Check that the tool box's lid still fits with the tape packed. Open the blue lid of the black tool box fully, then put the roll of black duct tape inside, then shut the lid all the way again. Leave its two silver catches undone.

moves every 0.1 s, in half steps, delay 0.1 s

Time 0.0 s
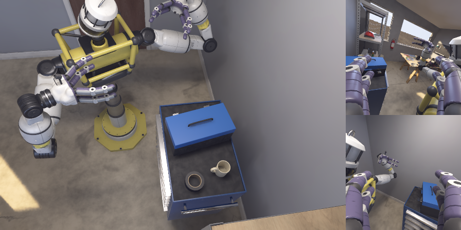C560 R420747443581507558558494419202t529383735i529616735m471616735r471384735e326856390 L507760559472507404408470525202t529617735i529383734m471383734r471617734e588857625

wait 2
Le505496482
Le507494472
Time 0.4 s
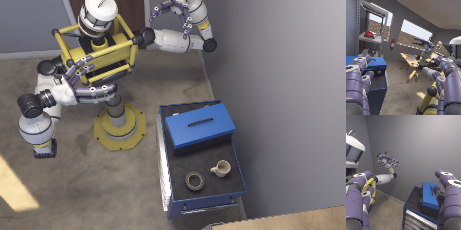C560 R420747443581507558558494419202t529383735i529616735m471616735r471384735e326856390 L507760559472507404408470525202t529617735i529383734m471383734r471617734e588857625

Le506490471
Le506490471
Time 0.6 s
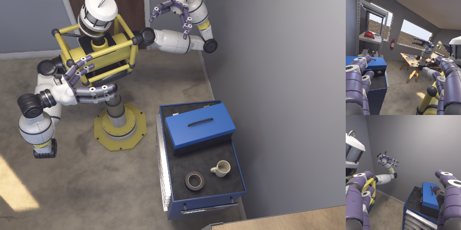C560 R420747443581507558558494419202t529383735i529616735m471616735r471384735e326856390 L507760559472507404408470525202t529617735i529383734m471383734r471617734e589856622

Lt500496500i500504500m500504500r500496500e505490473
L504504485502500499500t500488500i500512500m500512500r500488500
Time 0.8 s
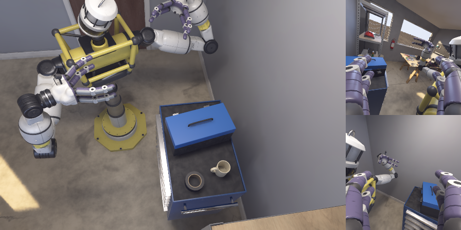C560 R420747444581507558558493419202t529383735i529616735m471616735r471384735e326856390 L507760559472507404408470525202t529617735i529383734m471383734r471617734e590855618

L508508465505498497500t500488500i500512500m500512500r500488500
L510514440510498498500t500490500i500511500m500511500r500489500
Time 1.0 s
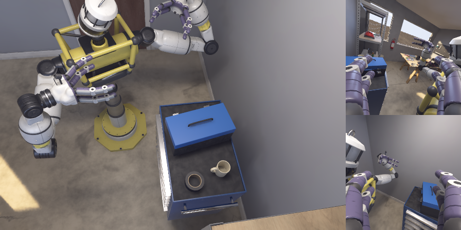C560 R420747444581507558558493419202t529383735i529616735m471616735r471384735e326856390 L508761558472507404408470525198t529612735i529388735m471388735r471612735e590855616

L514518421512498497500t500494500i500511500m500511500r500489500
L518522406513496494500t500495500i500511500m500511500r500489500
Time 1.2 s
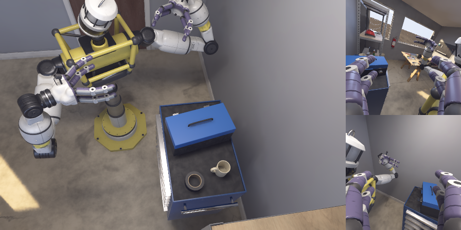C560 R420747444581507558558493419202t529383735i529616735m471616735r471384735e326856390 L509762552473511404407470523182t529604735i529396735m471396735r471604735e590855617

L521524398513494494500t500495500i500510500m500510500r500490500
L520524400511494495500t500493500i500504500m500504500r500496500
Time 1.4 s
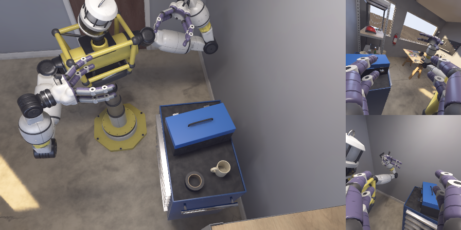C560 R420747443581507558558494419202t529383735i529616735m471616735r471384735e326856390 L511765541473518405407471521171t529600735i529404735m471404735r471596735e590854619

L520524400511494495500t500492500i500503500m500503500r500497500e502476519
L519522398511494495500t500499501i500508501m500508501r500492501
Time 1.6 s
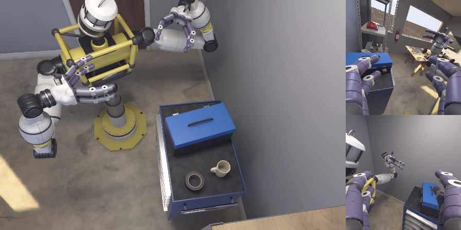C560 R420747444581507558558493419202t529383735i529616735m471616735r471384735e326856390 L513768530475524406406472518163t529597735i529408735m471408735r471592735e590851622

L519522398509494496500t500501500i500502500m500502500r500498500
L518520410507494497500t500500499i500502500m500502500r500498500
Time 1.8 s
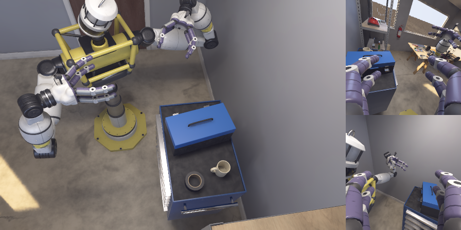C560 R420747443581507558558494419202t529383735i529616735m471616735r471384735e326856390 L516771518477531408405473515157t529593735i529410735m471410735r471590735e590845626

L516516426505496497500t500486501i500516501m500516501r500484501e505468496
L513514432504496498500t500498500i500501500m500501500r500499500e511490448
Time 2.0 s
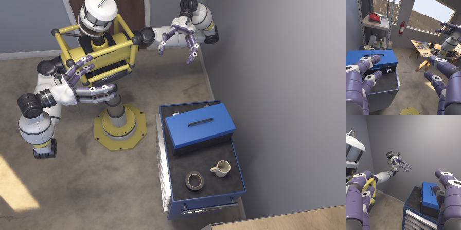C560 R420747444581507558558493419202t529383735i529616735m471616735r471384735e326856390 L518774508479536409404474511157t529594735i529412735m471412735r471588735e590837631

L512516422505496497500t500500499i500496499m500496499r500504499e516498415
L516518411507496497500t500505499e512492402
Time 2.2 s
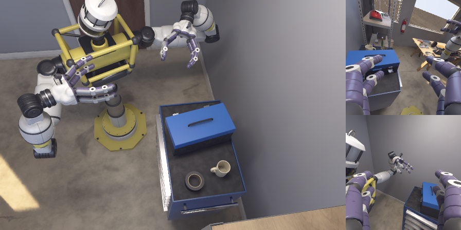C560 R420747444581507558559493419202t529383735i529616735m471616735r471384735e326856390 L520776501480539410404474510140t529586736i529421736m471421736r471579736e591835625

L517520404511496495500
L517522399511494495500
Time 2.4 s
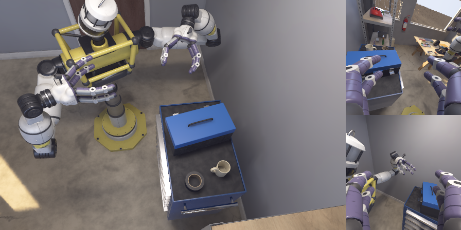C560 R420747443581507558559493419202t529383735i529616735m471616735r471384735e326856390 L522778491482543412403475508153t529590734i529412735m471412735r471588735e593834614

L518524397513494494500i500499500
L520524396513494494500m500499500
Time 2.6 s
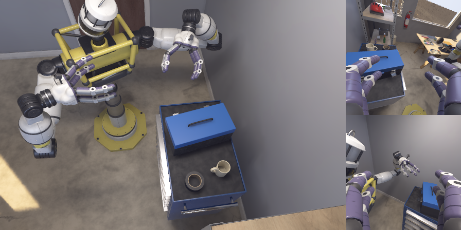C560 R420747444581507558559493419202t529383735i529616735m471616735r471384735e326855390 L524781480483548414403477506155t529591735i529411734m471411734r471589734e594832601

L520522396510494493500
L519522394510492493500
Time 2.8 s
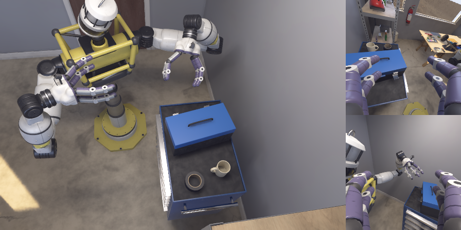C560 R420747444581507558559493419202t529383735i529616735m471616735r471384735e326856390 L526784469485554417402478503155t529591735i529410734m471410734r471590734e593830589

L519524394512492492500
L518524392512494492500
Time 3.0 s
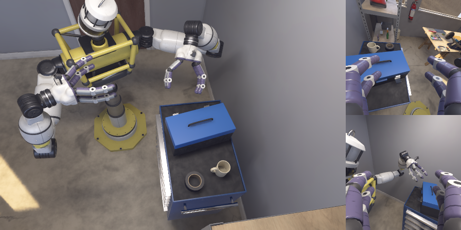C560 R420747444581507558559493419202t529383735i529616735m471616735r471384735e326856390 L529787457488558420402480501155t529591735i529410734m471410734r471590734e592828579

L521522393510494493500
L521524393512492492500
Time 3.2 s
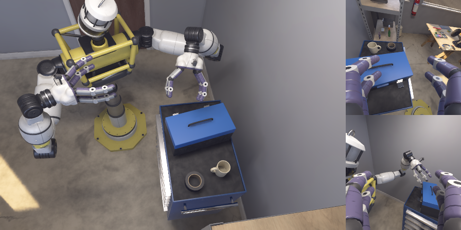C560 R420747443581507558559493419202t529383735i529616735m471616735r471384735e326856390 L531790446490563423402483499155t529591735i529410734m471410734r471590734e589826569

L518524392512492492500
L518526392510492493500
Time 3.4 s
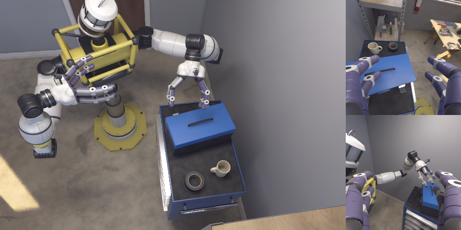C560 R420747444581507558559493419202t529383735i529616735m471616735r471384735e326856390 L533793434492568427401485496155t529591735i529410734m471410734r471590734e586823559

L519530394510494493500
L520536396510494493500
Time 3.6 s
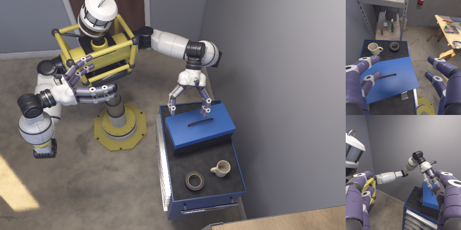C560 R420747443581507558559493419202t529383735i529616735m471616735r471384735e326856390 L535796423495573432401487494155t529591735i529410734m471410734r471590734e582820550

L519542398507492492500
L519548403506492493500
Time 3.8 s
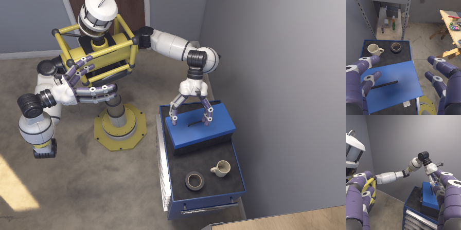C560 R420747444581507558559493419202t529383735i529616735m471616735r471384735e326856390 L538800411496577436401489493155t529591735i529410734m471410734r471590734e578818541

L518554406506494493500
L519562407506494493500e464508446
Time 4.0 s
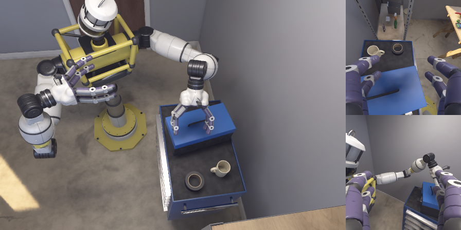C560 R420747444581507558559493419202t529383735i529616735m471616735r471384735e326856390 L540805401499580440401491490155t529591735i529410734m471410734r471590734e574816534

L516568411504496494500e464516451
L515572418502496495500e470520459
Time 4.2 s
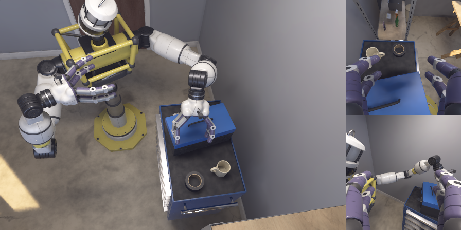C560 R420747444581507558559493419202t529383735i529616735m471616735r471384735e326856390 L542812391501582443401493489155t529591735i529410734m471410734r471590734e569816527

L517582424504494494500e470526463
L514580427501496493500e473522466
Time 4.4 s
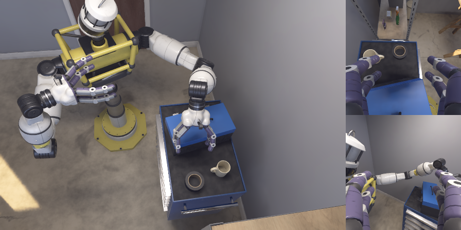C560 R420747444581507558559494419202t529383735i529616735m471616735r471384735e326856390 L544821382502584446401495488155t529591735i529410734m471410734r471590734e565818521

L512588435499496494500e475534470
L512586435498496496500
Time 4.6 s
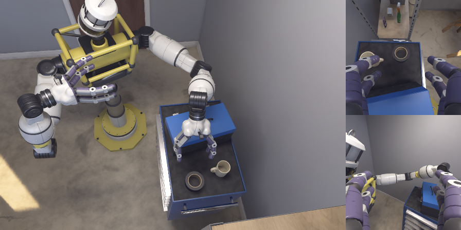C560 R420747444581507558559493419202t529383735i529616735m471616735r471384735e326856390 L546830374503586448401496487155t529591735i529410734m471410734r471590734e561819517

L514596440501496497500
L510582442500498496500
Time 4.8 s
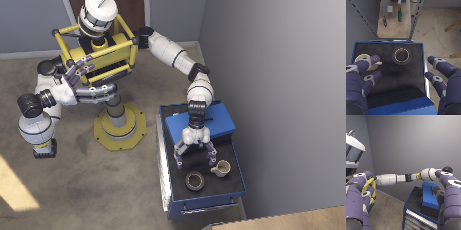C560 R420747444581507558559494419202t529383735i529616735m471616735r471384735e326856390 L547840367505586450401497486155t529591735i529410734m471410734r471590734e557822513

L507566455
L506548466498498496500
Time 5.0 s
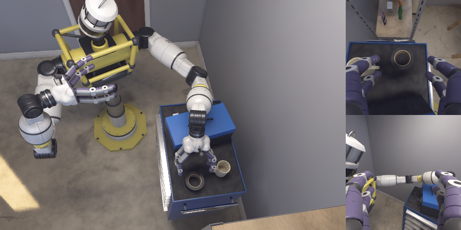C560 R420747443581507558559494419202t529383735i529616735m471616735r471384735e326855390 L548849361505587451401498486155t529591735i529410734m471410734r471590734e553824509

L507530481
L503512492
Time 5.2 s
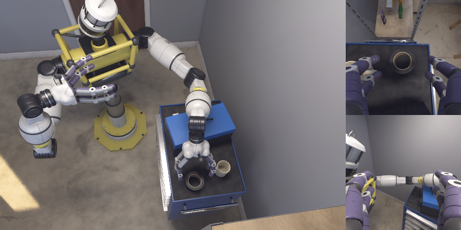C560 R420747443581507558558493419202t529383735i529616735m471616735r471384735e326856390 L549855357506587452401499486155t529591735i529410734m471410734r471590734e551826507

hold
hold
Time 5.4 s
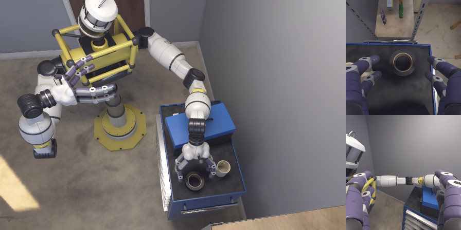C560 R420747443581507558559493419202t529383735i529616735m471616735r471384735e326856390 L550856356507587451401499485155t529591735i529410734m471410734r471590734e550826506

hold
hold
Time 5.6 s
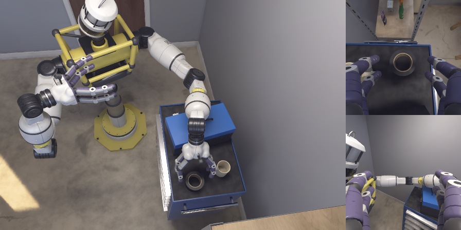C560 R420747444581507558558493419202t529383735i529616735m471616735r471384735e326856390 L550856356507587451401500485155t529591735i529410734m471410734r471590734e551827507

Rt500505500i500496500m500496500r500504500 L503518488t500494500i500505500m500505500r500494500
Rt500512500i500488500m500488500r500512500 L505538478t500487500i500512500m500513500r500487500
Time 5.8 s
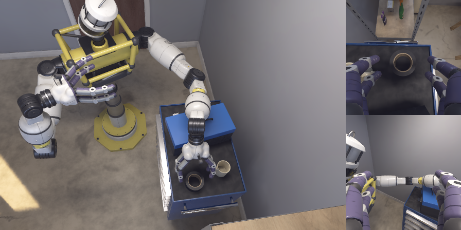C560 R420747443581507558558493419202t529383735i529616735m471616735r471384735e326856390 L550856356507587451401500485155t529591735i529410734m471410734r471590734e551827507

L507556472499500498500i500513500r500487500
Rt500509500i500489500m500489500r500511500 L504558476t500492500i500513500m500513500r500487500
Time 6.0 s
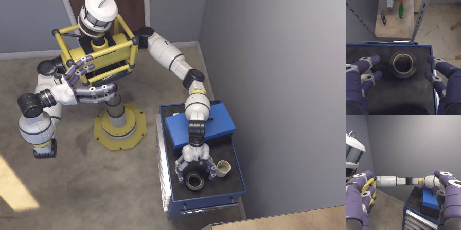C560 R420747444581507558558493419197t529389735i529611735m471611735r471389735e326856390 L550860354507587451401499485145t529585735i529415734m471415734r471584734e549828505

Rt500506500i500489500m500489500r500511500 L502550486t500496500i500513500m500513500r500487500
Rt500505500i500489500m500489500r500511500 L502540495t500497500i500512500m500512500r500487500
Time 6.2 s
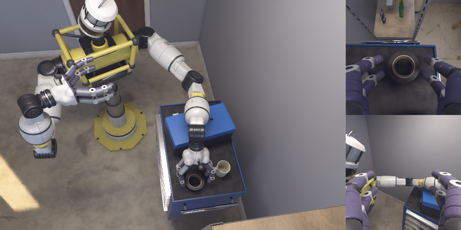C560 R420747443581507558558494419182t529396735i529604735m471604735r471396735e326856390 L551867351507587451401500485130t529578735i529423734m471423734r471576734e548830504

Rt500505500i500489500m500489500r500511500 L502524499t500495500i500512500m500512500r500487500
Rt500507500i500489500m500489500r500511500 Lt500492500i500512500m500512500r500488500
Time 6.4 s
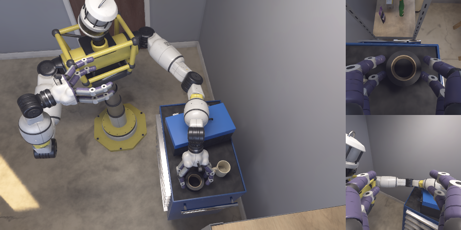C560 R420747443581507558558493419171t529400735i529596735m471596735r471404735e326856390 L551871350508587451401500485120t529576735i529431734m471431734r471568734e548833504

Rt500508500i500489500m500489500r500511500 Lt500491500i500512500m500512500r500500501
Rt500508500i500489500m500489500r500511500 Lt500489500i500499500m500499500r500503500
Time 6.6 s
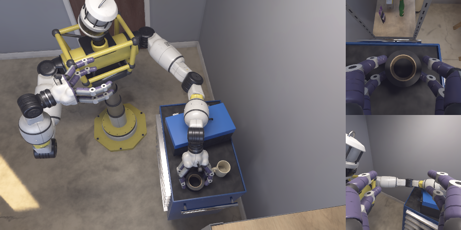C560 R420747444581507558558493419161t529403735i529590735m471590735r471410735e326856390 L551872350508586450401500485110t529572735i529437734m471437734r471562734e548833505

Rt500508500i500489500m500489500r500511500 Lt500488500i500498500m500498500
Rt500509500i500489500m500489500r500511500 Lt500495500
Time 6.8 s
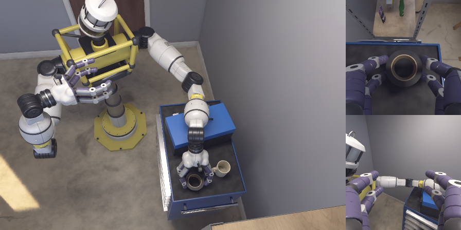C560 R420747444581507558558493419149t529409735i529583735m471583735r471417735e326856390 L551872350508586450401500485101t529566735i529440735m471440735r471565735e548833505

Rt500509500i500489500m500489500r500511500 Lt500493499i500520498m500520498r500484499
Rt500509500i500489500m500489500r500511500 Lt500484497i500539493m500539493r500468495
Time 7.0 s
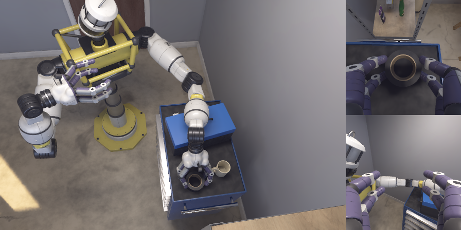C560 R420747444581507558558493419137t529414735i529577735m471577735r471423735e326856390 L551872350508586450401500485100t529562735i529436735m471436734r471565734e548833505

Rt500510500i500488500m500488500r500512500 Lt500472494i500550487m500550487r500456490
Rt500510500i500488500m500488500r500512500 L498498501i500545488m500545488
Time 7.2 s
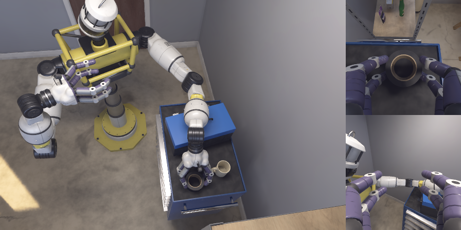C560 R420747444581507558558493419125t529420735i529570735m471570735r471430735e326856390 L551872350508586450401500485096t530563735i529441735m471441734r471563734e548833505

Rt500510500i500488500m500488500r500512500 L497482504
Rt500510500i500488500m500488500r500512500 L497462508i500543489
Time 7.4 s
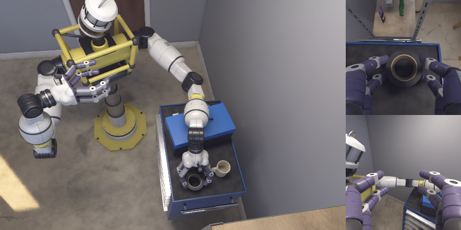C560 R420747444581507558558493419111t529426735i529563735m471563735r471437735e326856390 L551872350508587451401500485095t530563734i529443734m471443734r471563734e548833505

Rt500511500i500488500m500488500r500512500 L497436512e502480504
R503500501t500512500i500488500m500488500r500512500 L496420520e503468501
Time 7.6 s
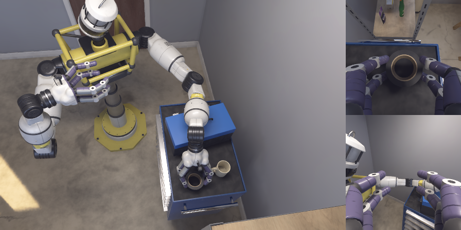C560 R420747443581507558558494419098t529433735i529556735m471556735r471444735e326856390 L551869351508586450401500485095t530563734i529442734m471443734r471563734e549832505

R514508498t500512500i500487500m500487500r500513500 L497416528
R530516493499502503500t500512500i500487500m500487500r500513500 L500414538500498500500
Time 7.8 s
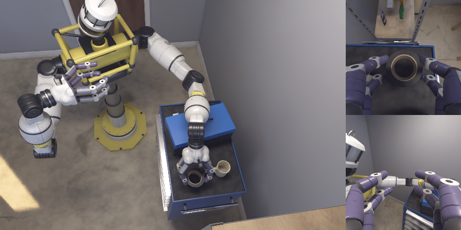C560 R420747443581507558558493419083t529440735i529549735m471549735r471451735e326856390 L550860353508586450401500485095t530563734i529442734m471443734r471563734e550829506

R551524487500502504500t500513500i500489500m500489500r500511500 L501410546
R568532484500502504500t500513500i500494500m500494500r500506500 L502404552501498502500
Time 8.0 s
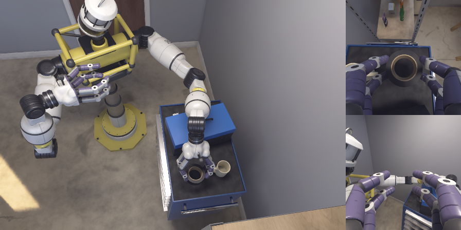C560 R424749443581508557558494419068t529447735i529541735m471541735r471459735e327856391 L550851357509586450401501484095t530563734i529442734m471443734r471563734e552825508

R581540480498504505500t500513500i500496500m500496500r500504500 L501402555503496501500
R584544476498506505500t500503499i500494499m500494499r500506499 L505406557
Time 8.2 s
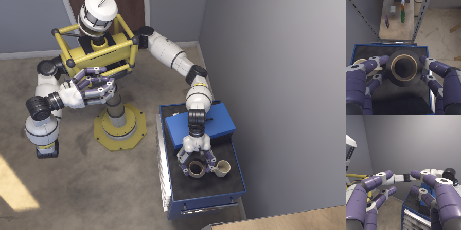C560 R431752441581509557558494419054t529456735i529535735m471535735r471465735e330857391 L550841363509586449401500483095t530563734i529442734m471443734r471563734e555821510

R585544478498506505500t500510497i500483495m500483495r500517495 L501414564504498503500
R588546476498508505500t500504499i500496499m500496499r500504499 L502420574e526472532
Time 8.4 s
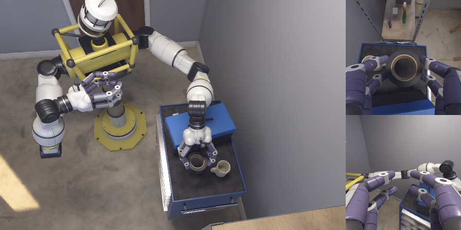C560 R440757439582511556557495418046t529462735i529534735m471534735r471466735e333859392 L550831369510586450402501482095t530563734i529442734m471443734r471563734e557816513

R590544480498508505500t500511498i500490497m500490497r500510497 L501432583501496502500e530486535
R587544479498508505500t500498501i500507502m500507502r500493502 L503446591503496501500e536490545
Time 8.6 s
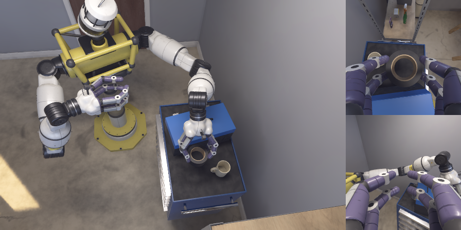C560 R450762436582513555556495417031t529467733i529524732m471524732r471476732e337860393 L550822377510586450402500481095t530563734i529442734m471443734r471563734e560813517

R587546479498508505500t500498501i500509502m500509502r500491502 L502462598
R587544479498508505500 L503470605504498503500
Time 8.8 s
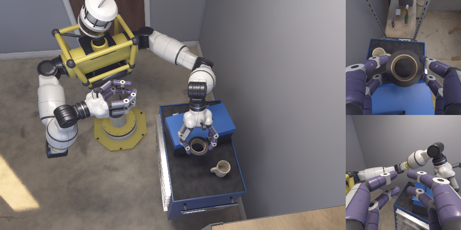C560 R460767434583516554555496417028t529470733i529524732m471524732r471476732e341861394 L550816387511586449402501479095t530562734i529442734m471443734r471563734e565813522

R586546482498508505500 L502488607504496503500e550486574
R587548479498508505500 L502498607e553482586
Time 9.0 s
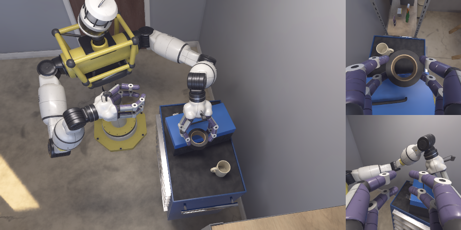C560 R469772432583518552554497416040t529466734i529532734m471532734r471468734e344861395 L550813398512585449402501478095t530562734i529442734m471443734r471563734e570813529

R588548481498508505500e537508514 L502504609506498504500e549476592
R586546482498508505500 L500504608506498504500e543484588
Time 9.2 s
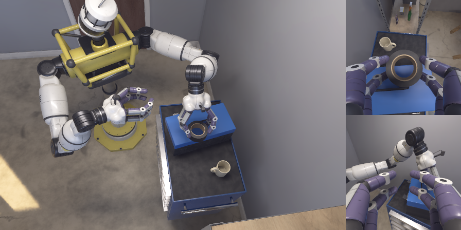C560 R479777430584520551553497415042t529466734i529534734m471534734r471466734e348861396 L550813410514585449403501476095t530562734i529442734m471443734r471563734e576811540

R587550484498508505500 L501506610506498504500e537498580
R587548484498510505500 L502504607504498505500e535486590
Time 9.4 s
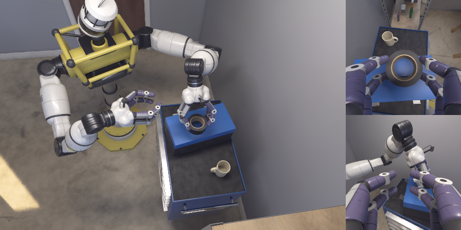C560 R489783428584522550551498414042t529466734i529534734m471534734r471466734e353862398 L550813422515585449403501475095t530562734i529442734m471443734r471563734e581810550

R585548484498510505500 L502506607e531480594
R584550487498508505500 L500504608506498504500
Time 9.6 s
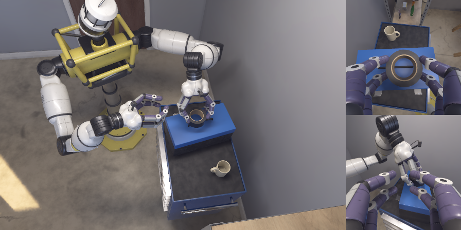C560 R499788426584524548550499413042t529466734i529534734m471534734r471466734e357862400 L550814433515585449404501473095t530562734i529442734m471443734r471563734e586809561

R586552486496508506500 L500506608506498504500
R583552488496508506500 L503506605506498504500
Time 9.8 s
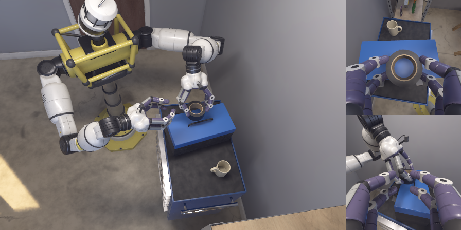C560 R508794425585526547548499413042t529466734i529534734m471534734r471466734e362861402 L549814446516585449404501472095t530563734i529442734m471443734r471563734e589809571

R583554492498510505500 L502504607506498504500
R582556495498510505500 L500504608506496504500
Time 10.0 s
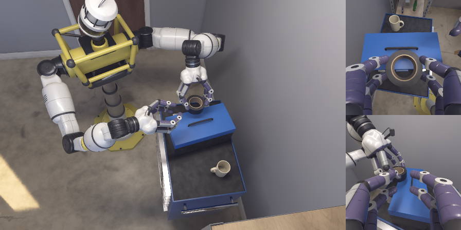C560 R518800424585529545547499412042t529466734i529534734m471534734r471466734e366860403 L549815457516585450404501471095t530562734i529442734m471443734r471563734e591810580

R575554500498508505500e539504522 L500506599
R566550504498508505500e534508521 L501506588505498502500
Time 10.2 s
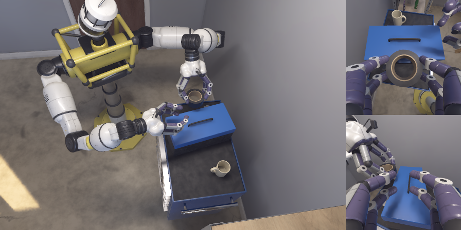C560 R527806423585531543545500411042t529466734i529534734m471534734r471466734e371860405 L549816469516585450405501470095t530562734i529442734m471443734r471563734e592811590

R549542506497508504500 L500502566
R532528507496506502500 L500502542
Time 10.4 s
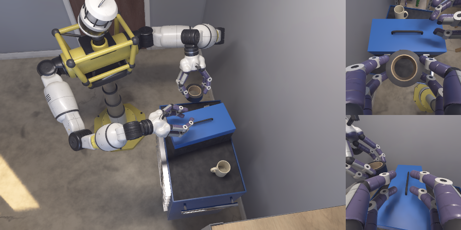C560 R534812424585533542544501410042t529466734i529534734m471534734r471466734e375861408 L549817479517585450405501469095t530562734i529442734m471443734r471563734e593812598

R513514500498506501500 L500500520
L501500506504498503500
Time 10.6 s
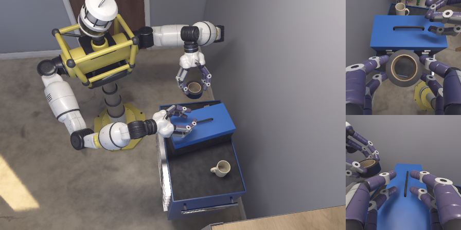C560 R538816425585534540543500410042t529466734i529534734m471534734r471466734e377861409 L549817484517585451405501469095t530562734i529442734m471443734r471563734e593813603

R497500499
L499498498503500501500
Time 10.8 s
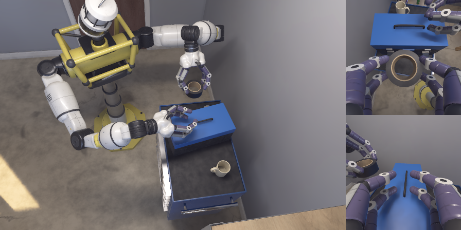C560 R539816425586534539541500409042t529466734i529534734m471534734r471466734e377862409 L549817485516586451405500469095t530562734i529442734m471443734r471563734e593813603

R503502501t500504500i500495500m500495500r500505500
R512516501 L500498500
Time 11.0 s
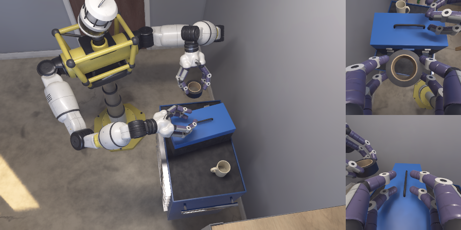C560 R539816425586534539541500409042t529466734i529534734m471534734r471466734e376862409 L549817485516586452405500469095t530562734i529442734m471443734r471563734e593812602

R521532501500502500500t500504500
R526540503t500504500i500495500m500495500r500505500
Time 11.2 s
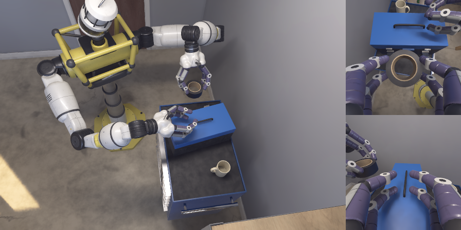C560 R540818425586534539541500409036t529469734i529531734m471531734r471469734e377862410 L549817485516587452405500469095t530562734i529442734m471443734r471563734e593812602

R524538504t500504500i500495500m500495500r500505500
R520532506t500504500r500505500
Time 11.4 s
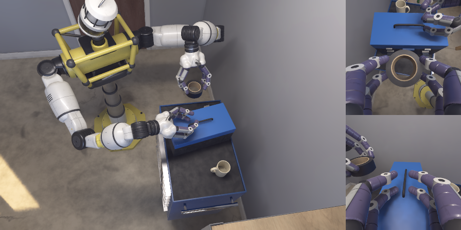C560 R543822425586534538540500409032t529471734i529529734m471529734r471471734e378864411 L549817485516587452405500469095t530562734i529442734m471443734r471563734e593812602

R516524506t500504500i500495500m500495500r500505500
R508514503t500504500i500495500m500495500r500505500
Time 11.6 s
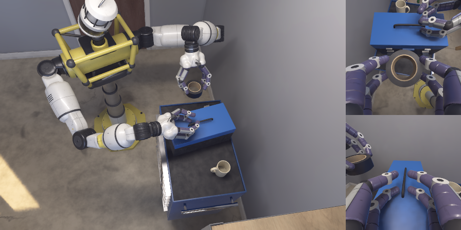C560 R545826426586534538541500409026t529473734i529525734m471525734r471475734e379866412 L549817484516587452405500469095t530562734i529442734m471443734r471563734e593812602

Rt500504500i500495500r500505500
Rt500504501i500495500m500495500r500505500
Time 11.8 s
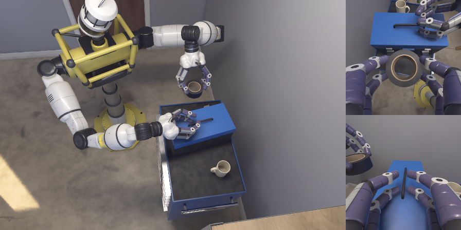C560 R546827426586534538540500409021t529476734i529523734m471523735r471477735e379866412 L549817485516587452405500469095t530562734i529442734m471443734r471563734e593812602

Rt500504501i500495500m500495500r500506500
Rt500504500i500495500m500495500r500506500
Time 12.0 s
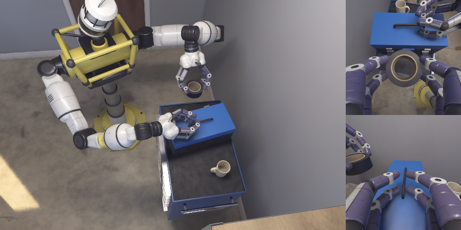C560 R546827426586534538540500408016t529478734i529520734m471521735r471478735e379866412 L549817485516586452405500469095t530562734i529442734m471443734r471563734e593812602

Rt500506500i500495500m500494500r500506500
Rt500506500i500495500m500494500r500507499
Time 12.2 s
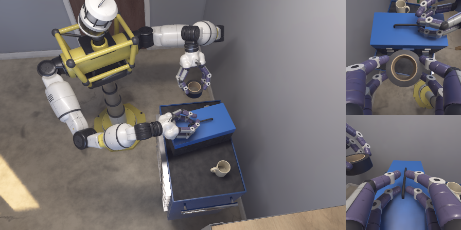C560 R546827426586534538540500409010t529481735i529517735m471519735r471480735e379866412 L549817485516586452405500469095t530562734i529442734m471443734r471563734e593812602

Rt500505500i500495500m500494500r500508499
Rt500506500i500495500m500500499r500508499
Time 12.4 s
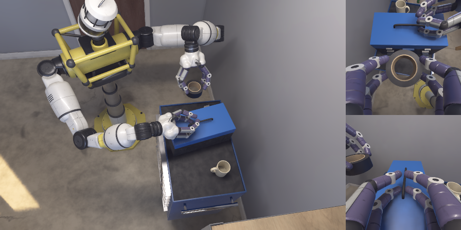C560 R546827426586534538540500408004t529485735i529514735m471516735r471482736e379866412 L549817485516586452405500469095t530562734i529442734m471443734r471563734e593812602

Ri500496500r500502499
Rt500506497i500491496m500488495r500511495
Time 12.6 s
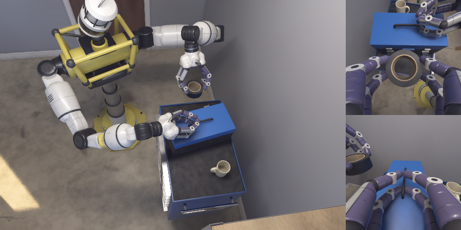C560 R546827426586534538540500408000t529488735i529512735m471515736r471485736e379866412 L549817485516586452405500469095t530562734i529442734m471443734r471563734e593812602

Rt500508495i500487493m500483493r500515493
Rt500502498i500495497m500491498r500506497
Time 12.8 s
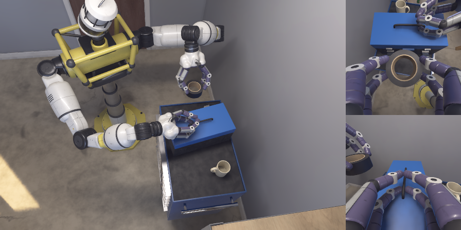C560 R546827427586534538540500408000t529489735i529511735m471516735r471485735e379866412 L549817485516586452405500469095t530562734i529442734m471443734r471563734e593812602

R501506497501500502500t500501499i500498499m500495499r500504498
R501502493506500504500t500500499i500499499
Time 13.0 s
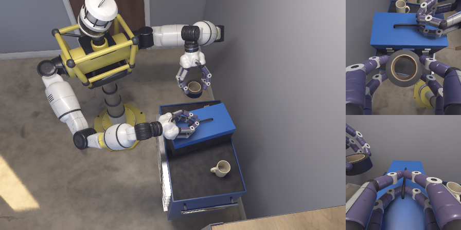C560 R546827426586533538540500408000t529489734i529510734m471514734r471486735e379867412 L549817485516586452405500469095t530562734i529442734m471443734r471563734e593812602

R503496488511500506500
R506486480519500507500r500506498
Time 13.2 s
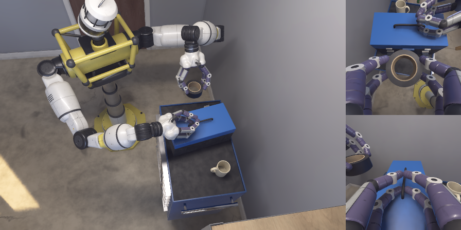C560 R546827426586534539540502409000t529488734i529511734m471513735r471484735e379866413 L549817485516586452405500469095t530562734i529442734m471443734r471563734e593812602

R508478470526500508500
R510472464532502507500e527476510
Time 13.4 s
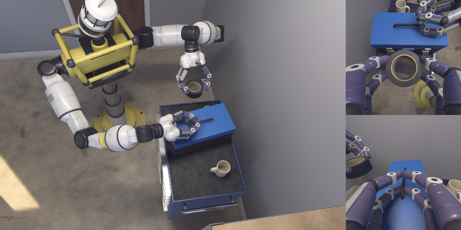C560 R547826424585533541540510409000t529488734i529511734m471513735r471483735e381864413 L549817485516586452405500469095t530562734i529442734m471443734r471563734e593812602

R509474463535502508500e525478510
R508478461534504506500t500502500e521482508 Li501543489m501543489r501456490
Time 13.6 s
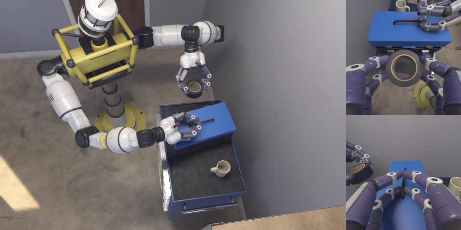C560 R548823421584530545540523411000t529488733i529511734m471513735r471483735e384862414 L549817484516587452405500469095t530562734i529442734m471443734r471563734e593812602

R509480458536506505500
R510484456536506505500
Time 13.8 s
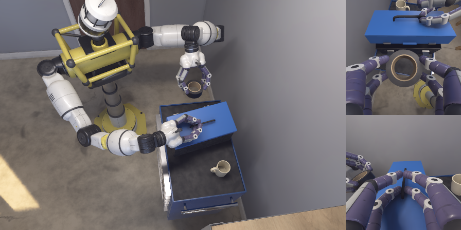C560 R549821417583527549539536415000t529488734i529511734m471513735r471483735e387859415 L549817485516587452405500469095t530562734i529442734m471443734r471563734e593812602

R511490457533506504500 Li501543489m501544489r501456490
R510492456536506505500i500497499 Li501543489m501544489r501456490
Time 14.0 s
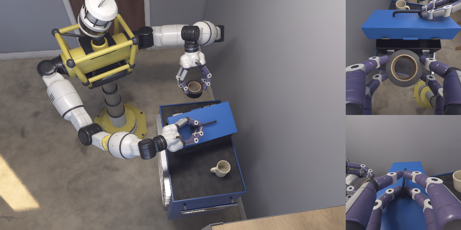C560 R550818412583521552537548421000t529488734i529511734m471513735r471484735e389857416 L549817484516587452405500469095t530562734i529442734m471443734r471563734e593812602

R510494456536506505500 Li501543489m501543489r501456490
R510498456534508506500 Li501543489m501543489r501456490
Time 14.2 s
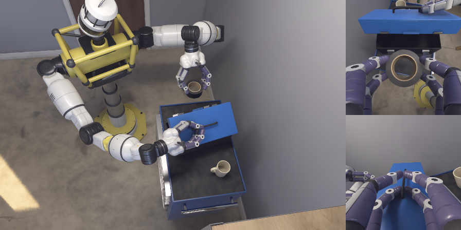C560 R551817408583516554535560428000t529488734i529511734m471513735r471484735e391855417 L549817485516587452405500469095t530562734i529442734m471443734r471563734e593812602

R510502456534508506500 L501500497i501543489m501543489r501456490
R511506457534508506500 L502498486i501543489m501544489r501456490
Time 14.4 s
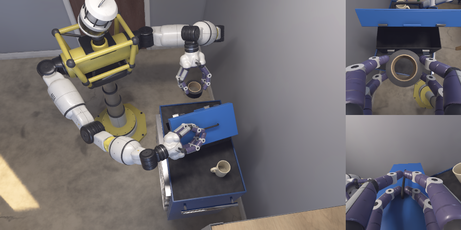C560 R553817403583511554532570437000t529488734i529511734m471513735r471484735e392853418 L549817484516587452405500469095t530562734i529442734m471443734r471563734e593812602

R510510456535508508500 L505498469i501543489m501544489r501456490
R510512456535508508500 L509500447i501543489m501544489r501456490e497494461
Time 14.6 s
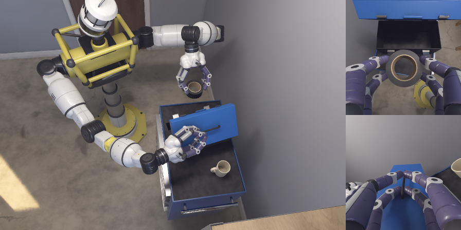C560 R554817399584505554529579446000t529488734i529511734m471513735r471483735e394852419 L549817483516586452405500469095t530562734i529442734m471443734r471563734e593812601

R511516457533508509500 L511500433i501543489m501543489r501456490e497492455
R510520460533508509500 L513500423i501543489m501543489r501456490
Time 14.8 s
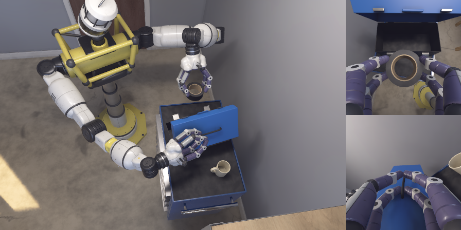C560 R555817394585501552525587458000t529488734i529511734m471513735r471483736e395850419 L550817478515587453405500469095t530562734i529442734m471443734r471563734e593812597

R508522461533508509500 L513498419i501543489m501543489r501456490
R508526461534510511500 L515498414i501543489m501544489r501456490
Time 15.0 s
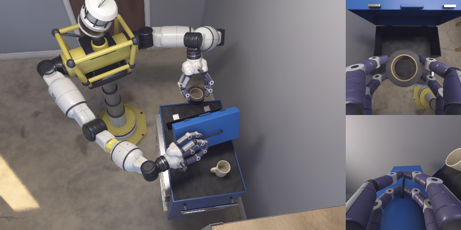C560 R557819389586497551522592469000t529488734i529511734m471512735r471483736e396849420 L552817470515587453405500469095t530562734i529442734m471443734r471563734e592811590

R507528464534508511500 L515500414i501543489m501544489r501456490
R507530468534508511500 L514500416496502497500i501543489m501543489r501456490
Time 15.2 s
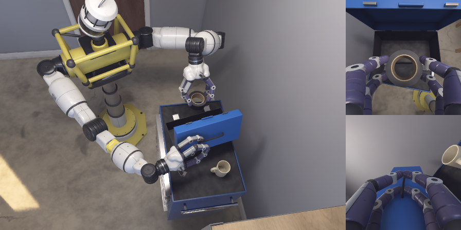C560 R558821385588494547517597481000t529488734i529511734m471512734r471483736e396849420 L554817460515587454405500469095t530562734i529442734m471443734r471563734e591810582

R508532470534508511500 L513498419i501543489m501543489r501456490
R507532472533508509500 L513498423i501543489m501543489r501456490
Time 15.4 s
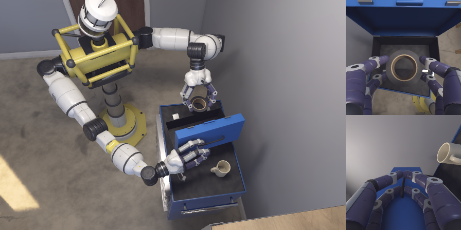C560 R558823382589492546514599491000t529488734i529511734m471512734r471483736e396849421 L555817453514588454405500469095t530562734i529442734m471443734r471563734e590810575

R507532477531508510500 L511498433i501543489m501544489r502456490
R507530481527506510500 L509498449i502543489m502544489r502456490
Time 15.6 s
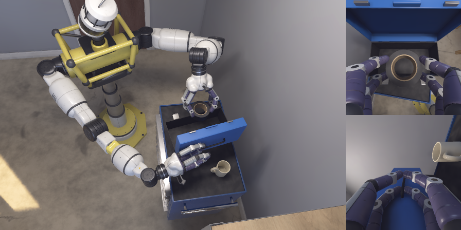C560 R559827377590489541509599507000t529488734i529511734m471512734r471483736e396851421 L557818442514588454405500470095t530562734i529442734m471443734r471563734e588810568

R507524486522506510500 L506498466i502543489m502543489r502456490
R505518491519504507500 L504496485i502543489m502543489r502456490
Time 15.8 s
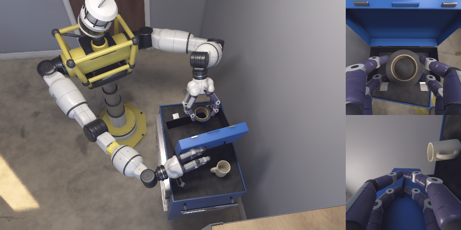C560 R560830374592488538505598518000t529488734i529511734m471513735r471484735e396853421 L558818436514588454405500470095t530562734i529442734m471443734r471563734e587809564

R503512496512504503500 L500496496497500499500i502543489m502543489r502456490
R503506501505502502500 Li502543489m502544489r502456490
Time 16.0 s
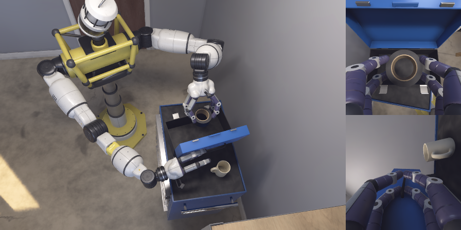C560 R560833373593488536503597525000t529488734i529511734m471513735r471484735e396855421 L559817434515587454405500470095t530562734i529442734m471443734r471563734e586809563

R503502501 L499498503497500499500i502543489m502544489r502456490
R503502501 L501500502i502543489m502543489r502456490
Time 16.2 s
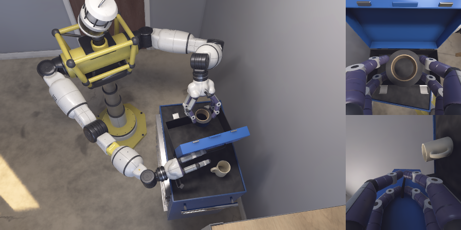C560 R561833373593488535502596528000t529488734i529511734m471513734r471484735e395857422 L559817434515587453405500470095t530562734i529442734m471443734r471563734e586809563

Li502543489m502543489r502456490
L499502498i502543489m502543489r502456490
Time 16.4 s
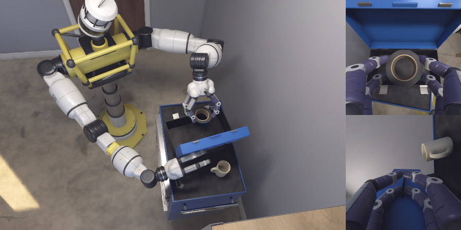C560 R561833373593488535502596528000t529488734i529511734m471513734r471484735e395856422 L559817434515587453405500470095t530562734i529442734m471443734r471563734e586809563

L501514497i502543489m502544489r502456490
L502532495i502543489m502544489r502456490
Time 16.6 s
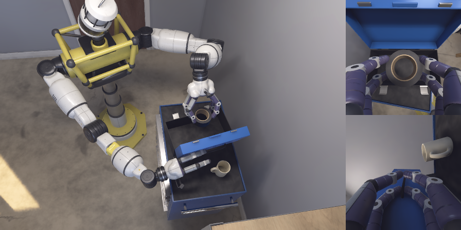C560 R561833373593488535502596528000t529488734i529511734m471513734r471484735e395856422 L559817434515587453405500470095t530562734i529442734m471443734r471563734e586810563

L503554492t499471494i502543489m502543489r502456490
L504570489i502543489m502543489r502456490
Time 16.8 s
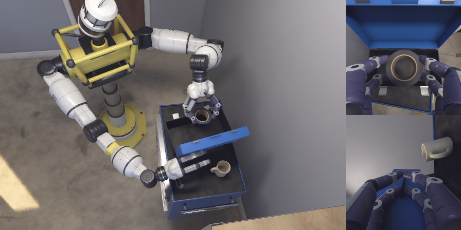C560 R561833373593488535502596528000t529488734i529511734m471513734r471484735e395856422 L559821433515587453405500470095t530562734i529442734m471443734r471563734e587811564

L506578489i502543489m502544489r502456490
L505576487i502543489m502544489r502456490
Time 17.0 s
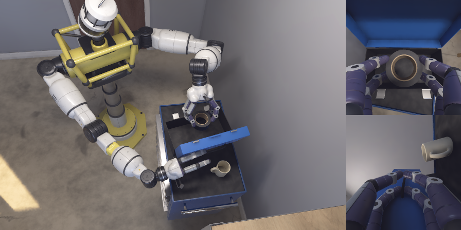C560 R561833373593488535502596528000t529488734i529511734m471513734r471484735e395856422 L559829432516587453405501470095t530562734i529442734m471443734r471563734e588815565

L503578488i502543489m502544489r502456490
L503580488i502543489m502544488r502456490e506534513
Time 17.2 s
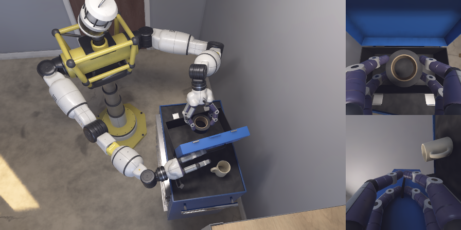C560 R561834373593488535502596528000t529488734i529511734m471512734r471484735e395856422 L560837430516587453405500469095t530562734i529442734m471443734r471563734e588820566

Re502504504 L506578489i502543489m502544488r502456490e505530515
L504576489i502543489m502544489r502456490
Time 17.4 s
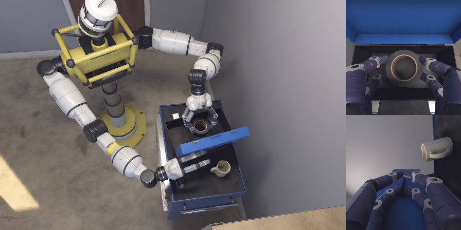C560 R561834373593488535502596528000t529488734i529511734m471512734r471484735e395856422 L560847429516587453405501470095t530562734i529442734m471443734r471563734e589824567

L503580492i502543489m502544489r502456490
L504566489i502543489m502544489r502456490
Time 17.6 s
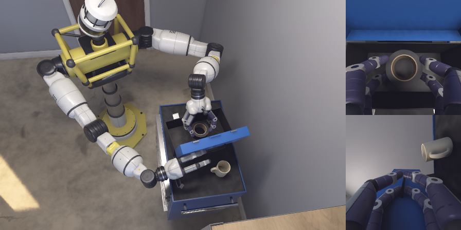C560 R561834373593488535502596528000t529488734i529511734m471512734r471483735e396857422 L561856428516587453405501470095t530562734i529442734m471443734r471563734e589827568

L502554495i502543489m502544488r502456490
L501540497i502543489m502544488r502456490
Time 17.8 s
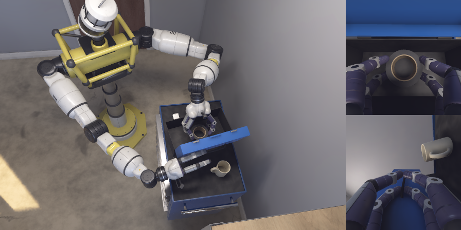C560 R561834373593488535502596528000t529488734i529511734m471512734r471483735e396857422 L561863426515587453405500470095t530562734i529442734m471443734r471563734e589831569

L500530500i502543489m502544489r502456490
L500522500i502543489m502544489r502456490
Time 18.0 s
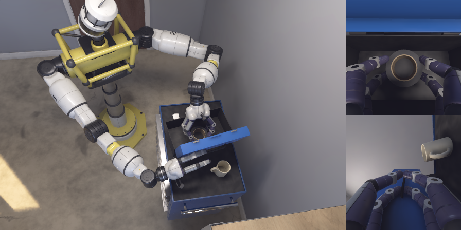C560 R561834373593488535502596528000t529488734i529511734m471512734r471483735e396856422 L561868426515587453405500470095t530562734i529442734m471443734r471563734e589833570

L500512500i502543489m502544489r502456490
Li502543489m502544488r502456490
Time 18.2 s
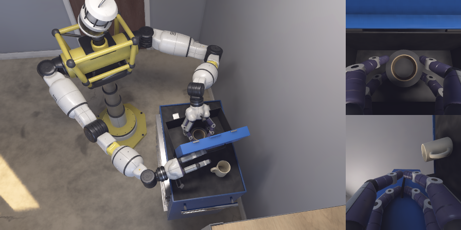C560 R561834373593488535502596528000t529488734i529511734m471512734r471483735e396856422 L561871426515587453405500470095t530562734i529442734m471443734r471563734e589834570

Li502543489m502544488r502457490
Li502543489m502544488r502457490
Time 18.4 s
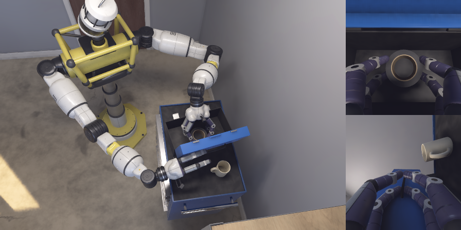C560 R561834373593488535502596528000t529488734i529511734m471512734r471483735e396856422 L561871426515587453405500470095t530562734i529442734m471442734r471562734e589834570

L500504500t499478496i501533493m501533493r501467494
L500502500t500493499i500511499m500512499r500489499
L501496502t500501500i500499500m500499500r500501500
L499482503t500503500i500497500m500497500r500503500
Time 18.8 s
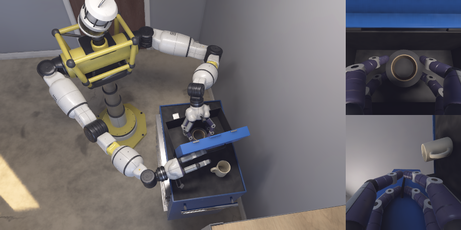C560 R561834373593488535502596528000t529488734i529511734m471512734r471483735e396856422 L561871426515587453405500470095t530563734i529442734m471442734r471563734e589834570

L498464505t500504500i500495500m500495500r500504500
L497438508t500516500i500480500m500480500r500516500
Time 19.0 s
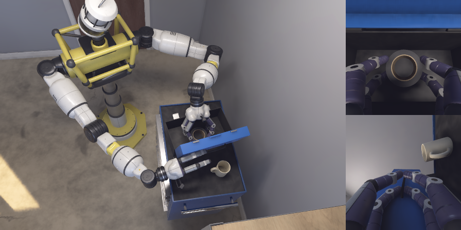C560 R561834373593488535502596528000t529488734i529511734m471512734r471483735e396856422 L561870426515587453405500470099t530565734i529440734m471440734r471565734e589834570

L498420510i500480500m500480500
L498408510t500510500i500486500m500485500r500510500
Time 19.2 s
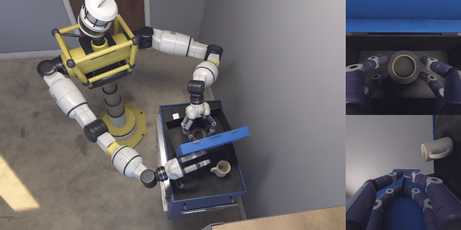C560 R561834373593488535502596528000t529488734i529511734m471512734r471483735e396856422 L561864427515587452405500470109t530570734i529435735m471435735r471569734e589831570

L496406511t500501500m500496500
L496404511
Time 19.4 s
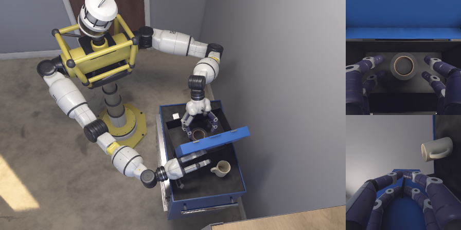C560 R561834373593488535502596528000t529488734i529511734m471512734r471483735e396856422 L560854428515586452405500470133t530580734i529421735m471421735r471579734e589827569

L495402513
L493408528500500500500e497454499
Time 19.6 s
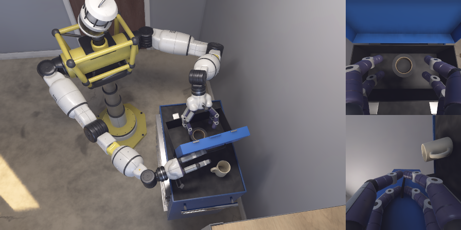C560 R561834373593488535502596528000t529488734i529511734m471512734r471483735e396856422 L560843429515586452405500470132t530579734i529421735m471421735r471579734e589823567

L490414544497498499500e504458522
R500494504493500499500 L485434567492498497500
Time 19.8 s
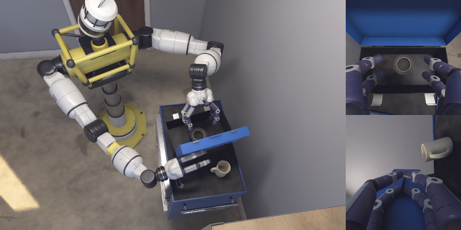C560 R561834373593488535502596528000t529488734i529511734m471512734r471483735e396856422 L559833432515586452405500470132t530579734i529421735m471421735r471579734e588818567

R498486510487500495500 L482454584492500497500
R499476516479498492500 L481472597489500496500
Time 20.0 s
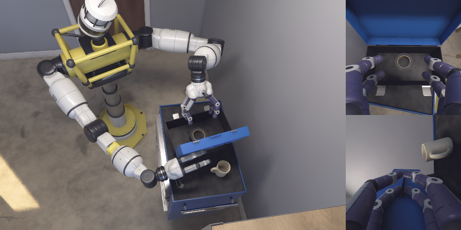C560 R561833373593488535502596526000t529488734i529511734m471512734r471484735e396856422 L557825439516585449405500469132t530579734i529421735m471421735r471579734e589814572

R497472521473496490500 L479484601490500498500
R495468527469494490500 L476492604490502498500
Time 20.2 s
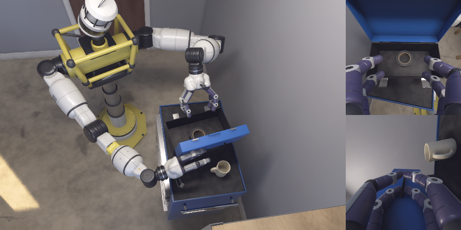C560 R560831374592488536505598519000t529488734i529511734m471513734r471484735e395856422 L555821449518582445405500469132t530579734i529421735m471421735r471579734e591815581

R495468531464494490500 L477492601491502500500
R496470533464494490500 L479490601493502499500
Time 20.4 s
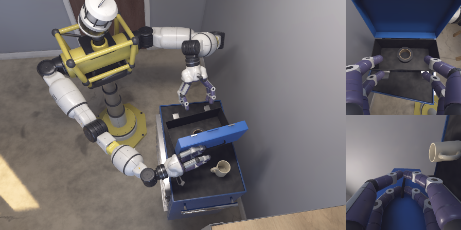C560 R560828377591489539509599508000t529488734i529511734m471513734r471484735e396854421 L552820460520578441405501469132t530579734i529421735m471421735r471579734e593816593

R494472534464492490500 L479492601493502499500e497496603
R492474535464492490500 L480494593494502501500
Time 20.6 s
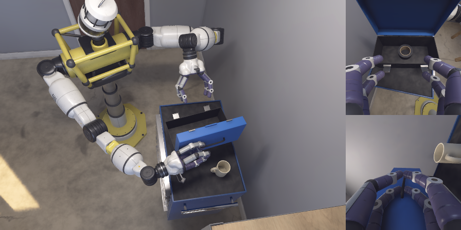C560 R559824380590491542512599495000t529488734i529511734m471513734r471484735e395853421 L550818471521575437405501469132t530579734i529421735m471421735r471579734e593817604

R492476539464492490500 L484492583496500500500
R492480539464494490500 L488494559498500501500
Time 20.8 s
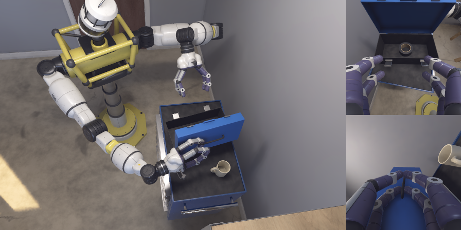C560 R558821384589494546516597482000t529488734i529511734m471512734r471484735e395852420 L547817482522572434405500469132t530579734i529421735m471421735r471579734e593817616

R491484537463494491500 L491498537501502502500
R492486539464492493500 L498500519501502502500
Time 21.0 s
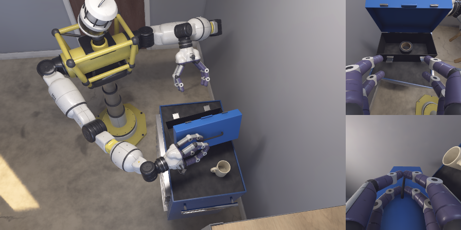C560 R557819389588497548520593469000t529488734i529511734m471512734r471484735e394853420 L545816489522570432405500469132t530579734i529421735m471421735r471579734e591817624

R493490541465492492500
R490494540465492492500 L500502500503500501500
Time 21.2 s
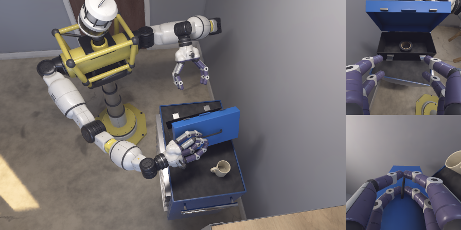C560 R555818393587501550524587457000t529488734i529511734m471512734r471484735e393853419 L545816491522570432405500469132t530579734i529421735m471421735r471579734e591817627

R490496540465494492500e497510499
R490498540464494493500
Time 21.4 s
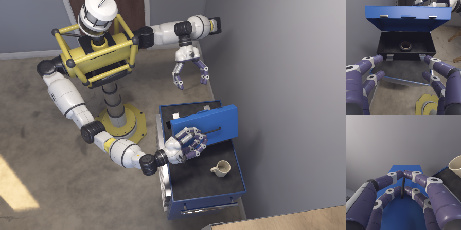C560 R554817398585505552528579446000t529488734i529511734m471512734r471484735e392854418 L545816491522570432405500470132t530579734i529421735m471421735r471579734e591817627

R491500542464494493500
R491504537464494495500
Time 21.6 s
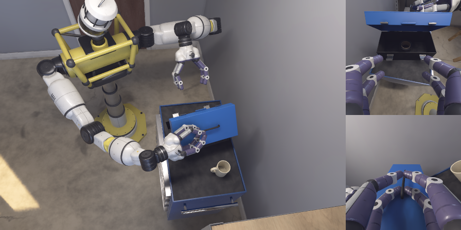C560 R553816403585510552531570436000t529488734i529511734m471512734r471484735e391856418 L545816491522570432405500469132t530579734i529421735m471421735r471579734e591817627

R490506540464494495500
R491510542464494495500
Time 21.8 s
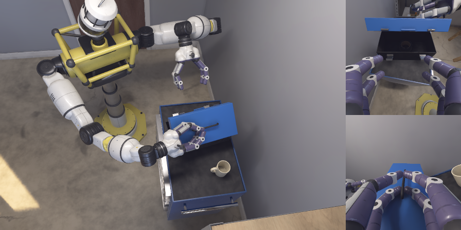C560 R552817407584515551533560427000t529488734i529511734m471512734r471484735e390857417 L545817491521571432405500470132t530579734i529421735m471421735r471579734e591817627

R489512538464496495500
R491514537464496495500
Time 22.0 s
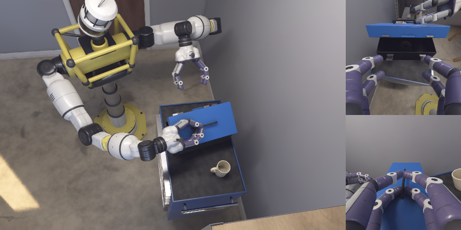C560 R550818412584521550535549420000t529488734i529511734m471512734r471484735e388858416 L545817491521571432405500470132t530579734i529421735m471421735r471579734e591817627

R491518537464496495500
R491518533466496494500
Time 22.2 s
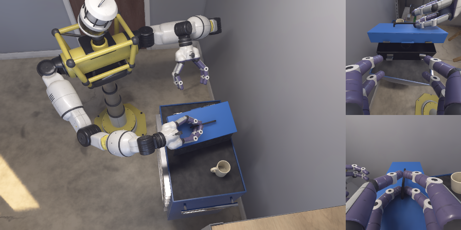C560 R549820416584526547537536414000t529488734i529511734m471512734r471484735e385860415 L545817491521571432405500470132t530579734i529421735m471421735r471579734e591817627

R490520531469496495500
R491520528471496494500e488518497
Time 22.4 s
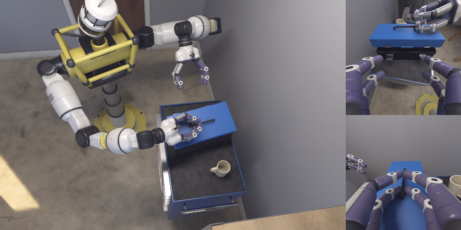C560 R548822420585530544538523410000t529488734i529511734m471512734r471484735e383862414 L545817491521571432405500470132t530579734i529421735m471421735r471579734e591817627

R491518524475498494500e488522499
R494514516482498495500
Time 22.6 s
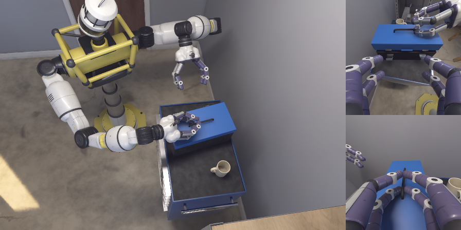C560 R547825423585533540539512409000t529488734i529511734m471513734r471484735e381864413 L545817491521571432405500470132t530579734i529421735m471421735r471579734e591817627

R496508511487498495500
hold
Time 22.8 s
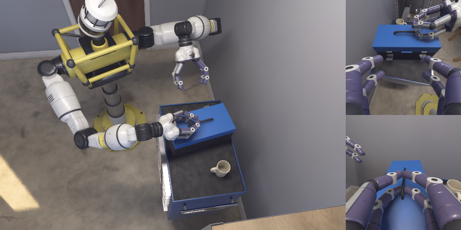C560 R547827425586534538539504408000t529488734i529511734m471513735r471484735e380866413 L545817491521571432405500470132t530579734i529421735m471421735r471579734e591817627

Rm500495498 L500500500
hold
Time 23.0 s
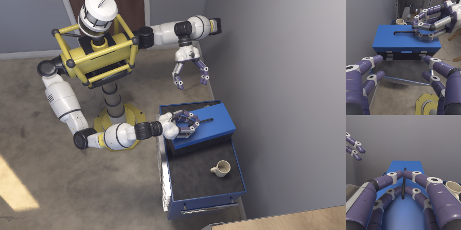C560 R546827426587534537539500408000t529488734i529511734m471514735r471485735e379867413 L545816491522571433405500470132t530579734i529421735m471421735r471579734e591817627

hold
Rt500496500i500503500m500500499r500499499
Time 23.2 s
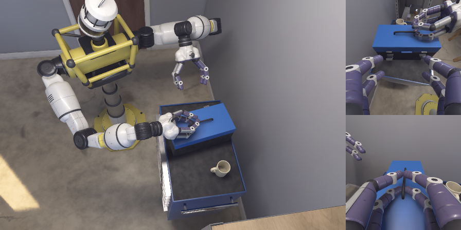C560 R546827426586534537539500408000t529488734i529511734m471514735r471485735e379867413 L545816491522571433405500469132t530579734i529421735m471421735r471579734e591817626

R498500501t500476503i500527503m500524502r500476502
R490490498t500457502i500543503m500549501r500451501
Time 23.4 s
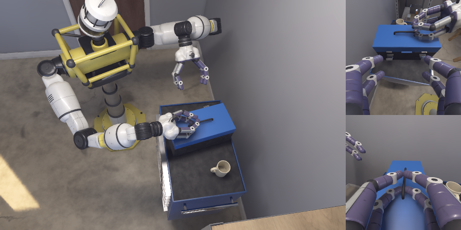C560 R546827426586534537540500408000t529488734i529511734m471515735r471485735e379867413 L545816491522571433405500469132t530579734i529421735m471421735r471579734e591817626

R479474492t500453501i500549501m500555500r500453501
R465458487498498501500t500466498i500541498m500540498r500462498
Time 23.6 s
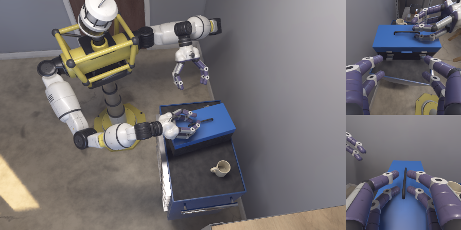C560 R546826426586534538540501408041t529466737i529532736m471534736r471466737e379866412 L545817491522571433405500469132t530579734i529421735m471421735r471579734e591817626

R456450485t500479498m500519498
R442448479m500506499
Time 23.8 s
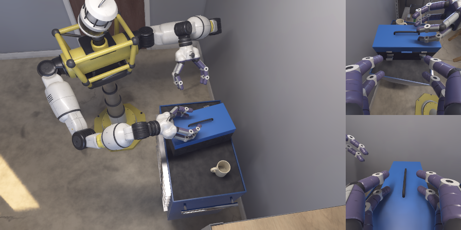C560 R542822425586534538540500408097t529438736i529561736m471567735r471437736e377864410 L545816491522571433405500469132t530579734i529421735m471421735r471579734e591817626

R429452471
R420452467e460486475
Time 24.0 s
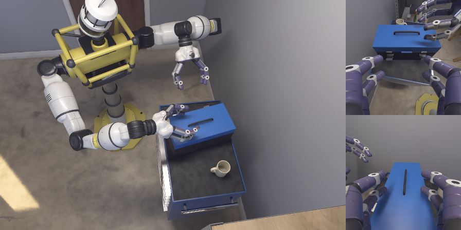C560 R536816423586534537540500408117t529429735i529572735m471573735r471429735e374862407 L545817491522571432405500469132t530579734i529421735m471421735r471579734e591817627

R419454463e460488477
R425458467501496502500
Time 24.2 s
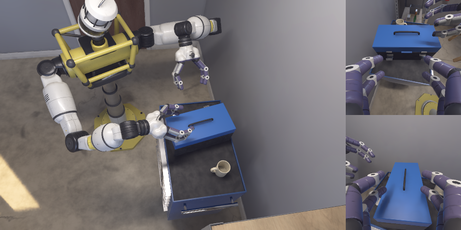C560 R527811419586534537539500408119t529428735i529573734m471573735r471428735e369861404 L545816491522570432405500470132t530579734i529421735m471421735r471579734e591817627

R435464471
R452472478
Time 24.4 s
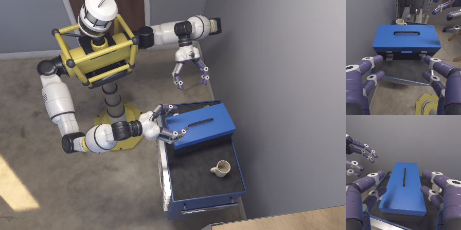C560 R518806415586534537540500408119t529428735i529573734m471573735r471428735e364860402 L545817491521571432405500470132t530579734i529421735m471421735r471579734e591817627

R466482485
R486492493
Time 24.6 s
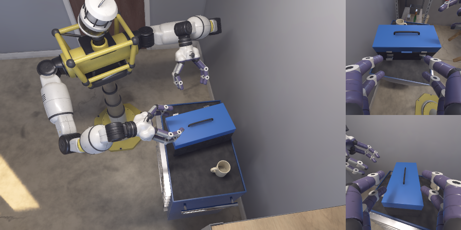C560 R513803412586535538540500408119t529428735i529573734m471573735r471428735e360858400 L545816491522570432405500470132t530579734i529421735m471421735r471579734e591817627

hold
hold
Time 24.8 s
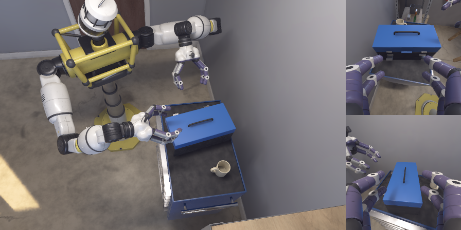C560 R511802411586535538541500409119t529428735i529573734m471573735r471428735e359857399 L545816491522571432405500469132t530579734i529421735m471421735r471579734e591817627

hold
hold
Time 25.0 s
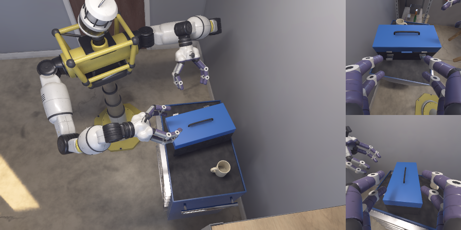C560 R511802412585535539541501409119t529428735i529573734m471573735r471428735e360857399 L545817491522571433405500469132t530579734i529421735m471421735r471579734e591817627

hold
hold
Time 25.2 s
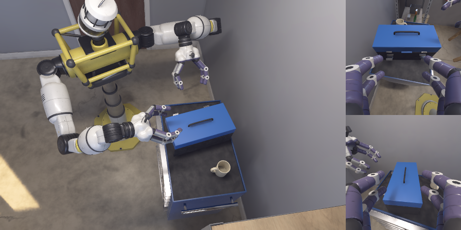C560 R511802411585535539541501409119t529428735i529573734m471573735r471428735e360857399 L545816491522571433405500469132t530579734i529421735m471421735r471579734e591817626

hold
hold
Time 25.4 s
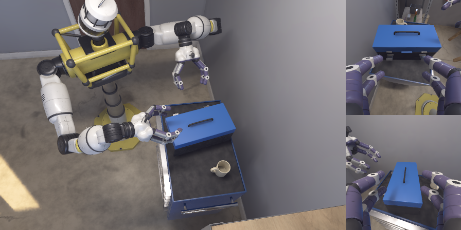C560 R511802411585535539541501409119t529428735i529573734m471573735r471428735e360857399 L545816491522571433405500469132t530579734i529421735m471421735r471579734e591817626

hold
hold
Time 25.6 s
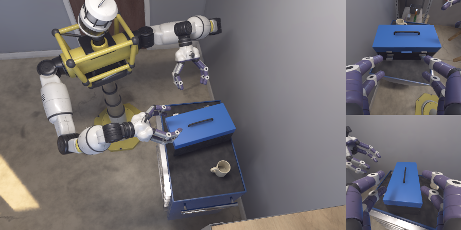C560 R511802411585535539541501409119t529428735i529573734m471573735r471428735e360857399 L545816491522571433405500469132t530579734i529421735m471421735r471579734e591817626

hold
hold
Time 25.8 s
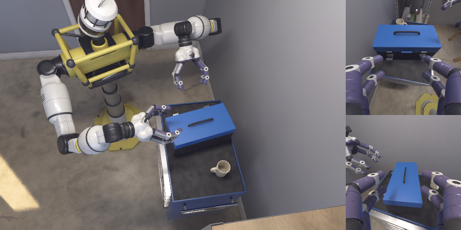C560 R511802411585535539541501409119t529428735i529573734m471573735r471428735e360857399 L545816491522571433405500469132t530579734i529421735m471421735r471579734e591817626

done
